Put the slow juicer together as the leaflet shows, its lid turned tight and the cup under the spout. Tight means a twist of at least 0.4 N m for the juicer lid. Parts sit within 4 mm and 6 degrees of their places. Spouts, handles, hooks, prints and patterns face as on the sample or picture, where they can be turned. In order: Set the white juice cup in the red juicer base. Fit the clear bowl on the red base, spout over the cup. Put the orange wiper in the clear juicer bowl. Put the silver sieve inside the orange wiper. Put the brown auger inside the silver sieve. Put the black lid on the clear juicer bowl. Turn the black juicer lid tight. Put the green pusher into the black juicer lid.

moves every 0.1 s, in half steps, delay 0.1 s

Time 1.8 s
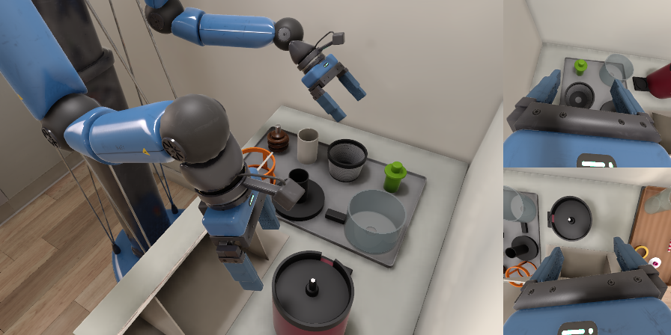C545 R500619325527596490473498404094e424592375 L556638435563559450439498421094e443596488

hold
B499497502
B498489509
B496478517
B493469524
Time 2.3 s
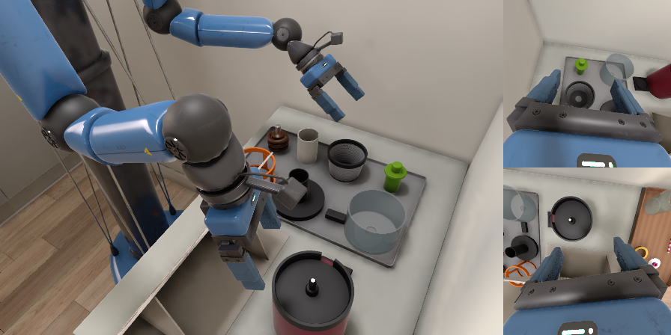C545 R501619325527596490475497403094e423592374 L554638436564559451440498420094e441596487

B492462529
B491457533
B491455534
B492457533
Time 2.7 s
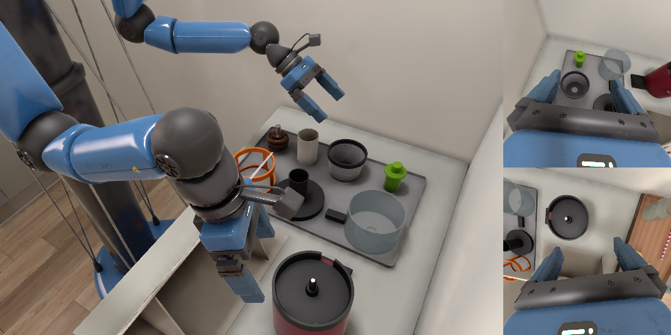C545 R499619320528596493484498401094e419592363 L542638436568559457448498415094e426596478

B493462530
B494469526
B496478519
B498488510
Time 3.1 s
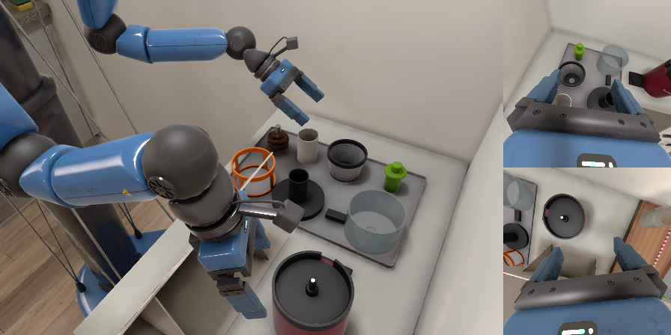C545 R498619316529596496492498400094e414592351 L532638435572559463456498410094e412596466

hold
hold
R497494494500502500500 L504498510501500504481 B500500500
R488488478500506500500 L504494513506502509500
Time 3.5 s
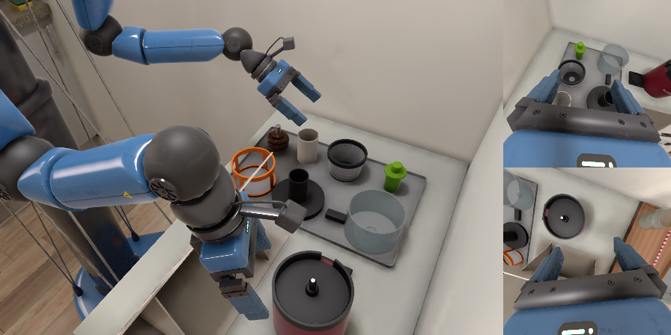C545 R499619316529596496493498400094e414592349 L531638435572560464456498410094e409596464

R475482456500512500500 L505486517508502515500
R464476439500516500500 L504480526511502520500
R461470431500518500500 L505478534514504524500
R460466429500520500500 L508478539516504526500
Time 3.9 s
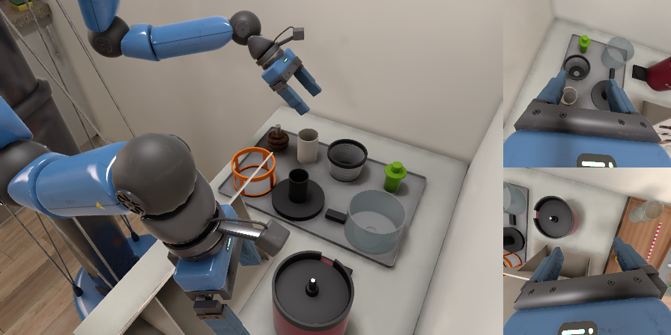C545 R493614305529596493484498401094e413592346 L532635440563571467455499411075e414596463

R461468433500520500500 L511480541516502526500
R466472441500516500500 L510482537514502524500
R475478455500512502500 L506484525509502517500
R483486470498508502500 L503488518506500509500
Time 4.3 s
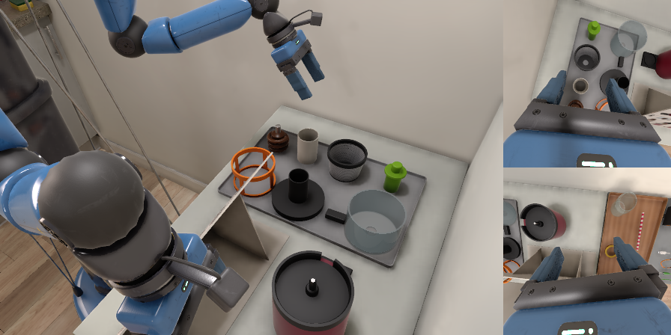C545 R485608291528596490471498404094e413591341 L534630448548584474453500412075e426597462

R492494485498504500500
L498496502
hold
hold
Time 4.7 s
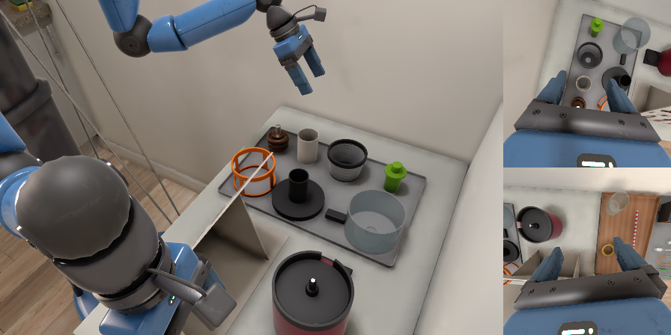C545 R483607288527596489468498405094e414590339 L534629450546585476453500411075e429597462

hold
R500500500
R498504500 L500504500
R498514500e500514500 L500514500e502514500
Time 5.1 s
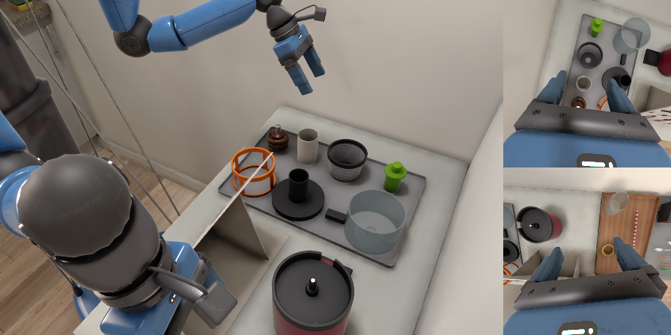C545 R483607288527596488468498405094e414590339 L534629450546585476453500411075e429597462

R498526500e502528498 L500526500e504530499
R500538500e502540498 L500538500e502540500
R502548500e498542500 L500548500e500542500
R500552500e496544503 L500552500e500542500
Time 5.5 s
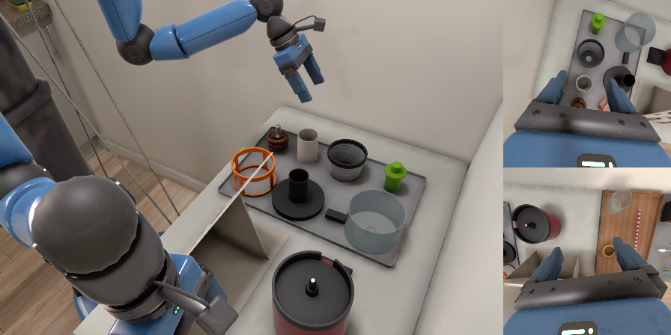C545 R483614288527596488468498405094e414596339 L534636450546585476453500411075e429602462

R500548500e498542502 L500546500e500542500
R498542500e500540500 L498542500e502540500
R498538500e500540500 L498538500e502540500
R500536500e502540498 L500538500e502540500
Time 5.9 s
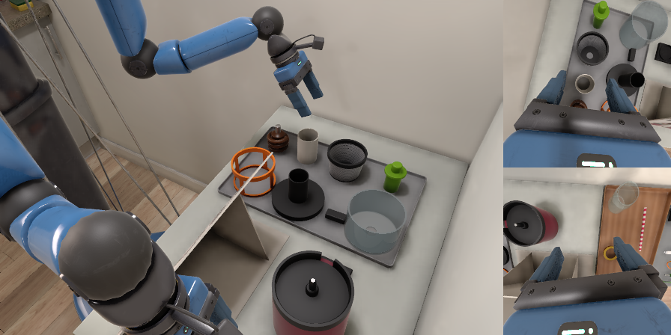C545 R483624288527596489468498405094e413605340 L534647450546585476453500412075e429612462

R500540500e502540500 L500540500e502540500
R500540500e500540500 L500540500e502540500
R500540500e500540500 L500538500e502540500
R500538500e502540500 L500538500e502540500
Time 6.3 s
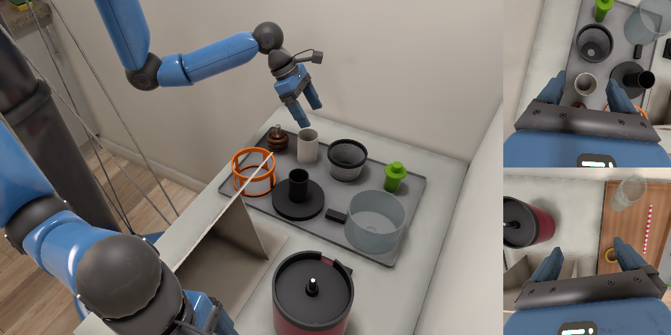C545 R483633288527596488468498405094e413614340 L534656450546585476453500412075e429621462

R498532500e504538497 L500532500e504540499
R498520500e505532495 L498520500e504534499
R500506500
L500500500
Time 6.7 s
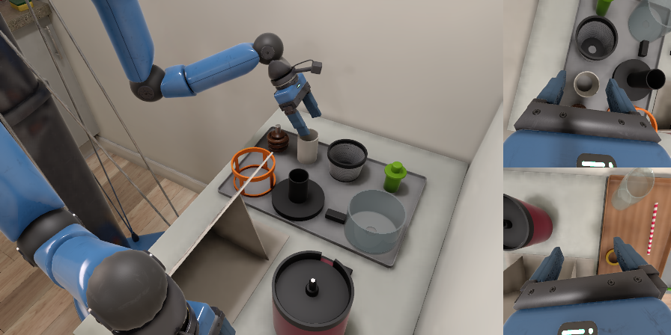C545 R483639288527596489468498405094e414623339 L534662450546585476453500412075e429629462

hold
hold
hold
L500510500
L502522500
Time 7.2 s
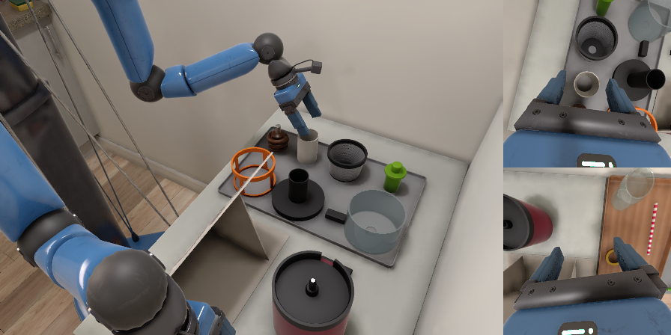C545 R483639288527596488468498405094e414623339 L534662450546585476453500411075e429630462

L502534500
L500540500
L500534502
L500526502500500500477
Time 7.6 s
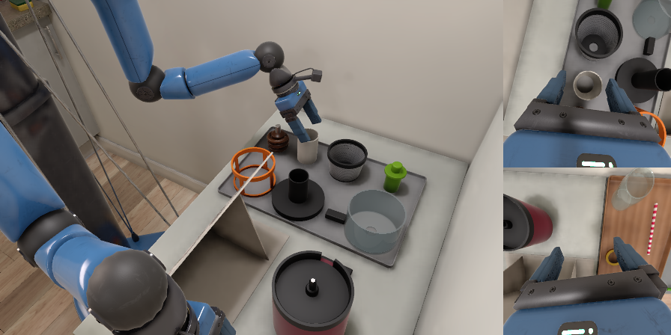C545 R483639288527596488468498405094e414623339 L534669450546585476453500412075e428630462

L498516500
L500508500
L500504500
hold
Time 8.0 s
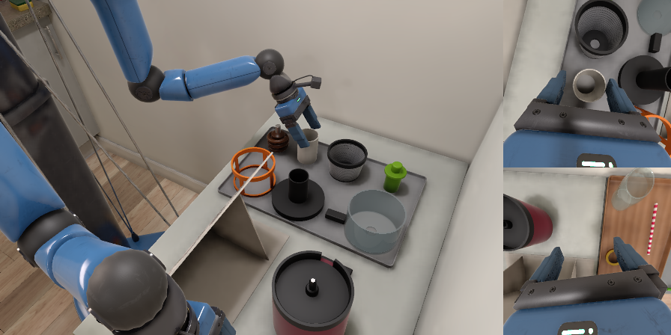C545 R483639288527596488468498405094e414623339 L534673450546585476453500412075e428630462

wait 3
L500500500500500500495
hold
hold
L500484500
L500466498500502500500
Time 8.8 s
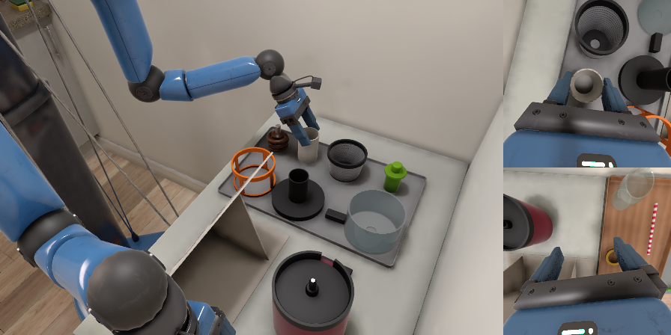C545 R483639288527596488468498405094e414623339 L534673450546585476453500412056e428630462

L499442492500512500500
L497424482500526500500
L498420460500536500500
L498426436500540502500
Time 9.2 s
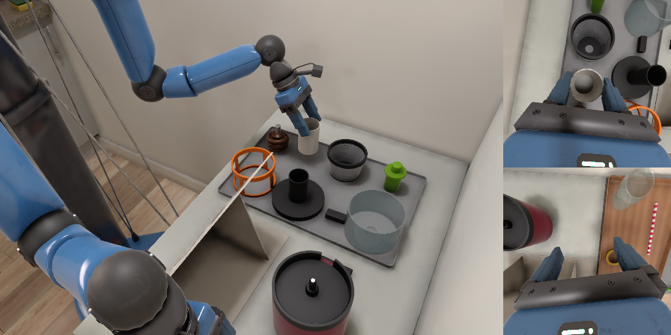C545 R483639288527596488468498405094e414623339 L534661448544585471445500417056e431629462

L496440415500540502500
L495452406500538500500
L494458402500538500500
L495458404498536500500
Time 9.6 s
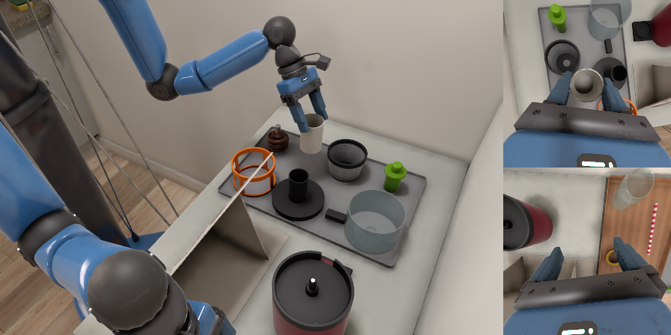C545 R483639288527596488468498405094e414623339 L533647431533586461423501436056e441628461

L495458406498536500500
L495460406500538500500
L495460404500538500500
L495462404498536500500
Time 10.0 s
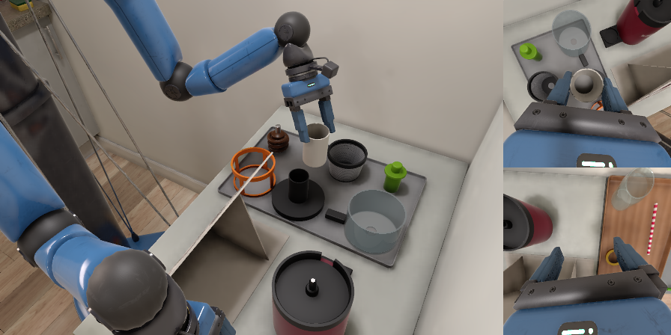C545 R483639288527596488468498405094e414623339 L532638409520586453408500461056e452625455

L495466404498536500500
L494472402500538500500
L494476400500538500500
L494482402498536500500
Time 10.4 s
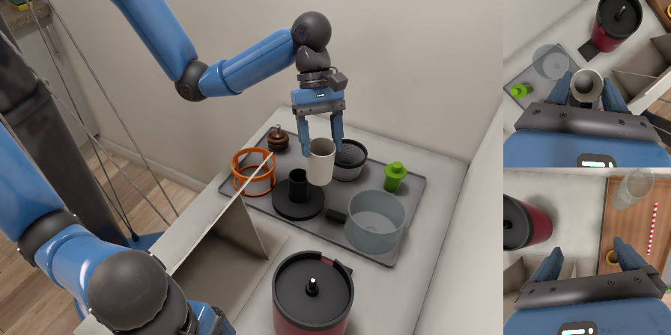C545 R483639288527596488468498405094e414623339 L531631388506586449401500488056e463619445

L495488408498534500500
L496492415500530498500
L498496438500522498500
L498500460500512500500
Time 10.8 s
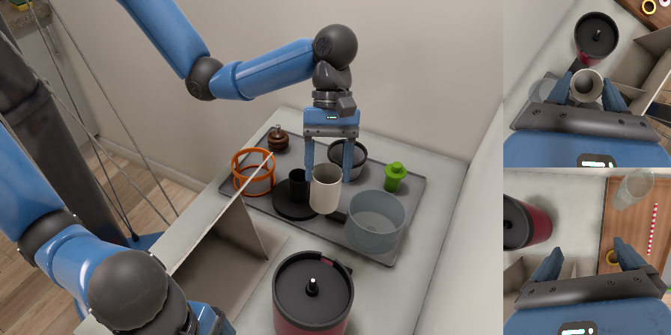C545 R483639288527596488468498405094e414623339 L530628367492586449401500515056e472611434

L499500482
L499498496
L498498502498500500500
hold
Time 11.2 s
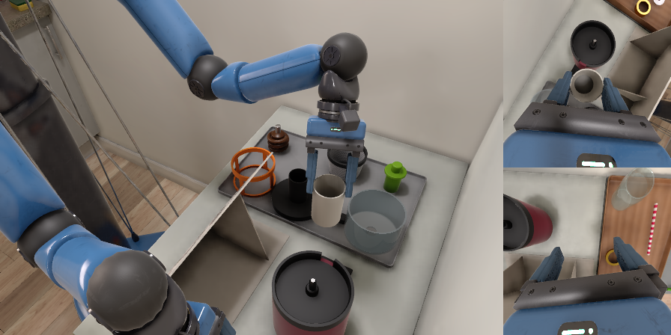C545 R483639288527596488468498405094e414623339 L530628361490586450402500520056e474609431

hold
hold
L507510493
L516522485
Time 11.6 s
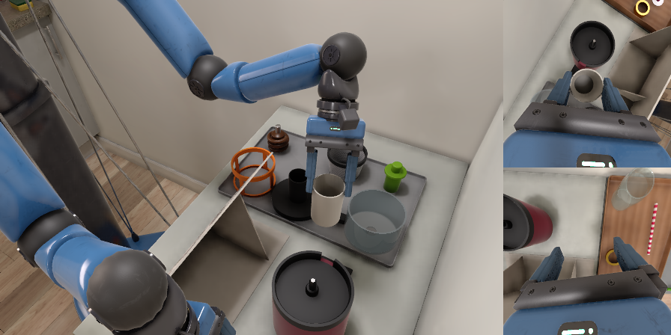C545 R483639288527596488468498405094e414623339 L530628361489586449402500520056e473609431

L525538478500500498500
L530554471
L520566476
L508574487
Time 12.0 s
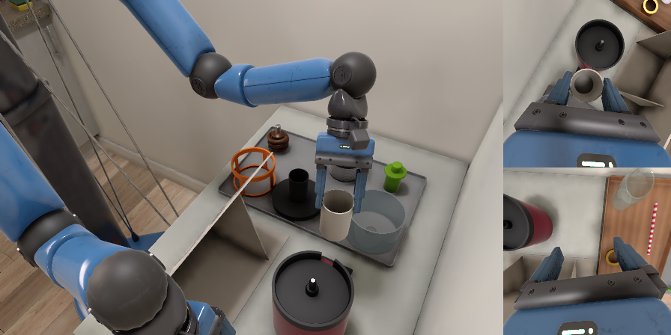C545 R483639288527596488468498405094e414623339 L535637357490586449402500521056e476606429

L501578492
L497578494
L495574497
L497566496
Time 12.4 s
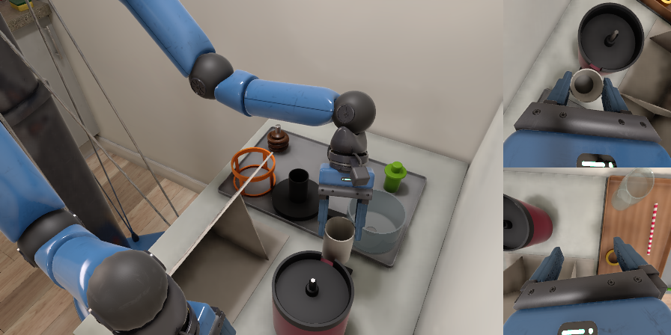C545 R483639288527596488468498405094e414623339 L535654354490586449402500521056e475607428

L497552496
L497540496
L498530498
L498522500500500500511
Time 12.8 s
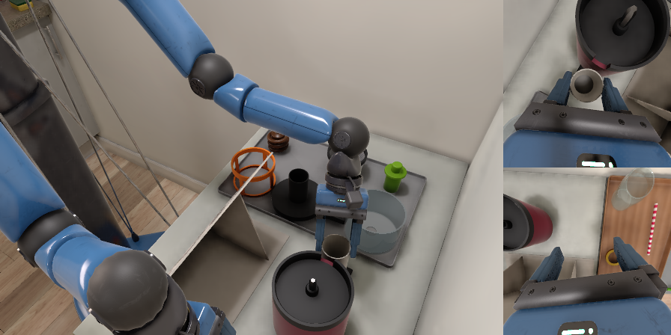C545 R483639288527596488468498405094e414623339 L535667353490586449402501521056e475606428

L500514500
L500506500
L500502500
hold
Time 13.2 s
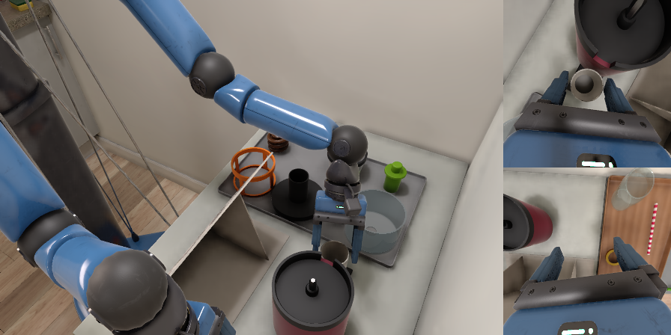C545 R483639288527596488468498405094e414623339 L535670353490585449402501521067e476605427

hold
hold
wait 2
L500486502
L500468502500498500460
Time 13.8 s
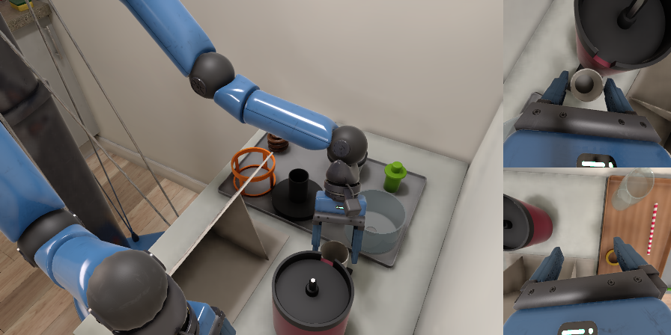C545 R483639288527596488468498405094e414623339 L535670353490586449402501521067e476605427

L505448503498488500460
L509432507498474500460
L520424521498464500500
L532428533498456500500
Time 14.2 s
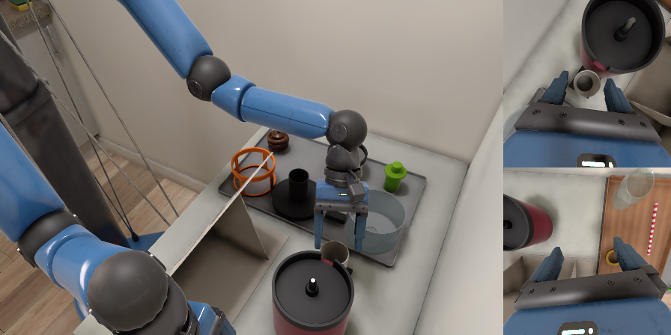C545 R483639288527596489468498405094e414623339 L536659354495585448401501510067e473609430

L541450542498452500473
L544478544498450500500
L539508542498450500500
L539528540498452500500
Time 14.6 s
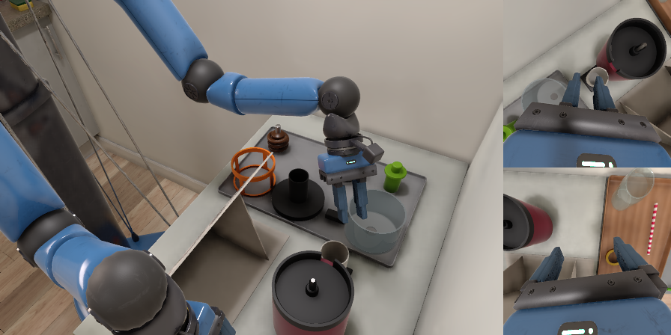C545 R483639288527596489468498405094e414623339 L544649362514584448403501475027e469613434

L535546539500454500500
L530554534500460500500
L520546525500472498500
L513530516500484498500
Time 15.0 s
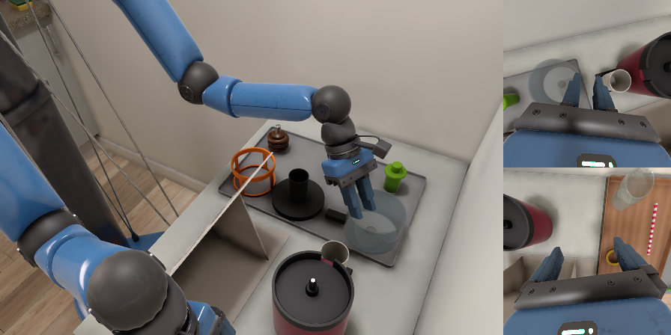C545 R483639288527596488468498405094e414623339 L552658371530584455417500444026e466616438

L505516507
hold
hold
L500498500
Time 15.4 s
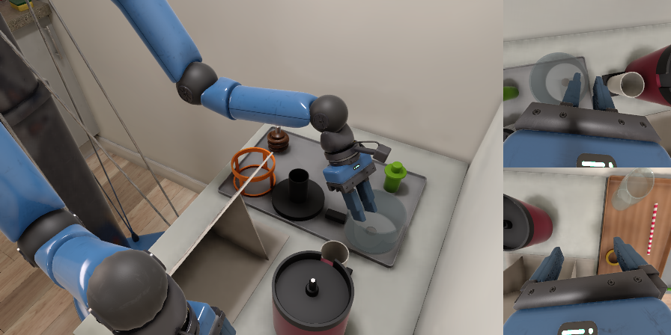C545 R483639288527596488468498405094e414623339 L554662373534584457422500438026e465617439

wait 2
L500512498
L499528494
L497542496
L498550498
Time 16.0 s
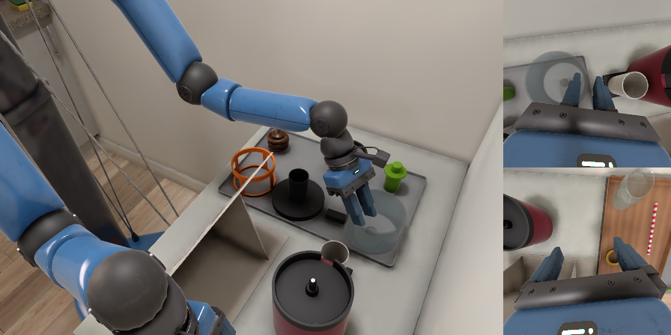C545 R483639288527596488468498405094e414623339 L554666372534584457422500438026e465617438

L498546500
L500534500500500500474
L500520500
L500508500
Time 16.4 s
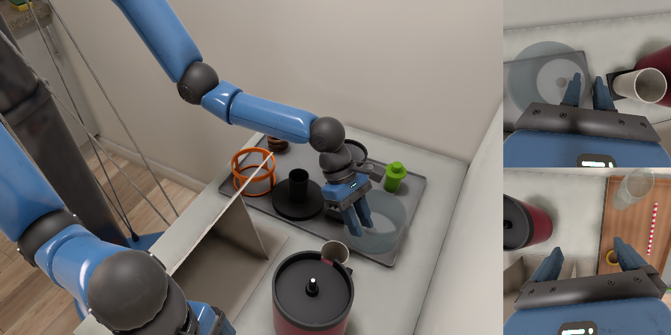C545 R483639288527596488468498405094e414623339 L554675372534584458422500438026e465616438

L500502500
hold
hold
hold
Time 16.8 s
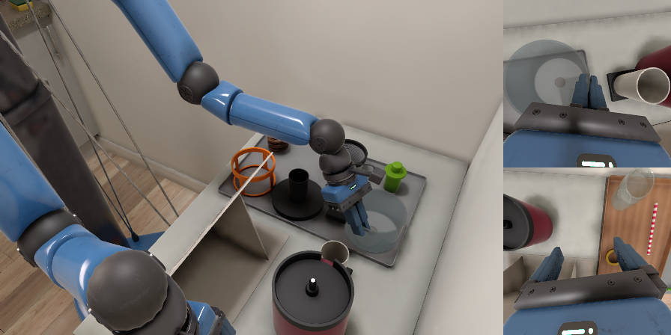C545 R483639288527596488468498405094e414623339 L554676372534584457422500438007e466616438

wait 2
L498484500
L498466500500502500500
L498448498500516500500
L495436497500534500500
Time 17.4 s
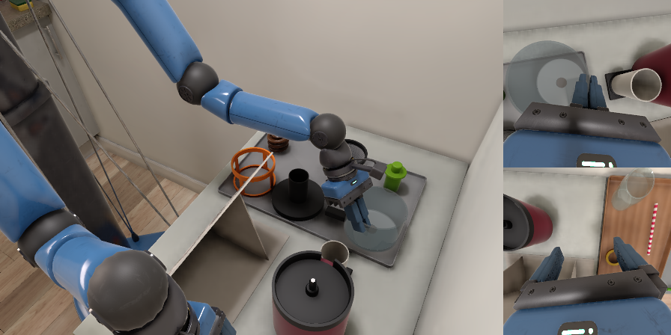C545 R483639288527596489468498405094e414623339 L553671372533584457420500440007e465617438

L491430495500546500500
L487432492500552500500
L482434489500554498500
L477436485500554498500
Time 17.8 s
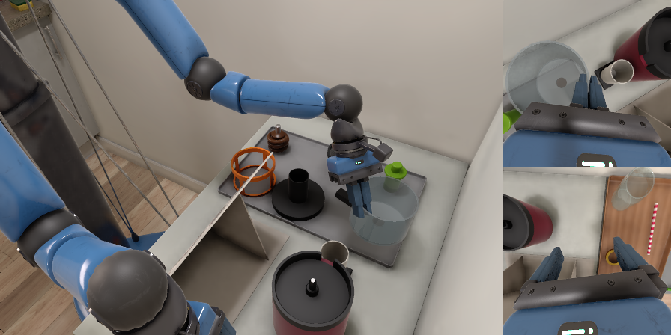C545 R483639288527596488468498405094e414623339 L551657371515584448404500471007e470614438

L469436481500554500500
L462438478500554500500
L457444474500554500500
L453448471500554500500
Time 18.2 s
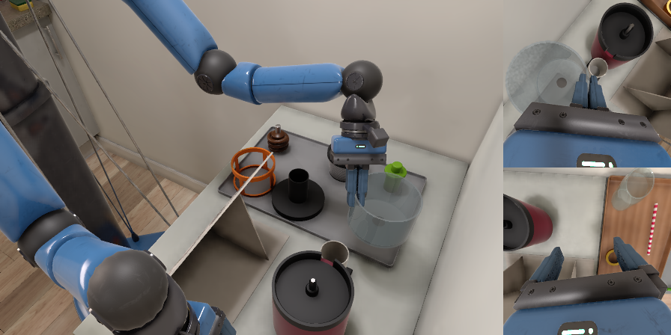C545 R483639288527596488468498405094e414623339 L544644366493584446401500512007e477608435

L450454470500554498500
L451460471500554498500
L449466470500554500500
L449470470500554500500
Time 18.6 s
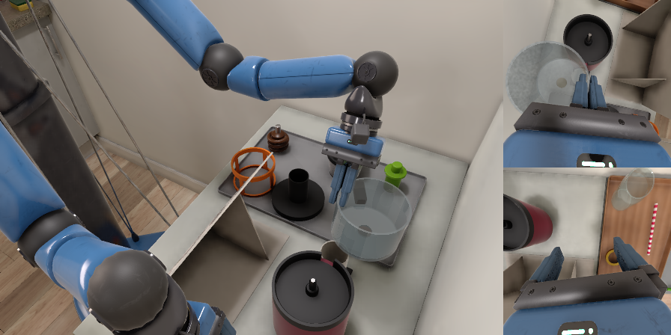C545 R483639288527596488468498405094e414623339 L533634360472584453414500551007e481601429

L446476468500550498500
L448484468500544498500
L459492474500532500500
L473496482500520500500
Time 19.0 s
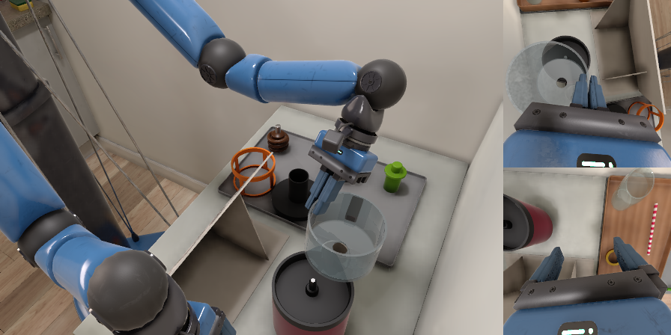C545 R483639288527596488468498405094e414623339 L521630353457584466438500579007e483594420

L485498492
hold
hold
hold
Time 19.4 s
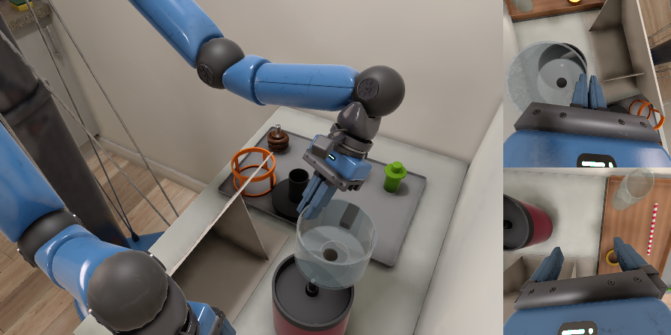C545 R483639288527596488468498405094e414623339 L519630351455584469443500582007e482593418

hold
hold
L491502491497502496500
L481506481
L471510472495500495500
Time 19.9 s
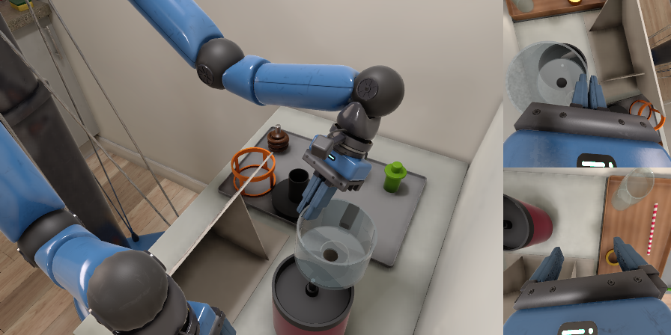C545 R483639288527596489468498405094e414623339 L518630350456584469443501582007e482594417

L467512469495500495500
L469514473
L479514481498500498500
L488520490
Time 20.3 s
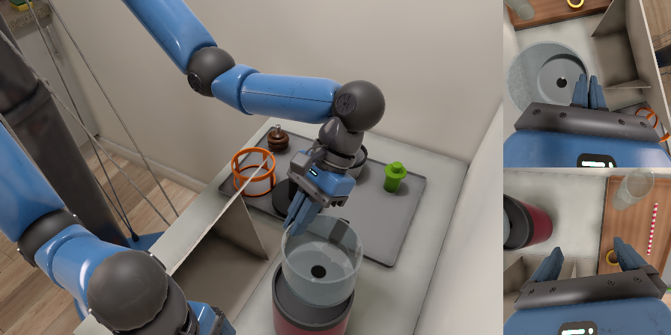C545 R483639288527596488468498405094e414623339 L512633344458584467444504583007e477597416

L495526495
L500532500
L500534502
L500530502
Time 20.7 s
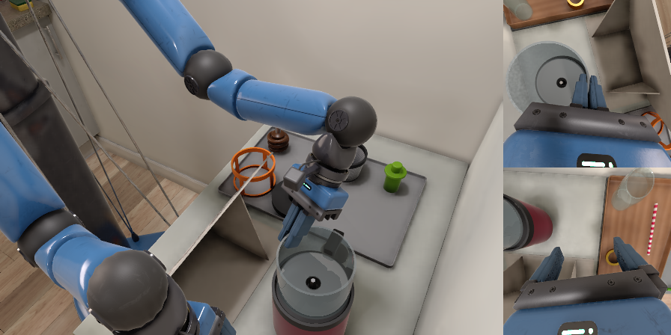C545 R483639288527596488468498405094e414623339 L510639343458584467444505583007e476598416

L500524500500500500515
L500514500
L500504500
hold
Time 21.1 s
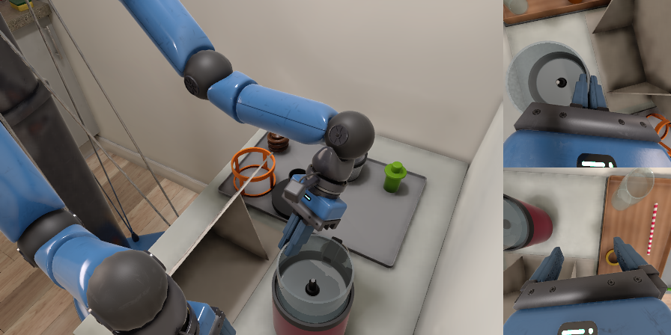C545 R483639288527596488468498405094e414623339 L510645343457584467444504583013e476598416

hold
hold
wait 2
L500484500
L500466502500498500500
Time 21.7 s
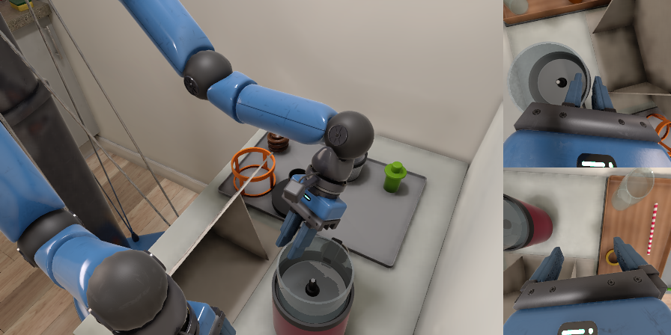C545 R483639288527596488468498405094e414623339 L510645343458584467444504583022e476598416

L504442510500488500500
L510432523500476500540
L522454549502466500540
L533488576502462500540
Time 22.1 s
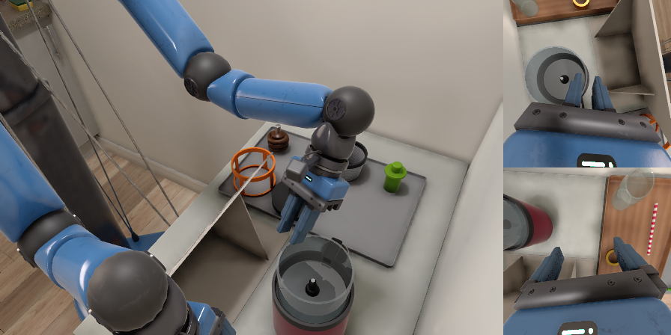C545 R483639288527596489468498405094e414623339 L511634345461584463436505577022e475601418

L539516589502464502540
L539530591500466502540
L539534589500468502528
L537534589502470500500
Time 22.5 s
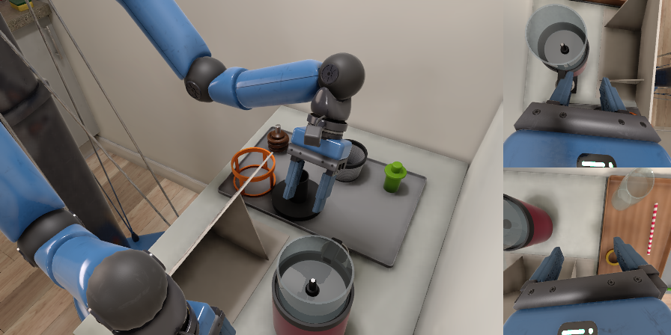C545 R483639288527596489468498405094e414623339 L519635363473585454417504556058e472610431

L529534591502468500500
L517536592502466502500
L501538593502464502500
L486540591502464500500
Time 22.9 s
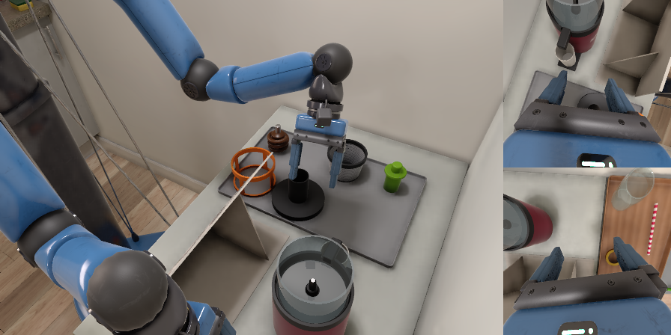C545 R483639288527596489468498405094e414623339 L526643383484585450406502534072e465618444

L467538584502466500500
L452536579500466502500
L443536572500468502500
L436534569502468502500
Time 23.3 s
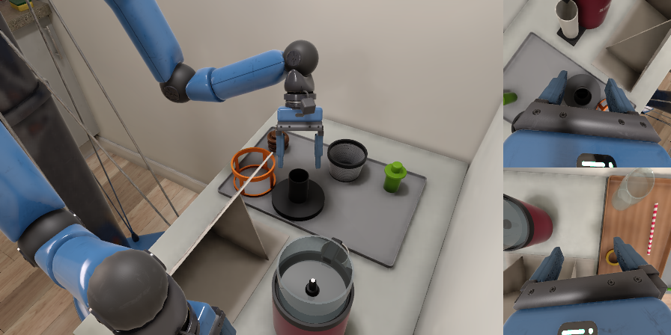C545 R483639288527596489468498405094e414623339 L519652402498585448400502507072e448626455

L432534566502470502500
L431534564500470502500
L437532563500472502500
L443528558502474502500
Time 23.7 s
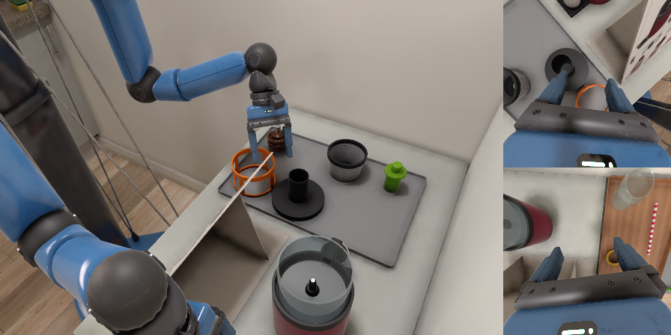C545 R483639288527596489468498405094e414623339 L505659417509586449401501483072e423630462

L456522542502482500500
L472514527500490500500
L488508512
L497504505500498502500
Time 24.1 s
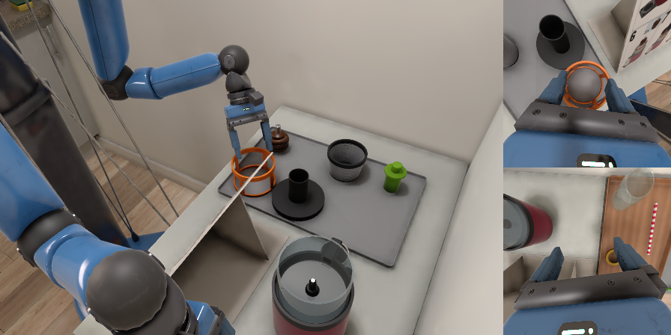C545 R483639288527596488468498405094e414623339 L495664427516586451405501469072e407628464

hold
hold
hold
L500508498
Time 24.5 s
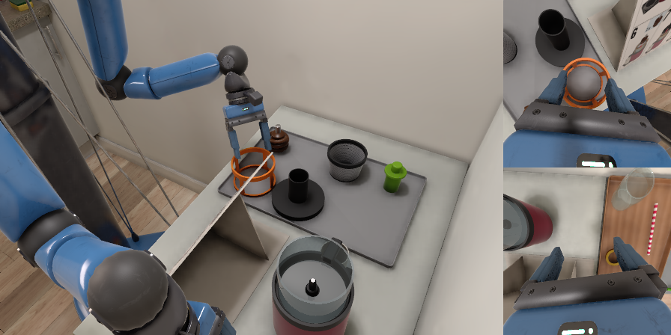C545 R483639288527596488468498405094e414623339 L494665428516586451405500468072e406628464

L500522498
L500534500
L500540500
L500536500
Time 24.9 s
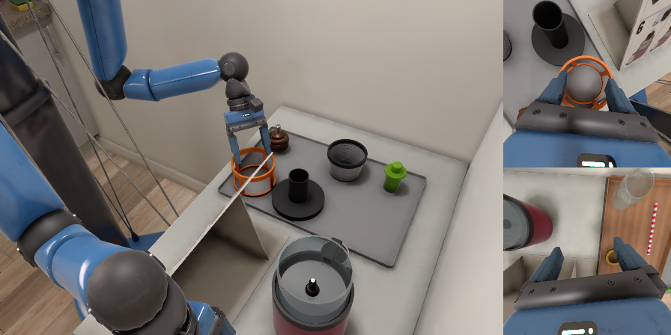C545 R483639288527596488468498405094e414623339 L494670427516586451405500468072e406628464

L500526500502500498522
L500516500
L500508500500500500500
hold
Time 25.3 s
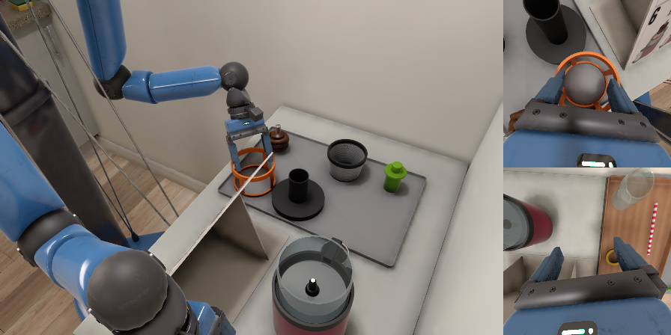C545 R483639288527596488468498405094e414623339 L494675427517586452405501469084e405628464

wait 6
L500498500
L500484500
L500464500
L500438500
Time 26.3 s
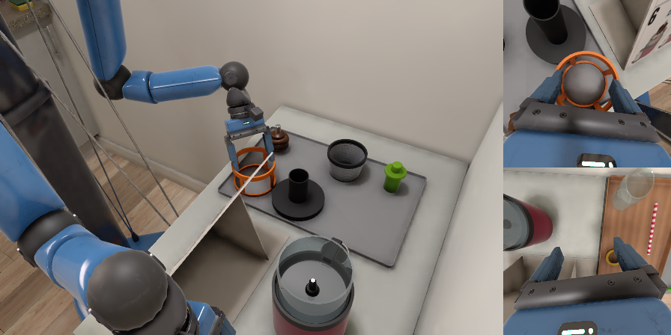C545 R483639288527596488468498405094e414623339 L494674427516586452405500468087e405628464

L500414500
L508402497
L519400491
L539408479
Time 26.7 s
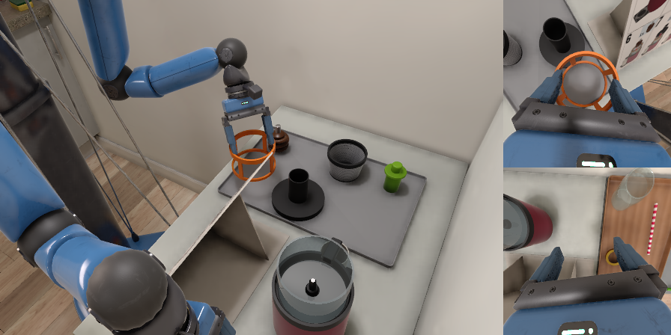C545 R483639288527596488468498405094e414623339 L495657427517586452405501468087e409628464

L560422470
L577442461500498500500
L588458455
L592466453
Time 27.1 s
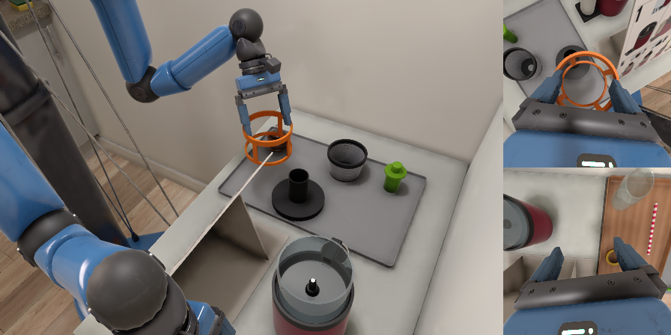C545 R483639288527596488468498405094e414623339 L507640421517586452405500468087e429630461

L590470453
L587470449
L582468444
L566464431
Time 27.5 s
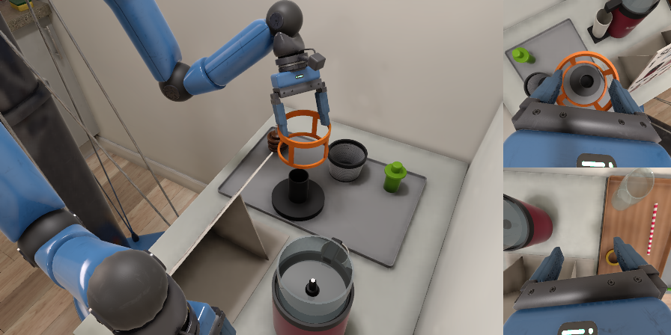C545 R483639288527596488468498405094e414623339 L527633410516586452405500468087e452625455

L543462418
L512462409500498498500
L483464406
L459468407498498500500
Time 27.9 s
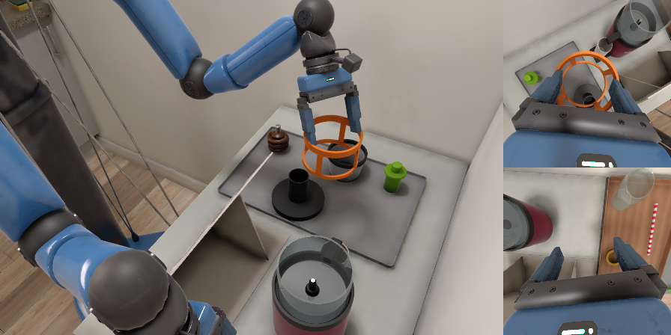C545 R483639288527596488468498405094e414623339 L537625393517586453406500467087e465618446

L447470413
L444472414
L445474412
L451480409
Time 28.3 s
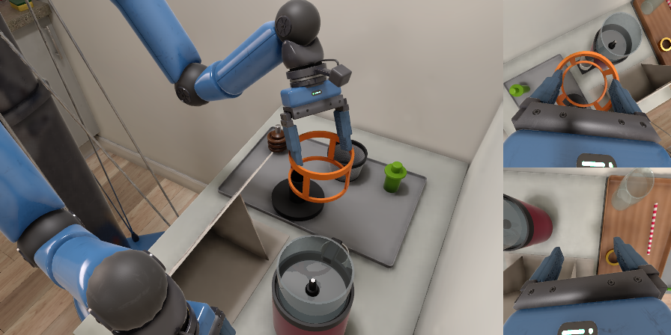C545 R483639288527596488468498405094e414623339 L527619373517586452406500466087e464617436

L458486405
L471498407500500500500
L484508413
L495514434
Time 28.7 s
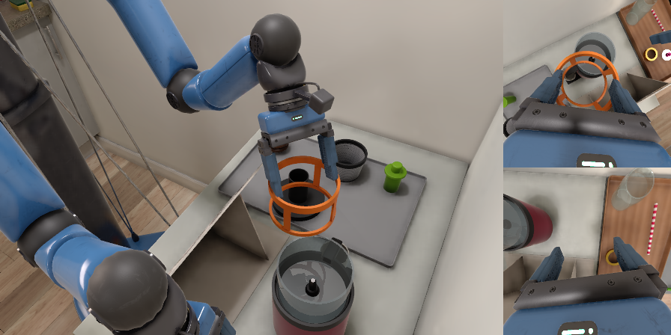C545 R483639288527596488468498405094e414623339 L518616352517586453406500466087e462613425

L503512459
L503506483
L502502498
hold
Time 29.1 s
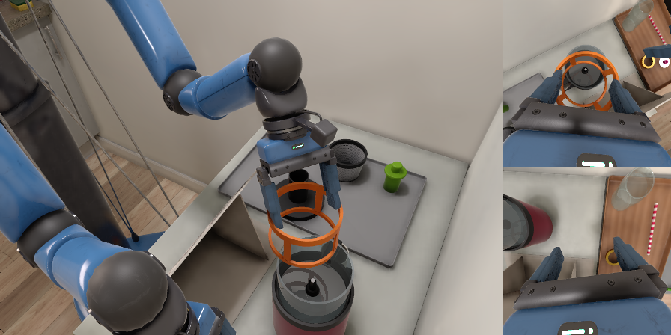C545 R483639288527596488468498405094e414623339 L517618341517586453406500466087e462610420

hold
L500498500
hold
hold
hold
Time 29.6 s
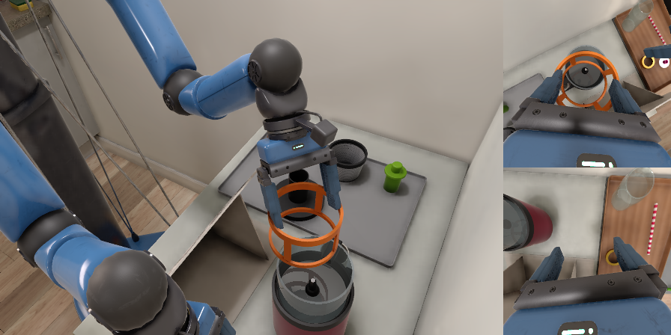C545 R483639288527596489468498405094e414623339 L518619341517586452406500466087e462610420

hold
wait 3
L504502485500498500500
L509504468
L513504457
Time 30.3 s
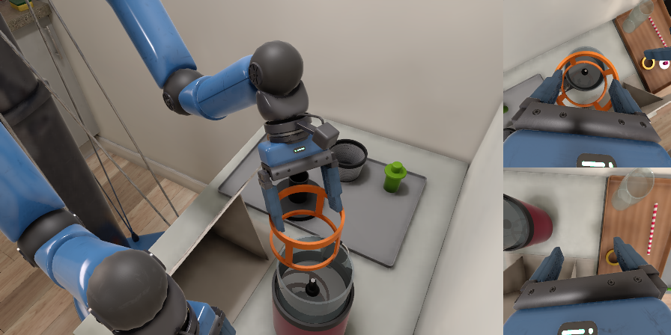C545 R483639288527596488468498405094e414623339 L518619339518586452406500465087e462610419

L515506455
L511512466
L507520479
L503530491
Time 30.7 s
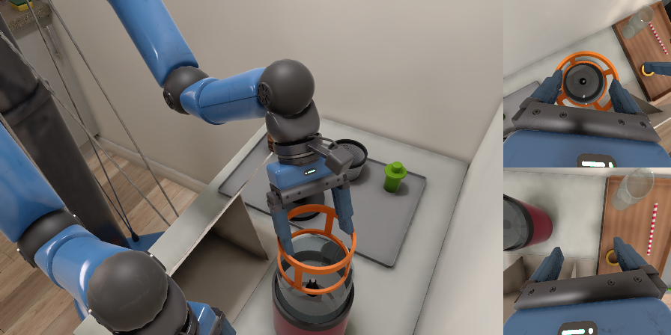C545 R483639288527596489468498405094e414623339 L521622331518586453406500465087e464605414

L500540498
L500550500
L500556500
L500556502
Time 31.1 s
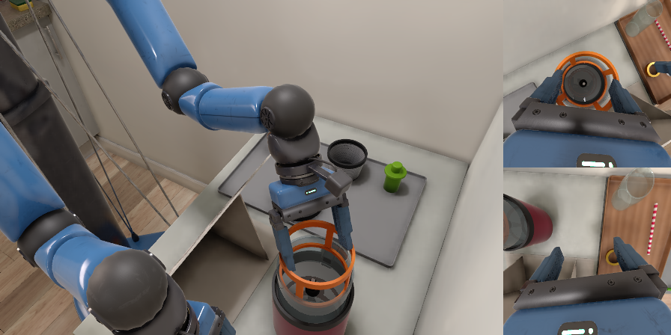C545 R483639288527596488468498405094e414623339 L521632330518586453406500465087e463607416

L500552502
L498542500
L498528500500498498490
L500516500
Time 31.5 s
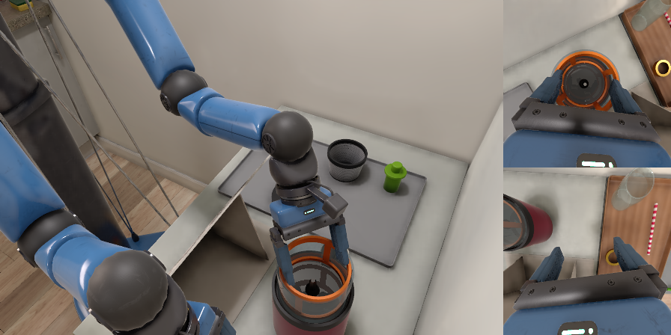C545 R483639288527596488468498405094e414623339 L521642330518586453406500465087e461609418

L500506500500500500500
L500500500
hold
hold
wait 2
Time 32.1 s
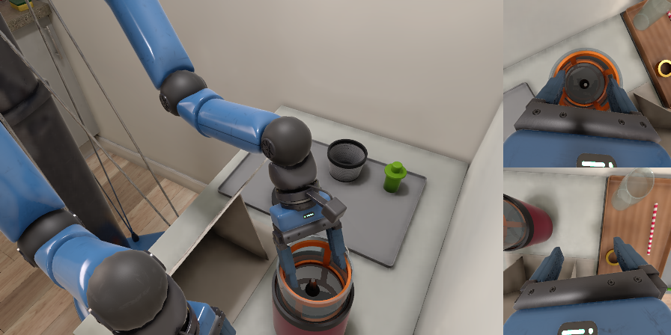C545 R483639288527596488468498405094e414623339 L521644330518586453406501465077e461610418

L498482500
L500462502500500500476
L504440514500498500500
L511430531500496500500
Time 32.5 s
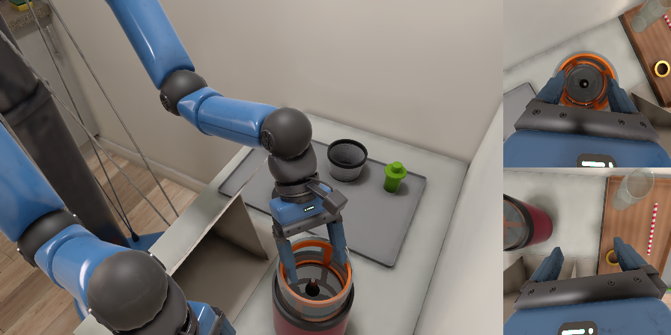C545 R483639288527596489468498405094e414623339 L521638330519586453407501464077e461609418

L522454561500490500500
L530492588500486500500
L534518600500484502500
L536528599500482502500
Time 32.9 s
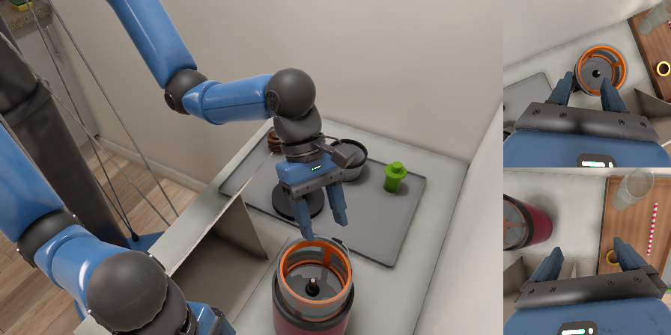C545 R483639288527596489468498405094e414623339 L527631345523586454410501457053e462612423

L536532599500480500500
L534532600500480500500
L534530600502482500500
L536530599502480500500
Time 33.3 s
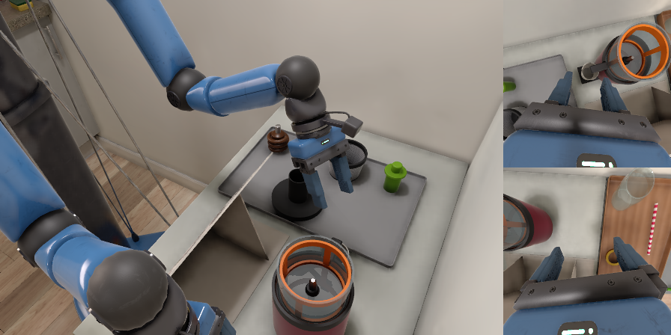C545 R483639288527596489468498405094e414623339 L535638368528586458417500444053e459618435

L536530599500480500500
L536532599500482500500
L534532600500482500500
L534532598500484500500
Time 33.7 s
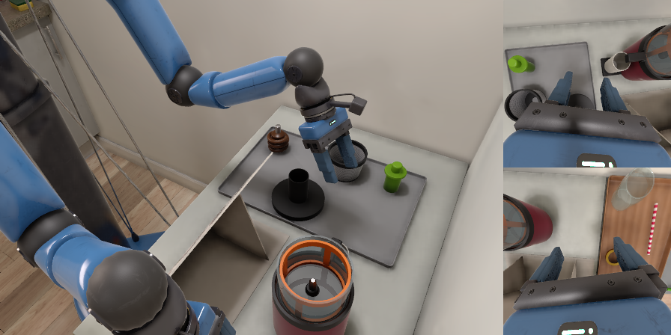C545 R483639288527596489468498405094e414623339 L543645390534586462426500433053e456622445

L534534596502484500500
L534538596502484500500
L534540596500484498500
L531542594500484500500
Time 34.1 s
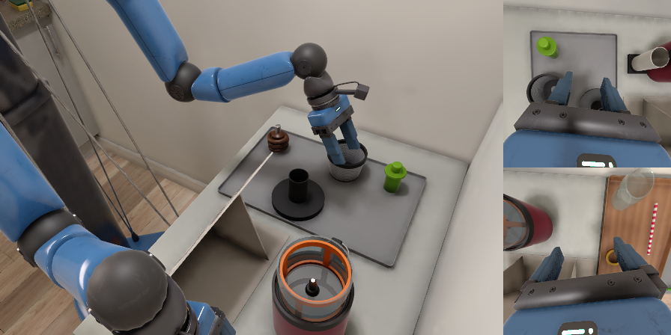C545 R483639288527596489468498405094e414623339 L550653411538586467435500424053e454624452

L530542588500486500500
L529540580502486500500
L520532562502490500500
L512520539500494500500
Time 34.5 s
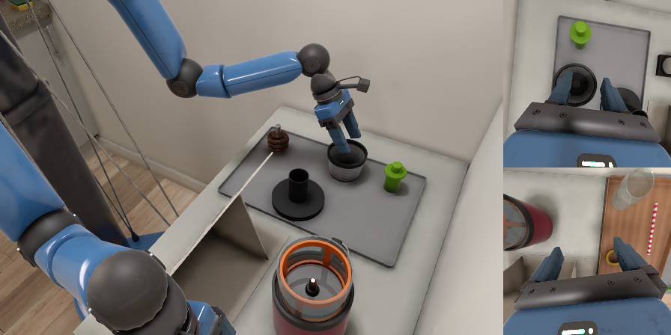C545 R483639288527596488468498405094e414623339 L557662430542586471443500418053e454625458

L507510519
L503502506
hold
hold
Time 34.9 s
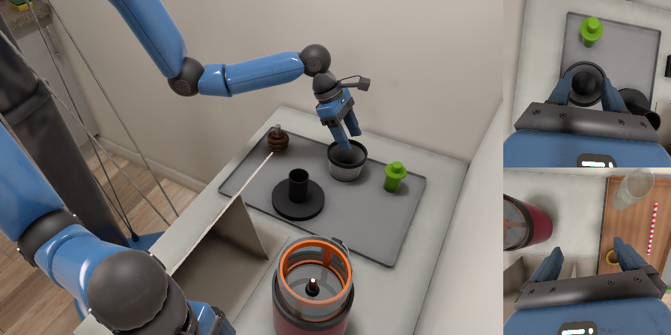C545 R483639288527596488468498405094e414623339 L558664434542586471444499417053e455624459

hold
L500510500
L500522500
L500534500
L500540500
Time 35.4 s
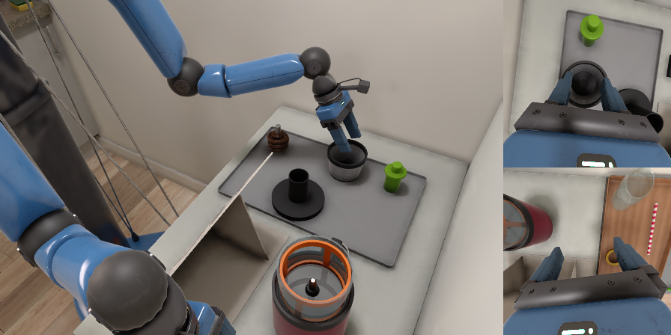C545 R483639288527596488468498405094e414623339 L558667434542586471444500417053e454625459

L498536500
L498526500502500498523
L500516500
L500508500500500500500
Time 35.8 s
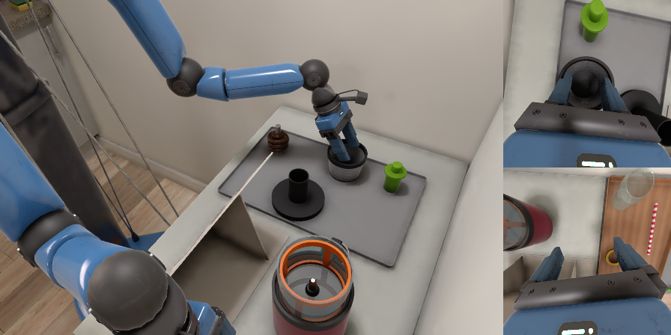C545 R483639288527596488468498405094e414623339 L558674434542586472444500417053e454625459

hold
hold
L500500500
hold
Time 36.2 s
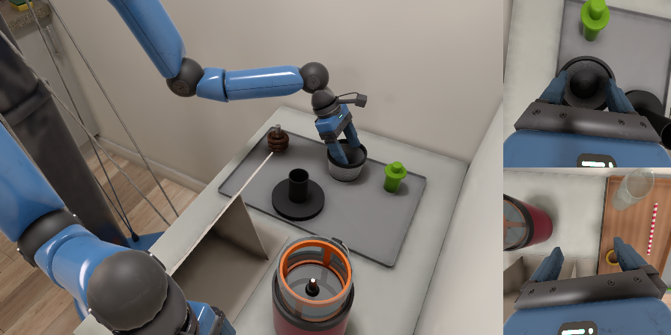C545 R483639288527596488468498405094e414623339 L558675434542586472444500417071e454625459

hold
L498484500
L497466496
L494442487500504500500
L487426472500510500500
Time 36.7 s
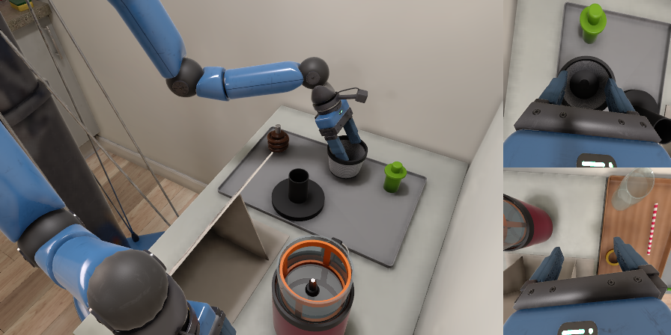C545 R483639288527596488468498405094e414623339 L558671433542586472444500417071e454625459

L480424449500514500500
L472432430500516500500
L471436422500516500500
L471438420500516500500
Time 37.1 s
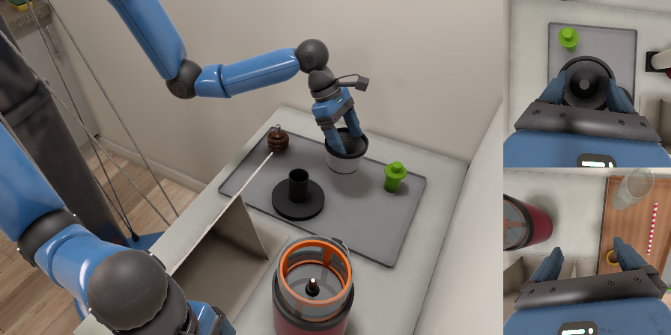C545 R483639288527596488468498405094e414623339 L553655421539586468436501424071e454625456

L468438418500516500500
L467440418498516500500
L467440420498516500500
L469438420500516500500
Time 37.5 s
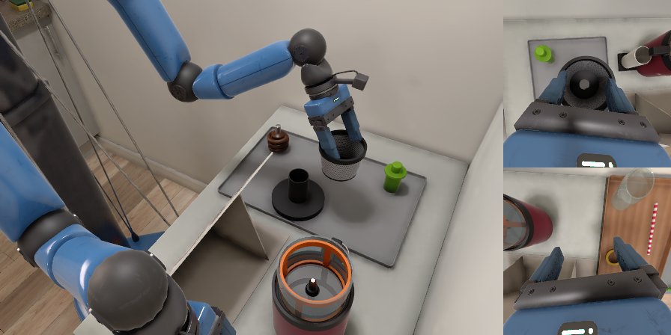C545 R483639288527596488468498405094e414623339 L546641403535586463427500432071e456623451

L469438420500516500500
L468440418500516500500
L466444416500518502500
L464450415498518502500
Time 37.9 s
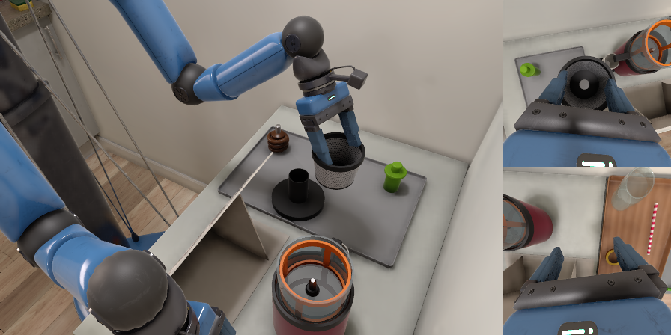C545 R483639288527596488468498405094e414623339 L539628384530586459419501441071e461620443

L463460411498516500500
L463468407500516500500
L462476405500516500500
L462484405500516500500
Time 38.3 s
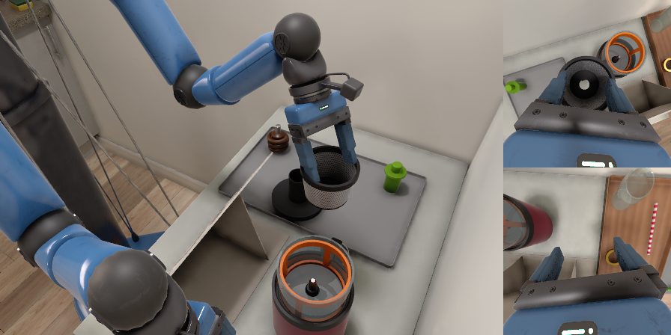C545 R483639288527596488468498405094e414623339 L531620364524586456412500452071e464615432

L463492409498516500500
L466498416498514500500
L474500437500510500500
L483500460
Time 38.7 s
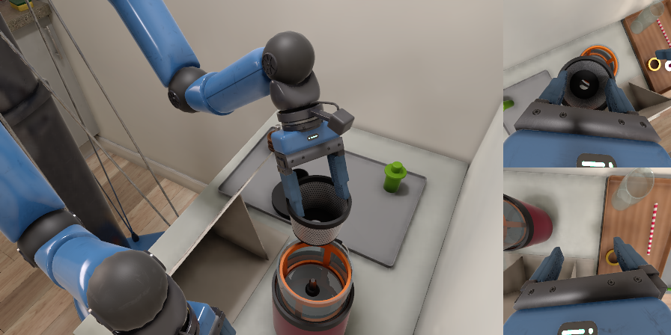C545 R483639288527596488468498405094e414623339 L523619345519586453407500462071e464610422

L493500481
L497498496498502498500
hold
L500500502500500500500
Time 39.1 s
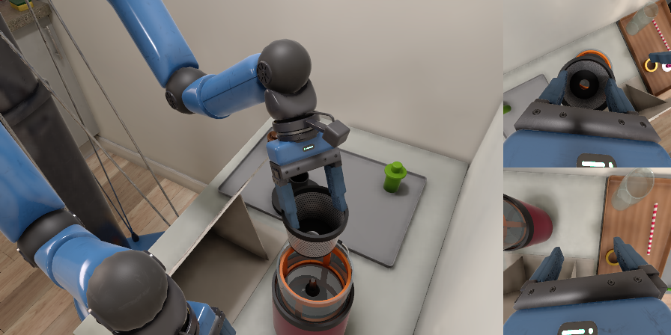C545 R483639288527596488468498405094e414623339 L521619341519586453407501464071e464609419

hold
hold
hold
L500504486
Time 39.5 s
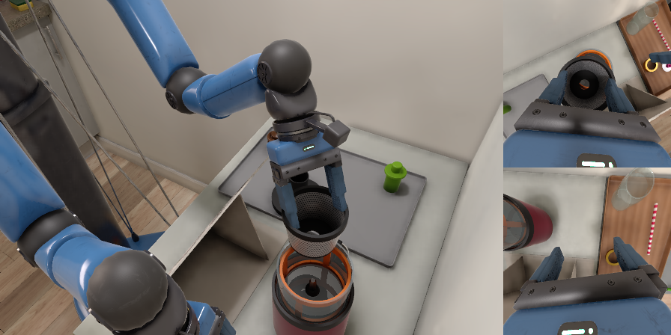C545 R483639288527596489468498405094e414623339 L522619341519586453407501464071e464609419

L499508470
L498512462
L500514460
L499516466
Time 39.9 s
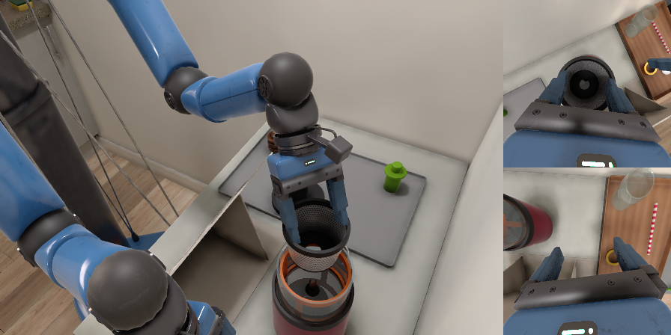C545 R483639288527596488468498405094e414623339 L522621334519586453407500464071e464607417

L498520476
L500526488
L499532496
L500542498
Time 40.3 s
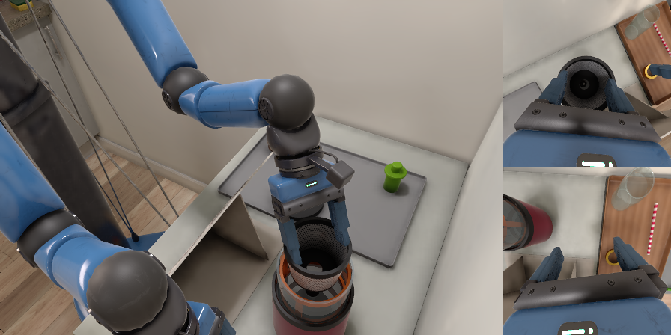C545 R483639288527596488468498405094e414623339 L522627330519586453407501464071e464606414

L498550500
L498554500
L500552500
L500540502
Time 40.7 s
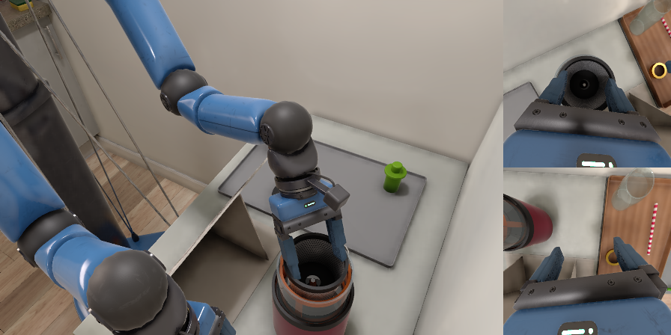C545 R483639288527596488468498405094e414623339 L521638329519586453407501464071e462608417

L500528502498500498490
L500516500498500498490
L498506500500500500490
L498500500500500500490
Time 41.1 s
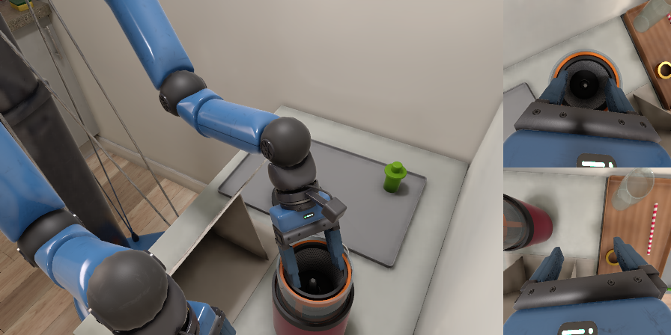C545 R483639288527596488468498405094e414623339 L522644330519586452407501464063e461610418

hold
hold
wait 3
L500482500
L500462502500500500504
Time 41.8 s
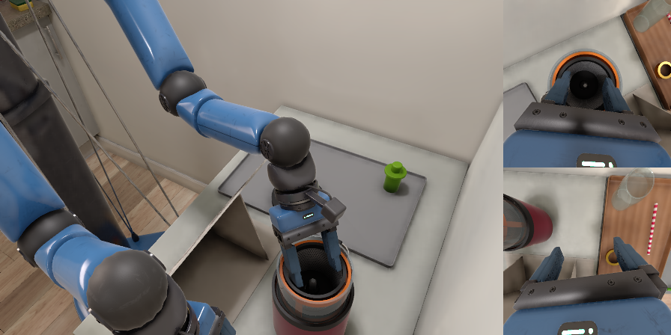C545 R483639288527596488468498405094e414623339 L521644330519586452407501464060e460610418

L504438514500498500500
L509426533500494500500
L516452564498490500500
L525490591498488500500
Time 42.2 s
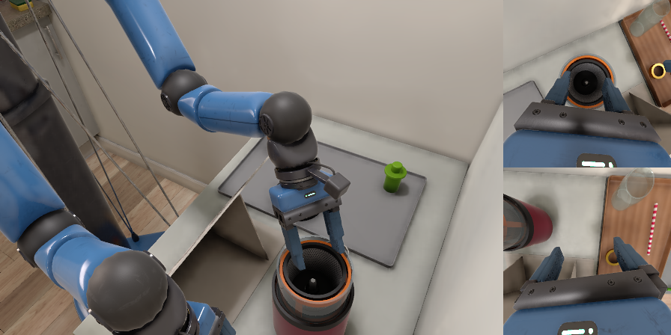C545 R483639288527596489468498405094e414623339 L522632333520586452408501462061e462609418

L527514605498490500500
L527522605498492498500
L527528605500492498500
L527528603500492500500
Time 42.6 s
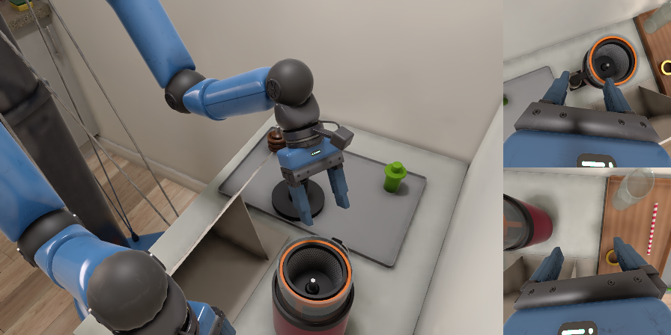C545 R483639288527596489468498405094e414623339 L528632354525584452411500455064e460617431

L525526601498492500500
L521526602498492498500
L511528606500490498500
L503528607500490500500
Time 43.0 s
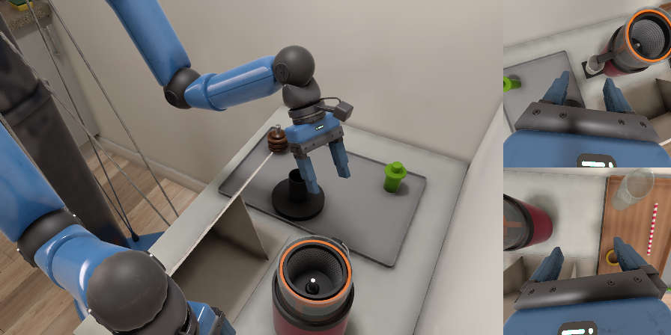C545 R483639288527596489468498405094e414623339 L534638377528584453414500449064e455622443

L493528606500492500500
L484528604498492498500
L474528601498492498500
L465526599500492498500
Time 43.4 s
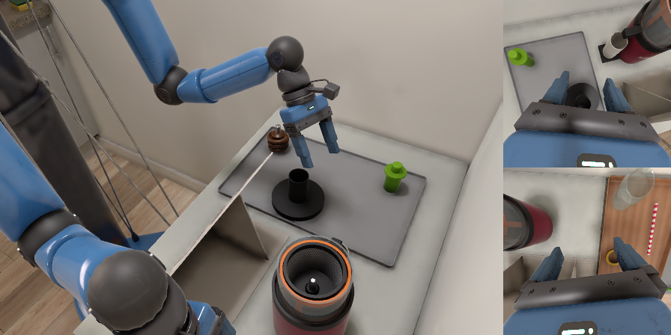C545 R483639288527596489468498405094e414623339 L532645401532583454417500444064e445627454

L461526597500490498500
L461526597500490500500
L461526597500492500500
L461528597500492500500
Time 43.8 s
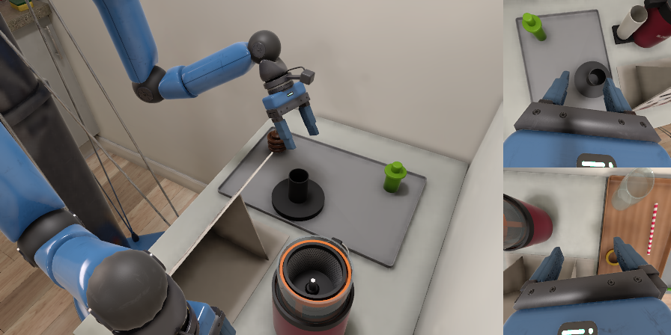C545 R483639288527596489468498405094e414623339 L524650423536582455421500438064e429630461

L463530599498492498500
L467530598498492498500
L475530595500492500500
L480530588500492500500
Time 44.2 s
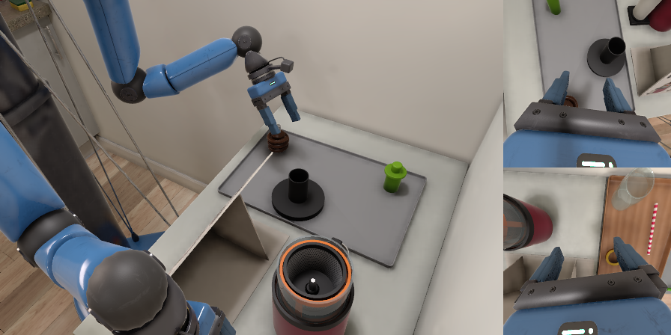C545 R483639288527596489468498405094e414623339 L516657445539581456425500433064e416629461

L489526567
L495518545502498500500
L500510522502498500500
hold
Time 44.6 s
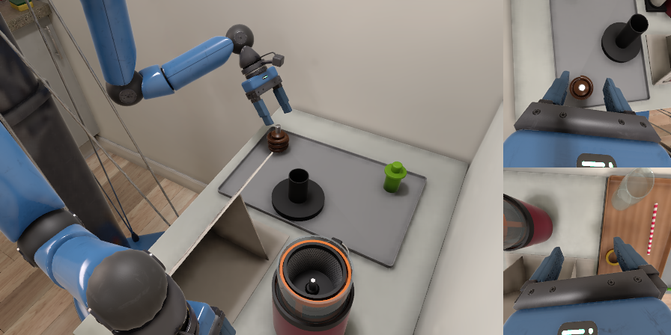C545 R483639288527596488468498405094e414623339 L513662460541580457428500431064e415629459

hold
L500498500
hold
hold
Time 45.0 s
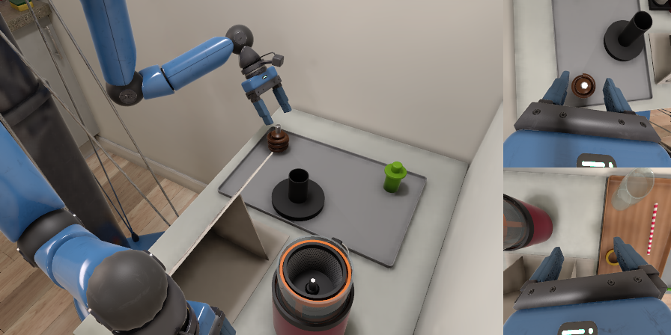C545 R483639288527596488468498405094e414623339 L513662461541581458428500430064e415629458

hold
L500510500
L500522502
L500534502
L500540500500500500460
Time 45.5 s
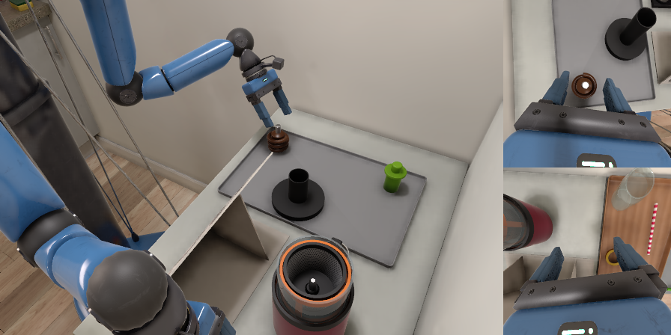C545 R483639288527596488468498405094e414623339 L513666461541581458428500430064e414629458

L500536500500500500460
L500526500500500500460
L500516500
L500508500
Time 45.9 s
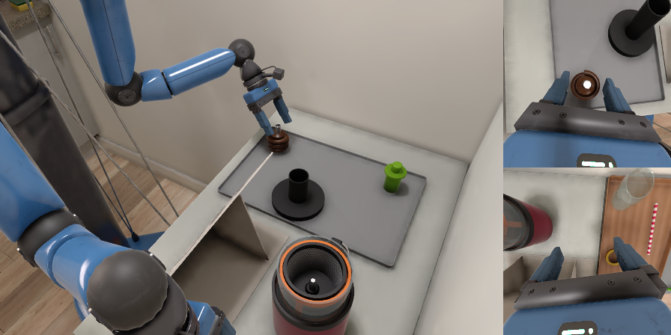C545 R483639288527596488468498405094e414623339 L513673461541581458428500430056e414629458

L500502500500500500460
L500500500500500500466
hold
hold
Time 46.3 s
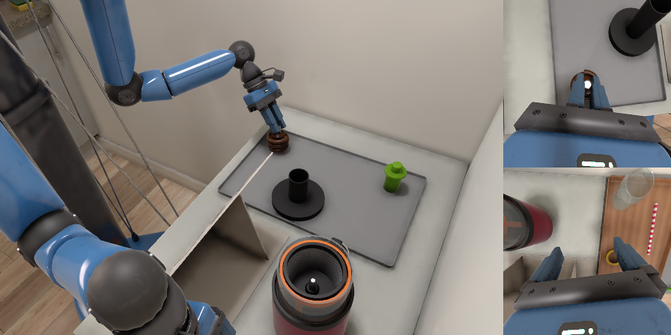C545 R483639288527596488468498405094e414623339 L513674461541581458428500430015e414629458

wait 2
L500482500
L500462498
L505440481500504500500
L509428458500510500500
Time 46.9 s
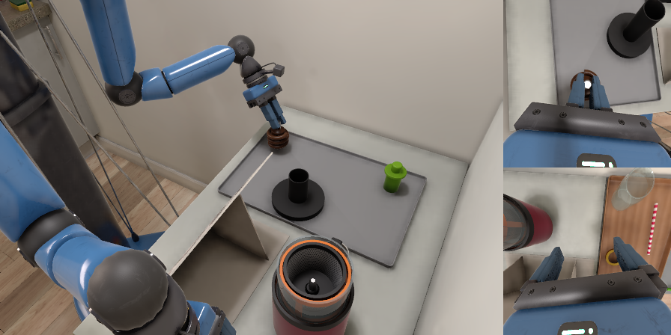C545 R483639288527596488468498405094e414623339 L513668460541581458428500430015e414629458

L515434433500512500500
L520448414500512500500
L523454403498514500500
L522454401498512500500
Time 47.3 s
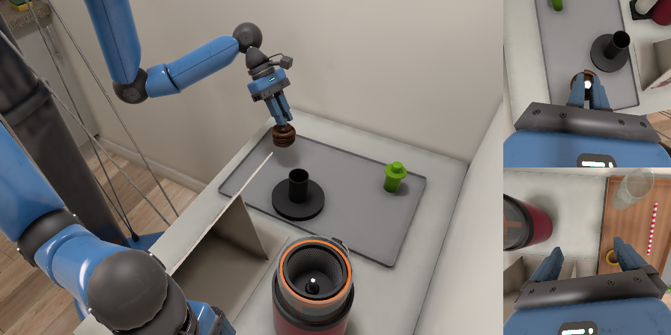C545 R483639288527596488468498405094e414623339 L517655444537581455422500437015e418629461

L523454403498512498500
L523454403500512498500
L519456402500512500500
L514456400498512500500
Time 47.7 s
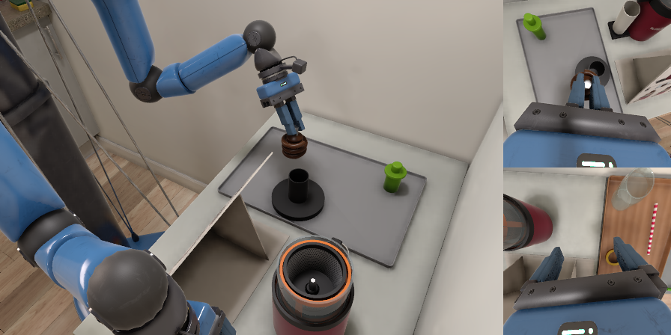C545 R483639288527596488468498405094e414623339 L522645423533581452417501444015e429630462

L510454401498514500500
L504454402500514500500
L500454401500512500500
L494454402498512498500
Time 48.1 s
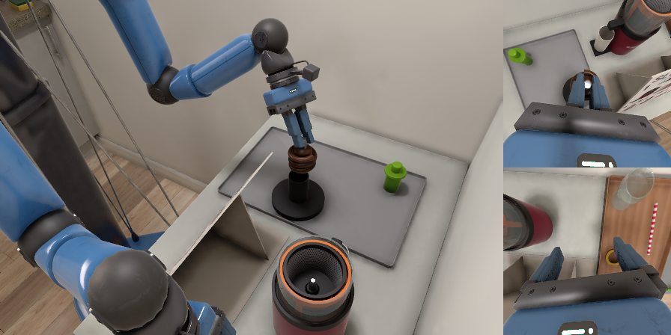C545 R483639288527596488468498405094e414623339 L524636400527581449412500453015e441628456

L490454402498512498500
L486456401500512500500
L486456401500512500500
L488456401498512500500
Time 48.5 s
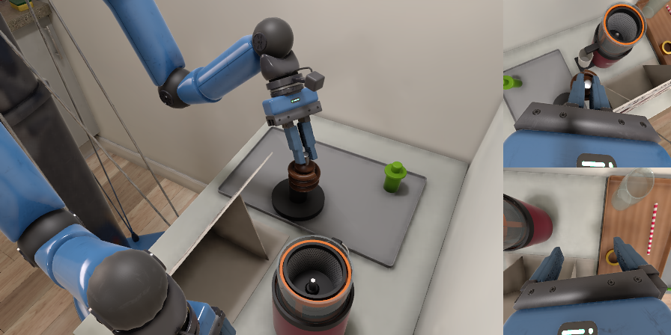C545 R483639288527596488468498405094e414623339 L522626378523581446408500461015e451624446

L488460401498514500500
L490464400500514500500
L492472402500512500500
L495480408498510500500
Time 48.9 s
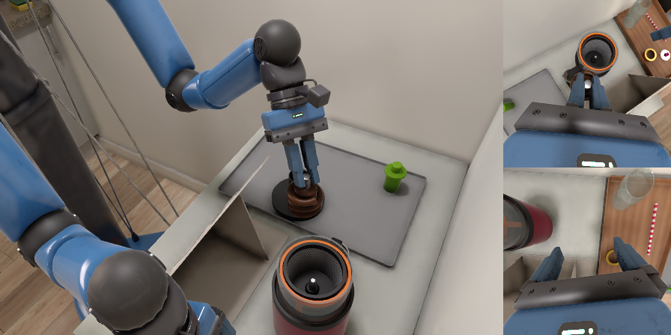C545 R483639288527596488468498405094e414623339 L519618356517581444404500470015e459618433

L499490429498506498500
L501496455500504498500
L501498482
L499498496
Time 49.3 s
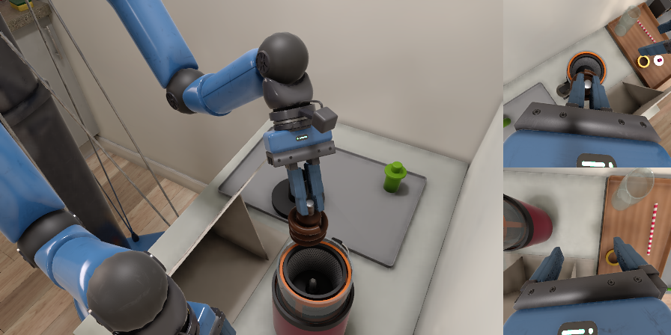C545 R483639288527596489468498405094e414623339 L519616342515581443403500475015e463612424

hold
hold
L500498502
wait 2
L502504486498500500500
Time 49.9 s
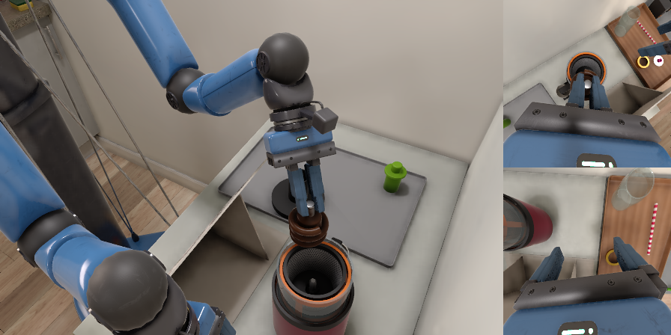C545 R483639288527596489468498405094e414623339 L519617342515581443403500475015e463612423

L505510467
L505512459
L505512459
L503518467
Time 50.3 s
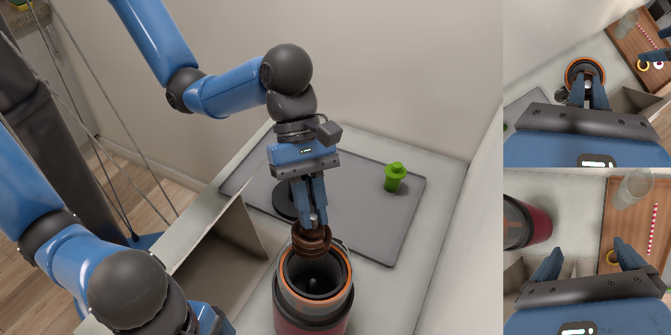C545 R483639288527596488468498405094e414623339 L520619336515581443403500475015e464610421

L502522477
L502526489
L500532498
L498540500
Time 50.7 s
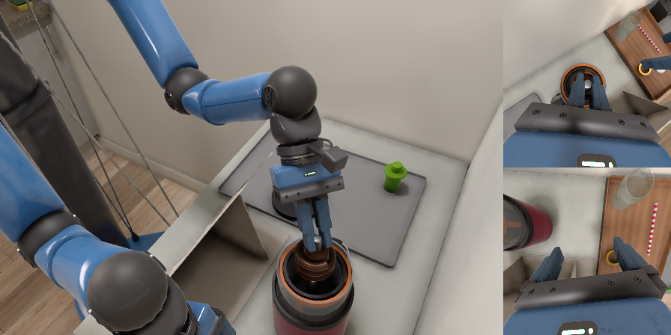C545 R483639288527596489468498405094e414623339 L521624330515581443403500475015e463608419

L500544500
L500538500
L498534500
L498528500
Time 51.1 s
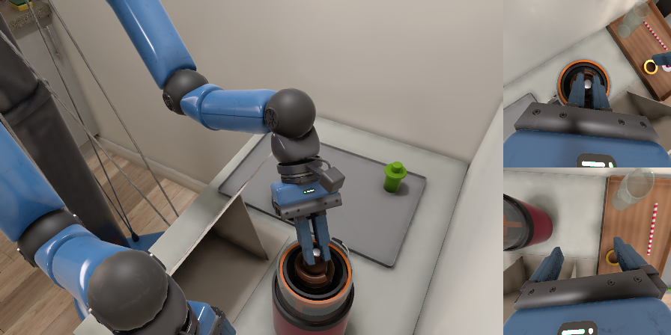C545 R483639288527596488468498405094e414623339 L521633330515581443403500475015e462611420

L498524502
L498518502
L500510500
hold
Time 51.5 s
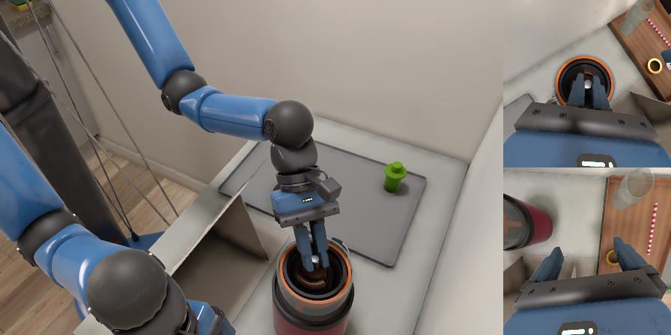C545 R483639288527596488468498405094e414623339 L521638330515580442403501475015e461612422

hold
L500508500
L500514500
L500518500
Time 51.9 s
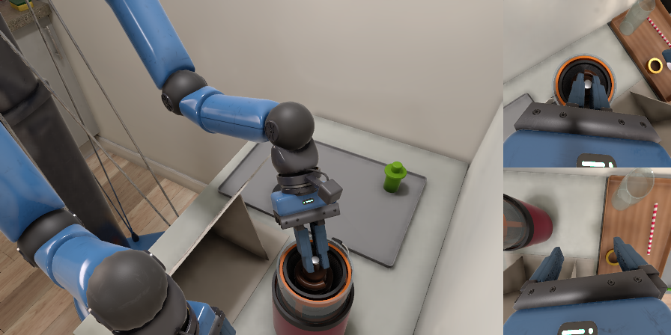C545 R483639288527596488468498405094e414623339 L521638330515581443403500475015e461612421

L500518500
L500512500
L500512500500500500514
L500506500
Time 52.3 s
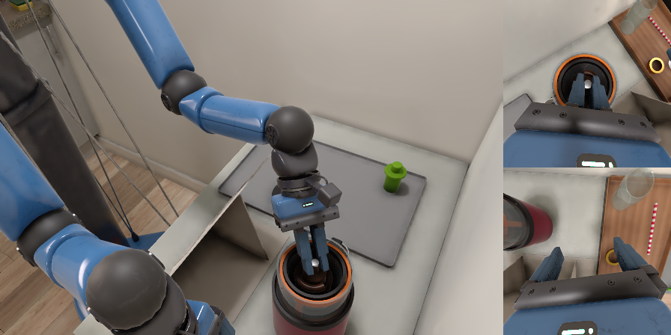C545 R483639288527596488468498405094e414623339 L521640330515580442403500475015e461612422

L500500500
hold
hold
L498496500
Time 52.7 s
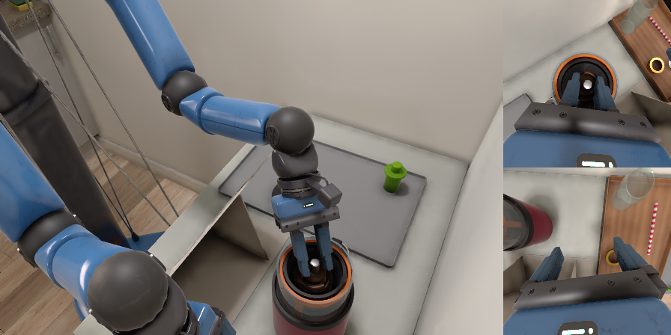C545 R483639288527596489468498405094e414623339 L521640330515581443403500475029e461612422

hold
hold
hold
hold
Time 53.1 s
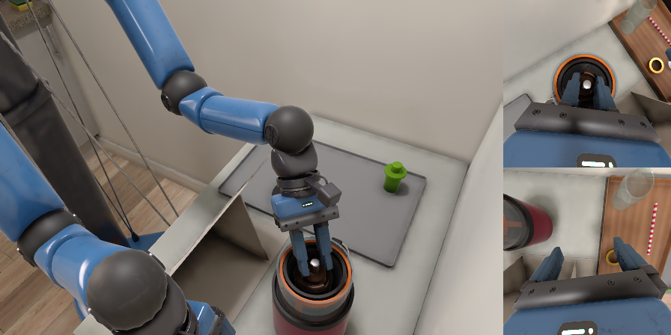C545 R483639288527596488468498405094e414623339 L521640330515580442403500475029e461612422

L500484500
L500464502500500500538
L506442511502502498500
L518432521503504493500
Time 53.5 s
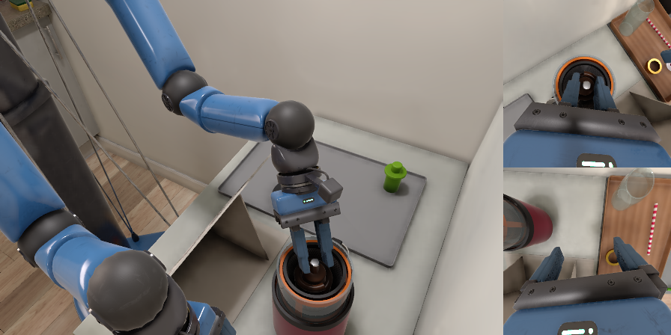C545 R483639288527596488468498405094e414623339 L521636330515580442403500475029e461611421

L540460544507506491500
L558498568511506490500
L565524579513504490500
L563536579515502490500
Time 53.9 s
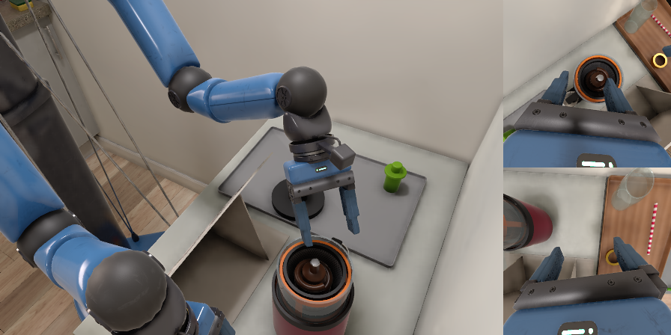C545 R483639288527596489468498405094e414623339 L529628339518582446403507479067e465610423

L559542580517504491500
L554542582517504493500
L540542587520504497500
L525546591522506498500
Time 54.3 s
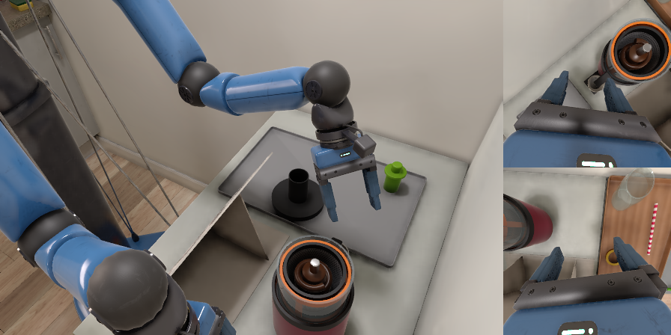C545 R483639288527596489468498405094e414623339 L542637357522587455403516483067e469611429

L503548595525506502500
L483548596525506504500
L464544591526506508500
L449542587524506510500
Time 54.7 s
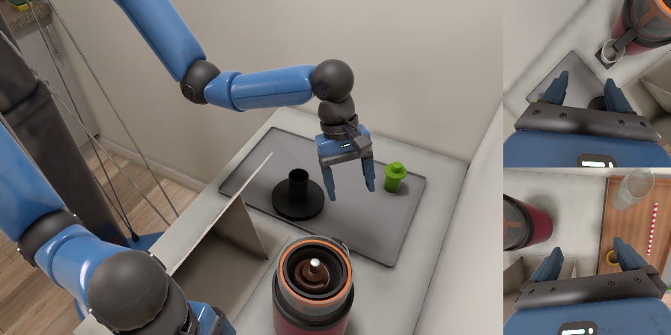C545 R483639288527596489468498405094e414623339 L544647378519594470402517491067e467615436

L441540585524508512500
L438540583525508514500
L441536576525506514500
L446534569523506515500
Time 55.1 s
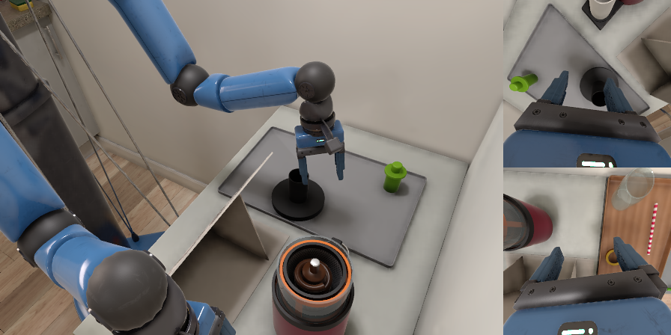C545 R483639288527596489468498405094e414623339 L532657397509599487400509499067e459621443

L458524553516504512500
L473516535509502509500
L486508516
L497502505
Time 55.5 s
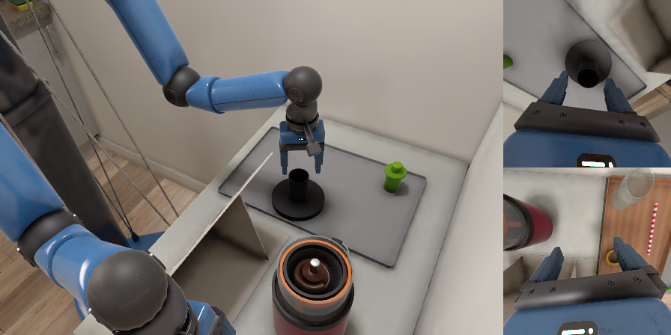C545 R483639288527596488468498405094e414623339 L522662409501600499400501503067e454623446

hold
hold
hold
L500512500
L500528500
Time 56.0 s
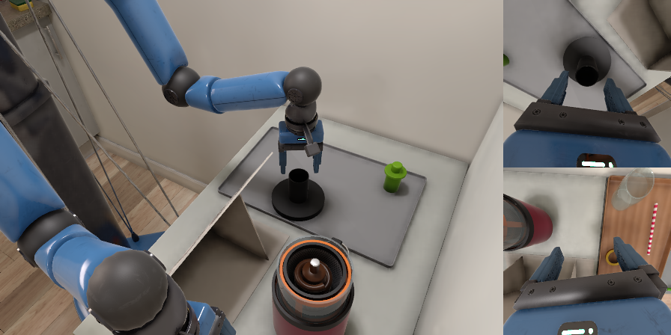C545 R483639288527596488468498405094e414623339 L522663410500600500400500503067e454624447

L500542500
L500548500
L498544500
L498534502500500500460
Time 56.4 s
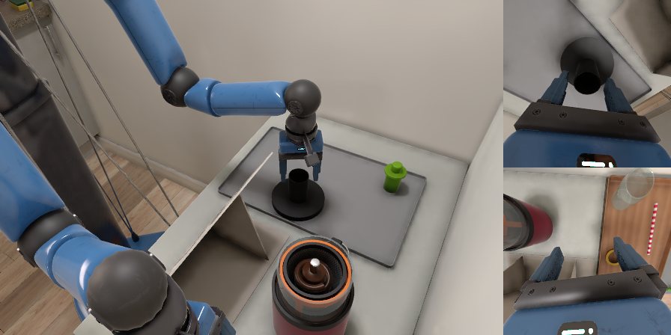C545 R483639288527596488468498405094e414623339 L522671410500600500400500503067e453624447

L500520500500500500460
L500510500500500498460
L500504500500500498460
L498502500500500500490
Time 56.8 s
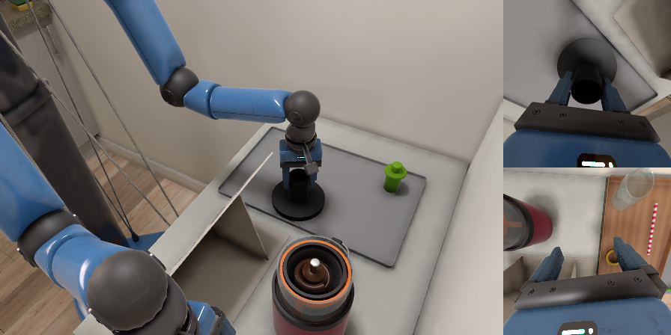C545 R483639288527596488468498405094e414623339 L522676410500600500400500503049e452624448

L500502500500500500490
L500500500500500500490
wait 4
L500484500
L500464500
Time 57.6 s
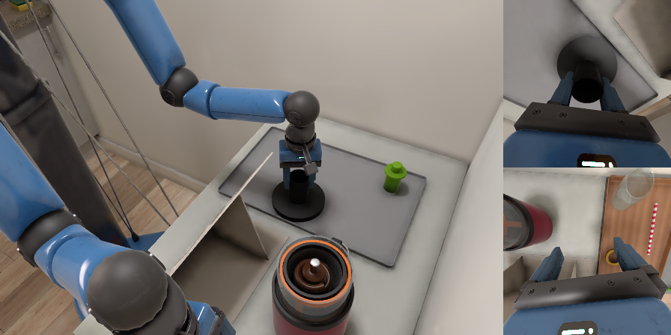C545 R483639288527596488468498405094e414623339 L522676410500600500400500503049e452624448

L500436498
L499414496500502498500
L502414488496508490500
L505424479491516481500
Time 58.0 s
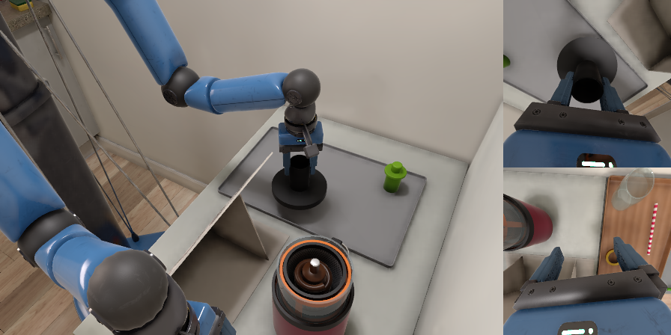C545 R483639288527596488468498405094e414623339 L522661409502600499400502504049e453624447

L508432472488522476500
L509438468487526470500
L508440460487528468500
L508438452487530468500
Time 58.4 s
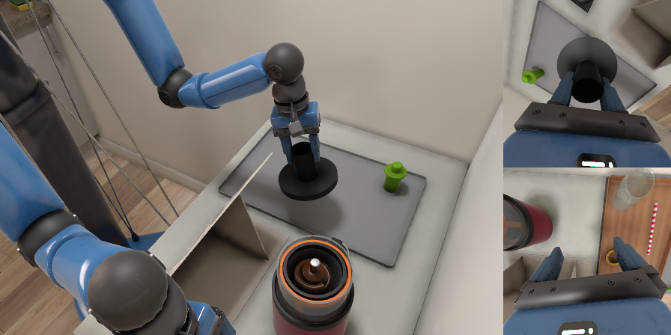C545 R483639288527596488468498405094e414623339 L524646403521597488405523520049e451624447

L511434442489532467500
L509432432491536469500
L508428424494538473500
L507424420498538476500
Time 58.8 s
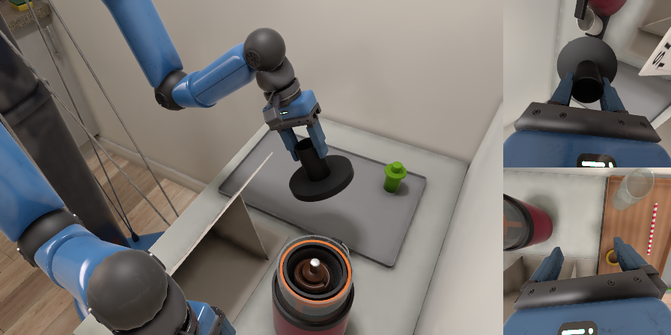C545 R483639288527596488468498405094e414623339 L526632389538588473421546541049e449624445

L504430414508540485500
L504442410515542493500
L501456409520542501500
L500470411526540508500
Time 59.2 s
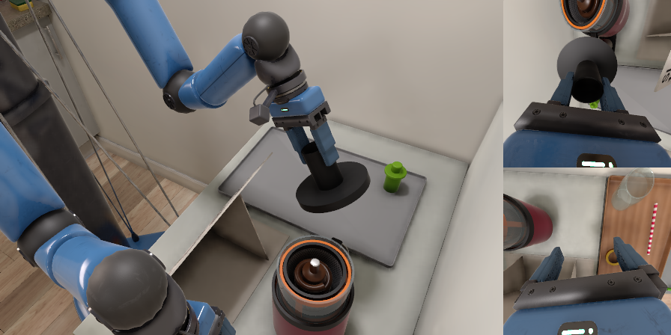C545 R483639288527596488468498405094e414623339 L527618369537587467443549566049e458618433

L499484419529536514500
L499494429529532518500
L497502434530530520500
L498506438527528518500
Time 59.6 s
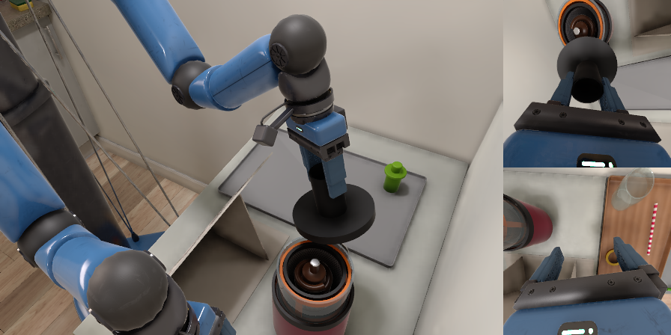C545 R483639288527596488468498405094e414623339 L527615352519596480459526588049e469603415

L497510444525526518500
L498510452521522517500
L500508462516516514500
L500506474509510509500
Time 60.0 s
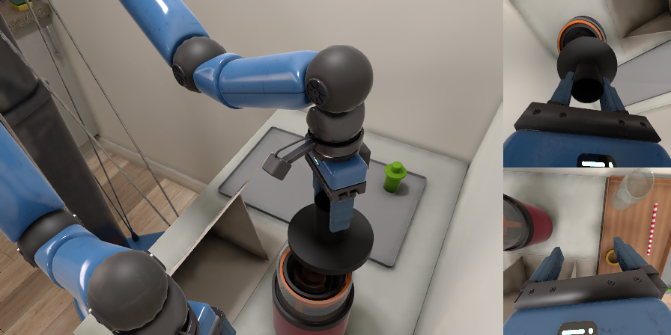C545 R483639288527596488468498405094e414623339 L527617340503600497475504597049e475584402

L498502486
L497500496500502500500
hold
hold
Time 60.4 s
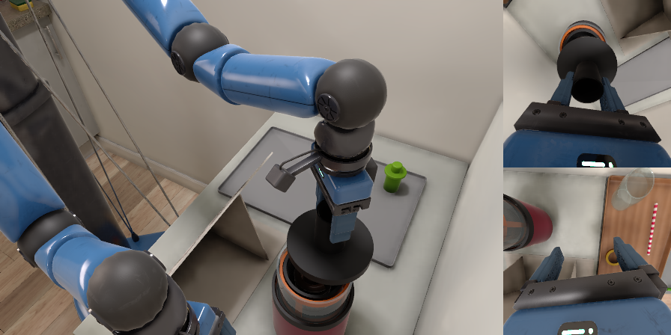C545 R483639288527596488468498405094e414623339 L526618337500600500478500598049e477576398

hold
L488504490
L476506480
L474510478
L477512481
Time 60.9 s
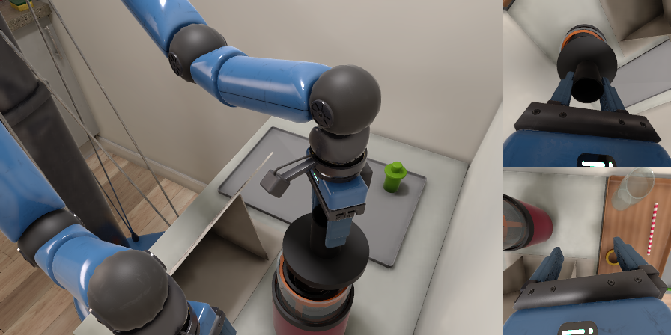C545 R483639288527596488468498405094e414623339 L524619335500600500478500598049e476576397

L484520488
L493526495
L498526498
L500522500
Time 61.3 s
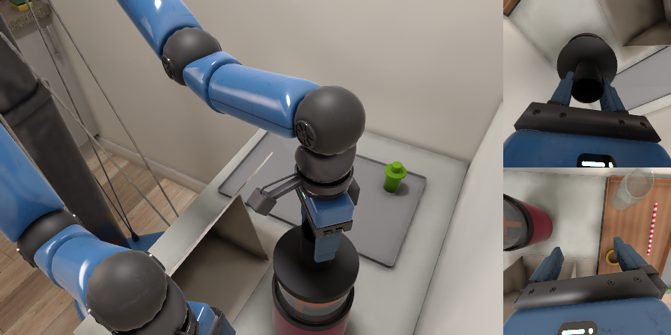C545 R483639288527596489468498405094e414623339 L520623332500600500478500598049e474577396

L500520500
L500516500
L498510502
L498510502
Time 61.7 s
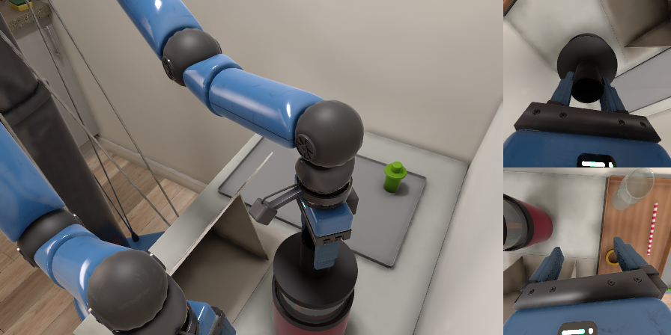C545 R483639288527596488468498405094e414623339 L521627332500600500478500598049e473577396

hold
hold
L498510502500544498500
L498510502500590498500
L500510502502606498500
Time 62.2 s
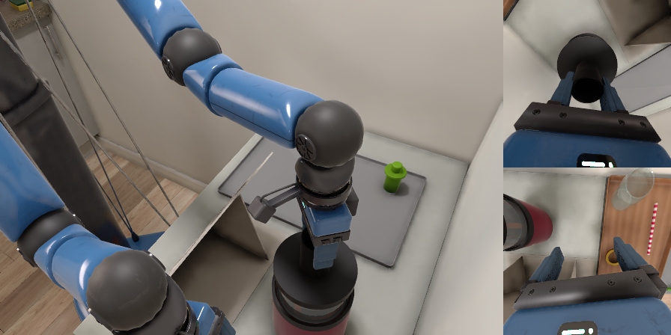C545 R483639288527596488468498405094e414623339 L521627332500600500491500600049e473578396

L500510502502606498500
L500510502502606500500
L500508502502608498500
L500508502502606498500
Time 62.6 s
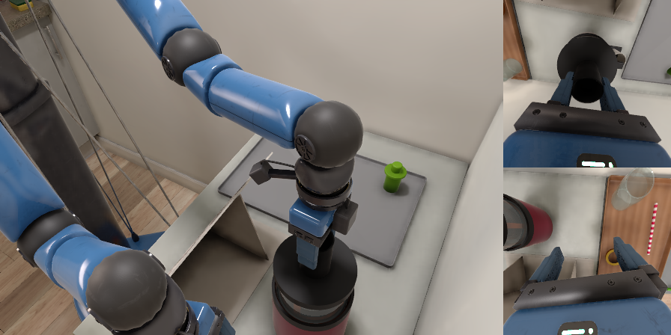C545 R483639288527596488468498405094e414623339 L521627332500600500565500576049e473578396

L500508502502606498500
L500508502502608498500
L500508502502608498500
L500506502502606498500
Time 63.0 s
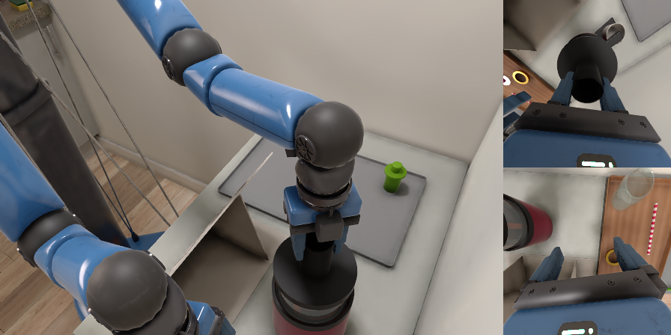C545 R483639288527596488468498405094e414623339 L520627332500600500600500505049e473578396

L500506502502606498500
L500506502500608498500
L500506502500608498500
L500506502500606498500
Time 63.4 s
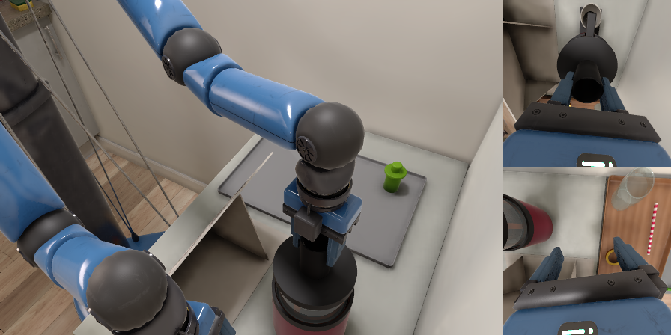C545 R483639288527596488468498405094e414623339 L520628332500600500573500431049e474577396

L500504502500600498500
L502504502500564498500
hold
hold
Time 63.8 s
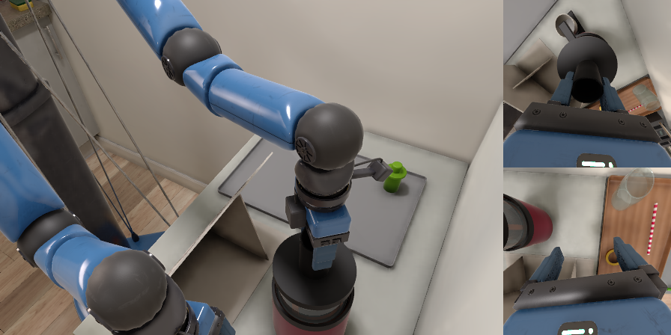C545 R483639288527596488468498405094e414623339 L520628332500600500517500401049e473577396

L502504502500508498500
L502504502500508498514
L502502502500504498500
L502500502500500498500
hold
L500498500
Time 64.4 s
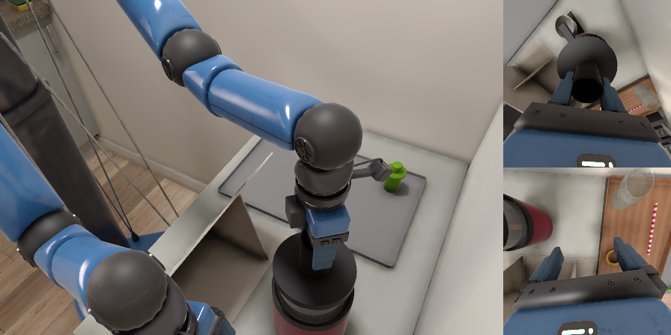C545 R483639288527596488468498405094e414623339 L520628332500600500518500402050e473578396

hold
hold
L500500500500500500500
hold
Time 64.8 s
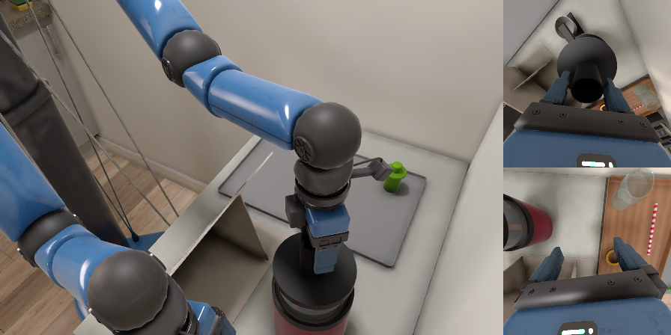C545 R483639288527596488468498405094e414623339 L520628332501600500517500401063e473578396

hold
hold
L498484500
L500464502498500498500
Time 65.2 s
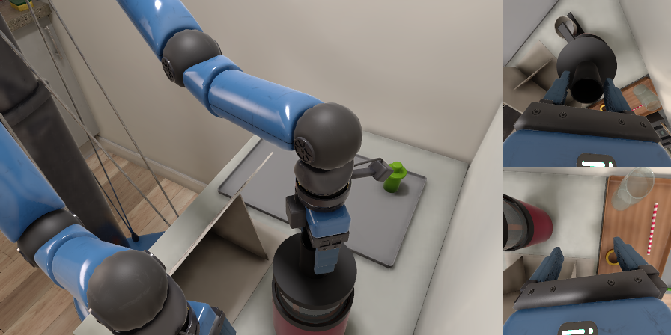C545 R483639288527596488468498405094e414623339 L521627332501600500517500401063e473578396

L507444505492502491500
L517434516487504484479
L533454539484504478500
L550484561486504474500
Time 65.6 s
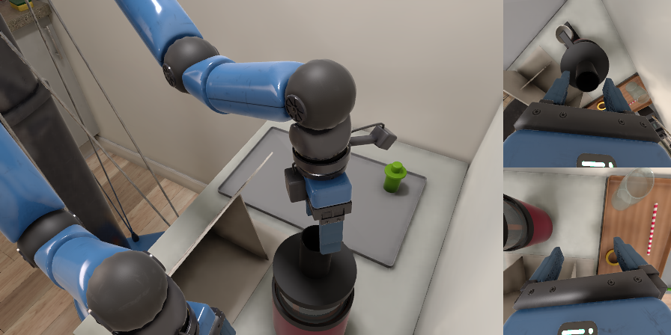C545 R483639288527596489468498405094e414623339 L523615334510599493515491401063e472582398

L560512573488504476500
L563528577492504477500
L563536579495504479500
L561534579496504478500
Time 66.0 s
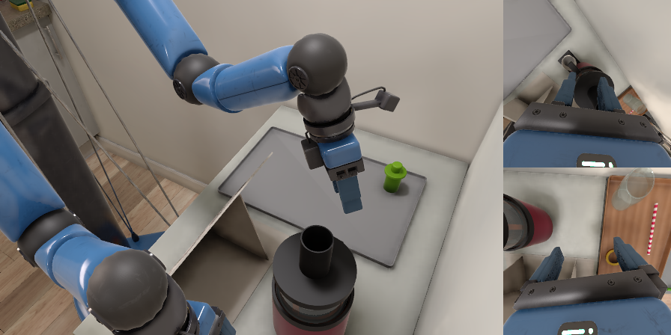C545 R483639288527596489468498405094e414623339 L536618350527595484509481402042e472597410

L559532578499502480500
L559532580501502480500
L560534581503502481500
L559534580505502483500
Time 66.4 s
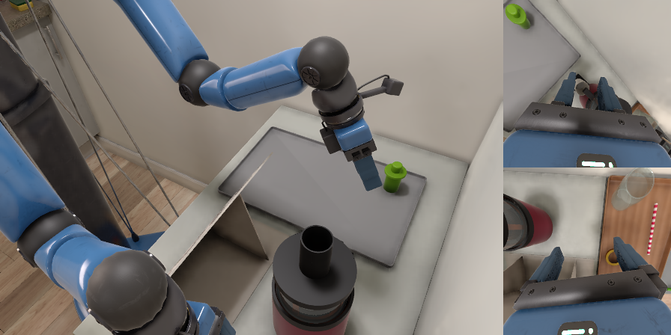C545 R483639288527596489468498405094e414623339 L550626368541590483504479402042e471607423

L559534580507502483500
L559534580507502483500
L557538578508500485500
L555542578508500489500
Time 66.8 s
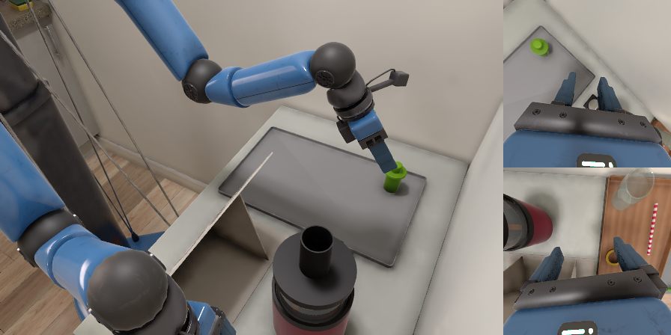C545 R483639288527596489468498405094e414623339 L563634386552585486500484401042e470612433

L553546577511500490500
L553552575511500490500
L550560571511500490500
L547562567509502492500
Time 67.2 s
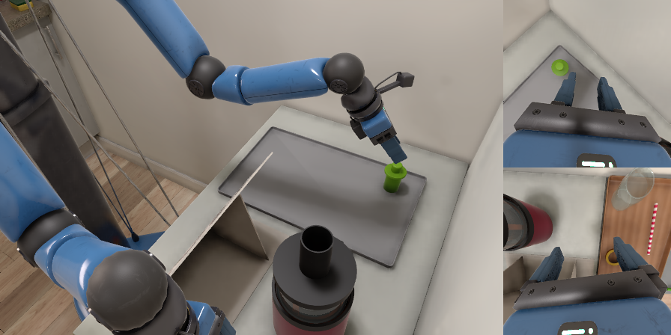C545 R483639288527596488468498405094e414623339 L575645402558581492498492400042e471614440

L542562560510502496500
L537558553510500496500
L526544538
L516528526504500499500
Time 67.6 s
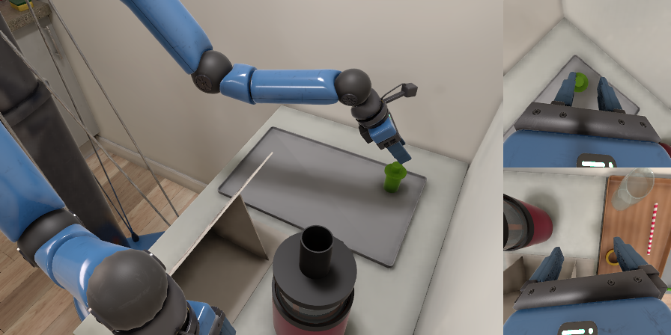C545 R483639288527596488468498405094e414623339 L584658415560580497497499400042e473613444

L508512511
hold
hold
hold
L498500500
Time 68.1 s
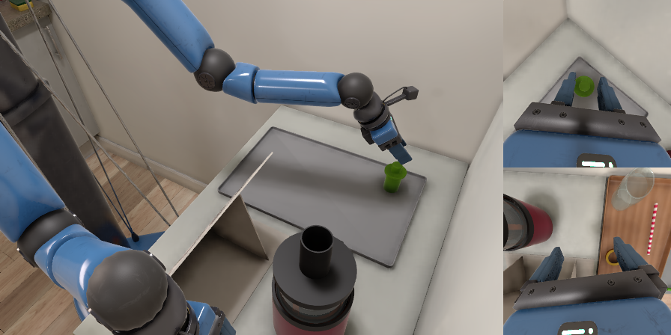C545 R483639288527596488468498405094e414623339 L586661417560580498497500400042e475612445

hold
L500500500
hold
L500500500
L500508500
L500520502
L500534502
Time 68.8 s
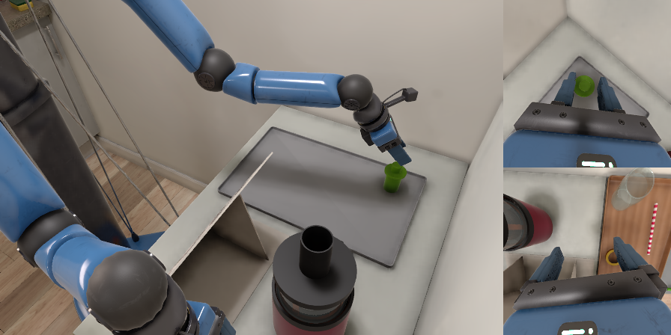C545 R483639288527596488468498405094e414623339 L586663417560580498497500400042e475612445

L498542500
L498536500
L500524500500500500460
L500514500500500500460
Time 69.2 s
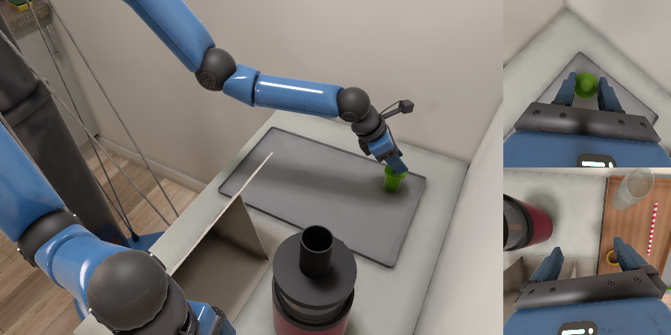C545 R483639288527596488468498405094e414623339 L586671418560580498497500400042e476612444

L500508500500500500460
L500504500
L500500500500500500472
hold
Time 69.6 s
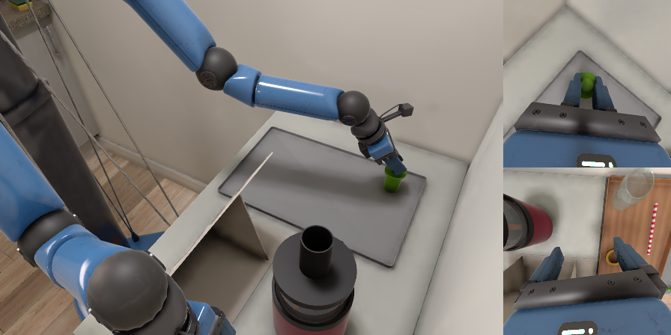C545 R483639288527596488468498405094e414623339 L586672417560580498497500400024e476612444

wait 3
L498484500
L498466500
L497440496
L490422489500502500500
L477414471500506500500
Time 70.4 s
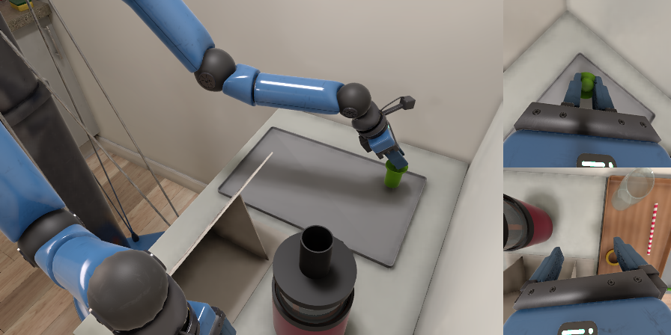C545 R483639288527596488468498405094e414623339 L586665417560580498497500400024e475613445

L464418455500510500500
L452430441500512500500
L446442432500514500500
L444446428500516500500
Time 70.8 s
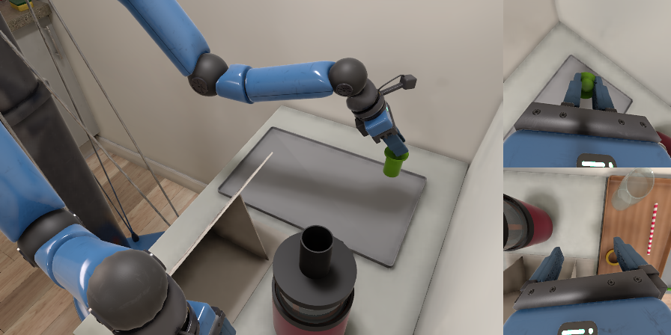C545 R483639288527596488468498405094e414623339 L578648408560580494491500400024e471615443

L442446430500516500500
L442446430500516500500
L442446428500516500500
L444446428500516500500
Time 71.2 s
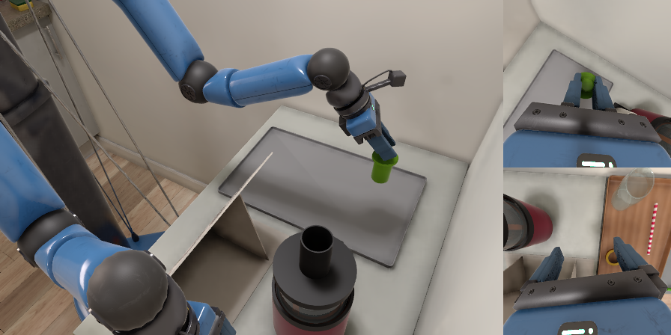C545 R483639288527596488468498405094e414623339 L566636393559580487479500402024e466616438

L444446428500518500500
L444444428500518500500
L442444428500518500500
L442446430500516500500
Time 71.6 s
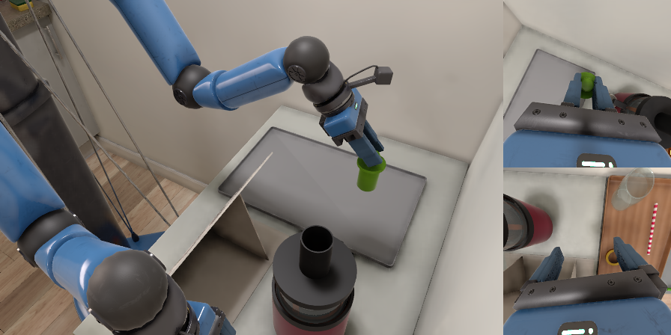C545 R483639288527596488468498405094e414623339 L553624377557580480466500406024e464615432

L442446430498516500500
L442446430498516502500
L442446432500516502500
L444446432500514500500
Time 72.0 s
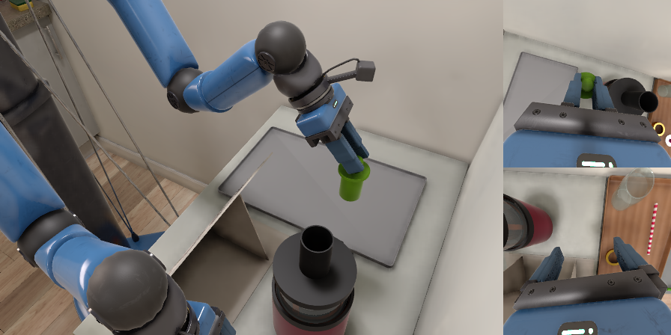C545 R483639288527596488468498405094e414623339 L540612362554580473455500411024e463612424

L444446432500514500500
L445450434500514500500
L450454441500512500500
L463464457500508500500
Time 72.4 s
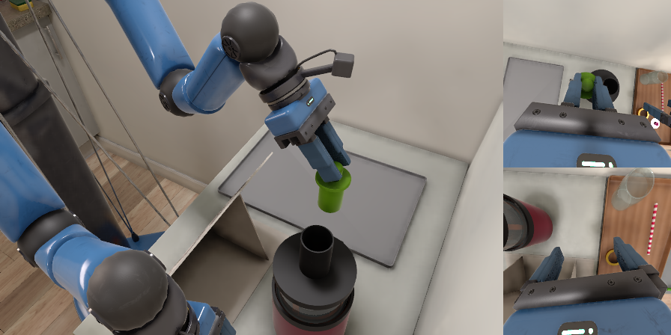C545 R483639288527596488468498405094e414623339 L528600346551580467446500416024e462606413

L477476471500506500500
L490490485
L497496496
hold
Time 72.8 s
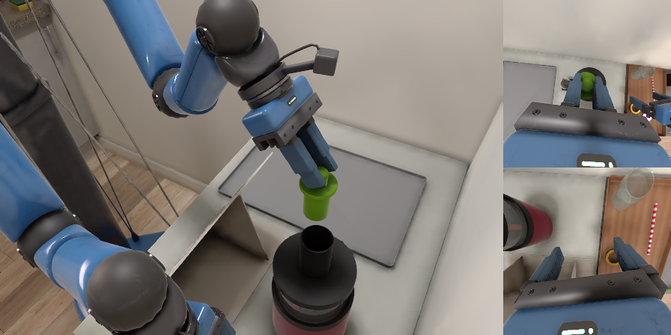C545 R483639288527596489468498405094e414623339 L522595339549580465442500419024e461602408

hold
hold
L498504486
L499508472
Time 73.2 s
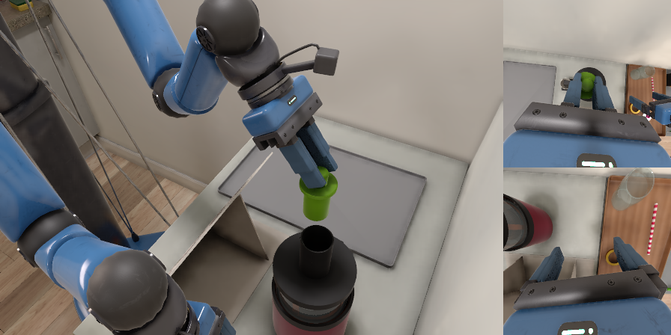C545 R483639288527596488468498405094e414623339 L522595339549580465442500419024e461602408

L500510465
L499512470
L499518480
L500526488
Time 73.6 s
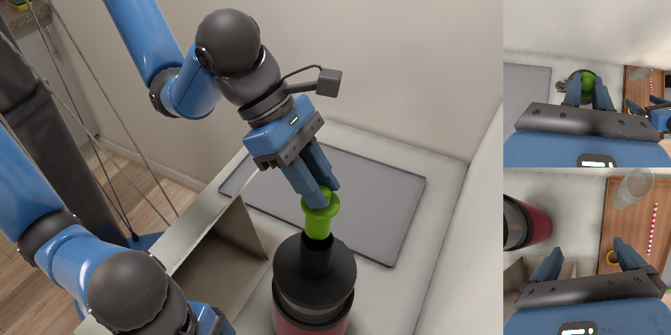C545 R483639288527596489468498405094e414623339 L522598332549580465442500419024e460601406

L499538496
L500544500
L500548502
L498548502
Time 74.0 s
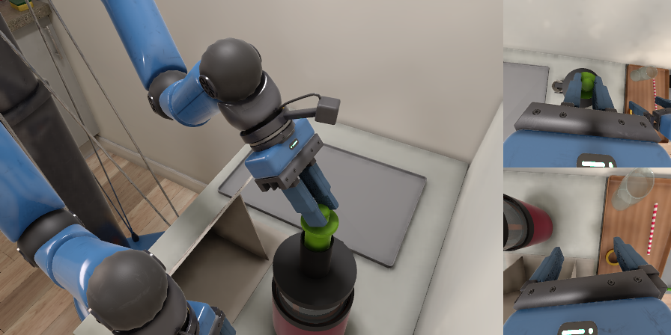C545 R483639288527596488468498405094e414623339 L522606331549580465442500419024e458603408

L498540500
L500528500500500500516
L500516500
L500506500
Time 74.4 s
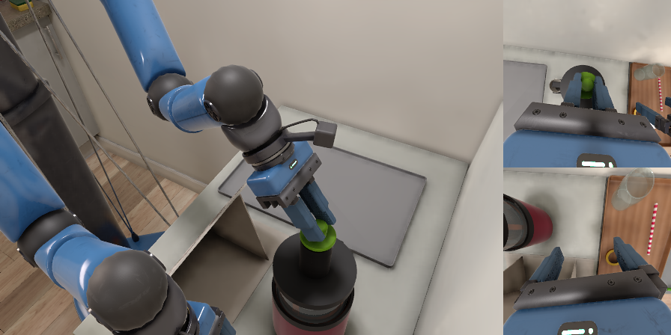C545 R483639288527596488468498405094e414623339 L522615331549580465442500419024e457607411

hold
hold
hold
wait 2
L500484502
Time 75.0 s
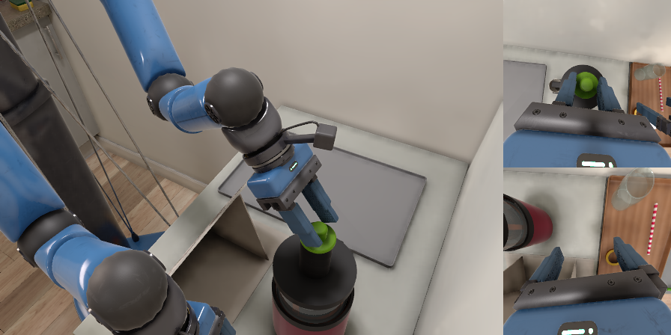C545 R483639288527596488468498405094e414623339 L522615331549580465442500419040e456607411

L497466505500500500540
L482448517500500500540
L465440536500500500540
L451446550500500500540
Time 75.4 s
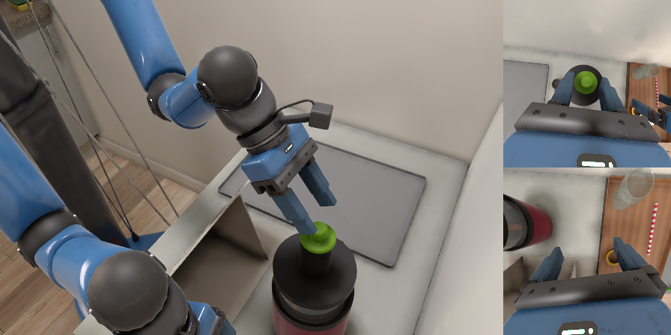C545 R483639288527596489468498405094e414623339 L520606334549580465442500419055e457606410

L446460557500500500531
L455472548
L471482533
L486492516
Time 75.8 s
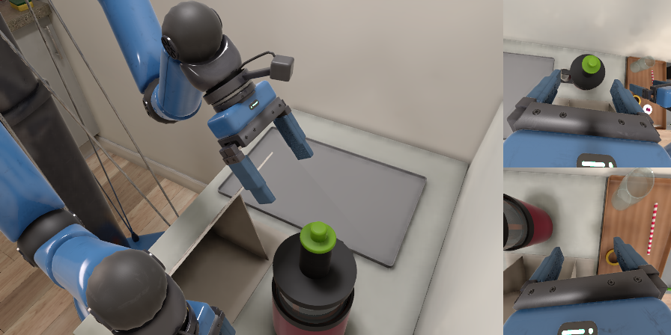C545 R483639288527596488468498405094e414623339 L509598344549579464442500419094e453609413

hold
hold
hold
hold
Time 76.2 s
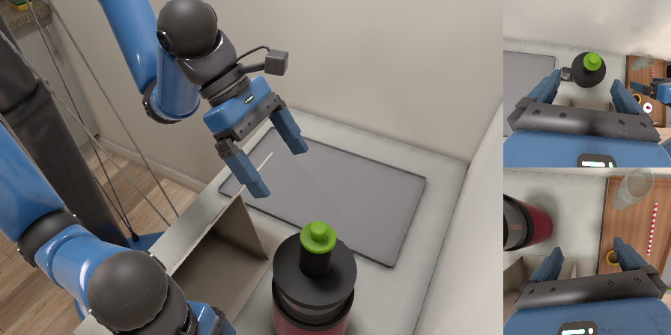C545 R483639288527596489468498405094e414623339 L509598346549580465442500419094e453610413

hold
hold
hold
hold
hold
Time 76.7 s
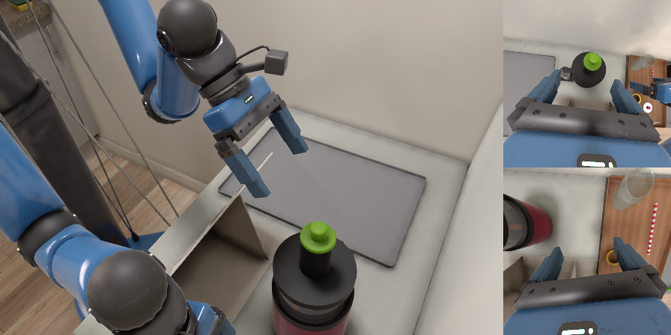C545 R483639288527596488468498405094e414623339 L509598346549580465442500419094e453610413

hold
hold
hold
hold
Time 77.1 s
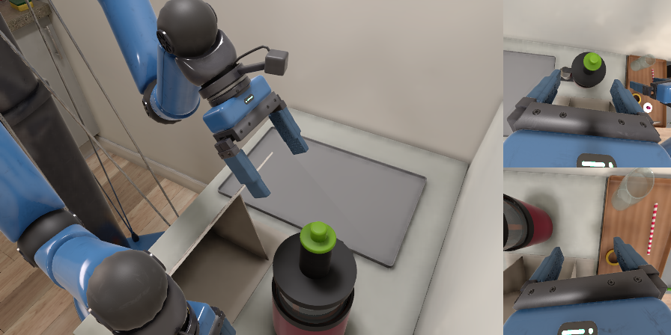C545 R483639288527596488468498405094e414623339 L509598346549580465442500419094e453610413

done
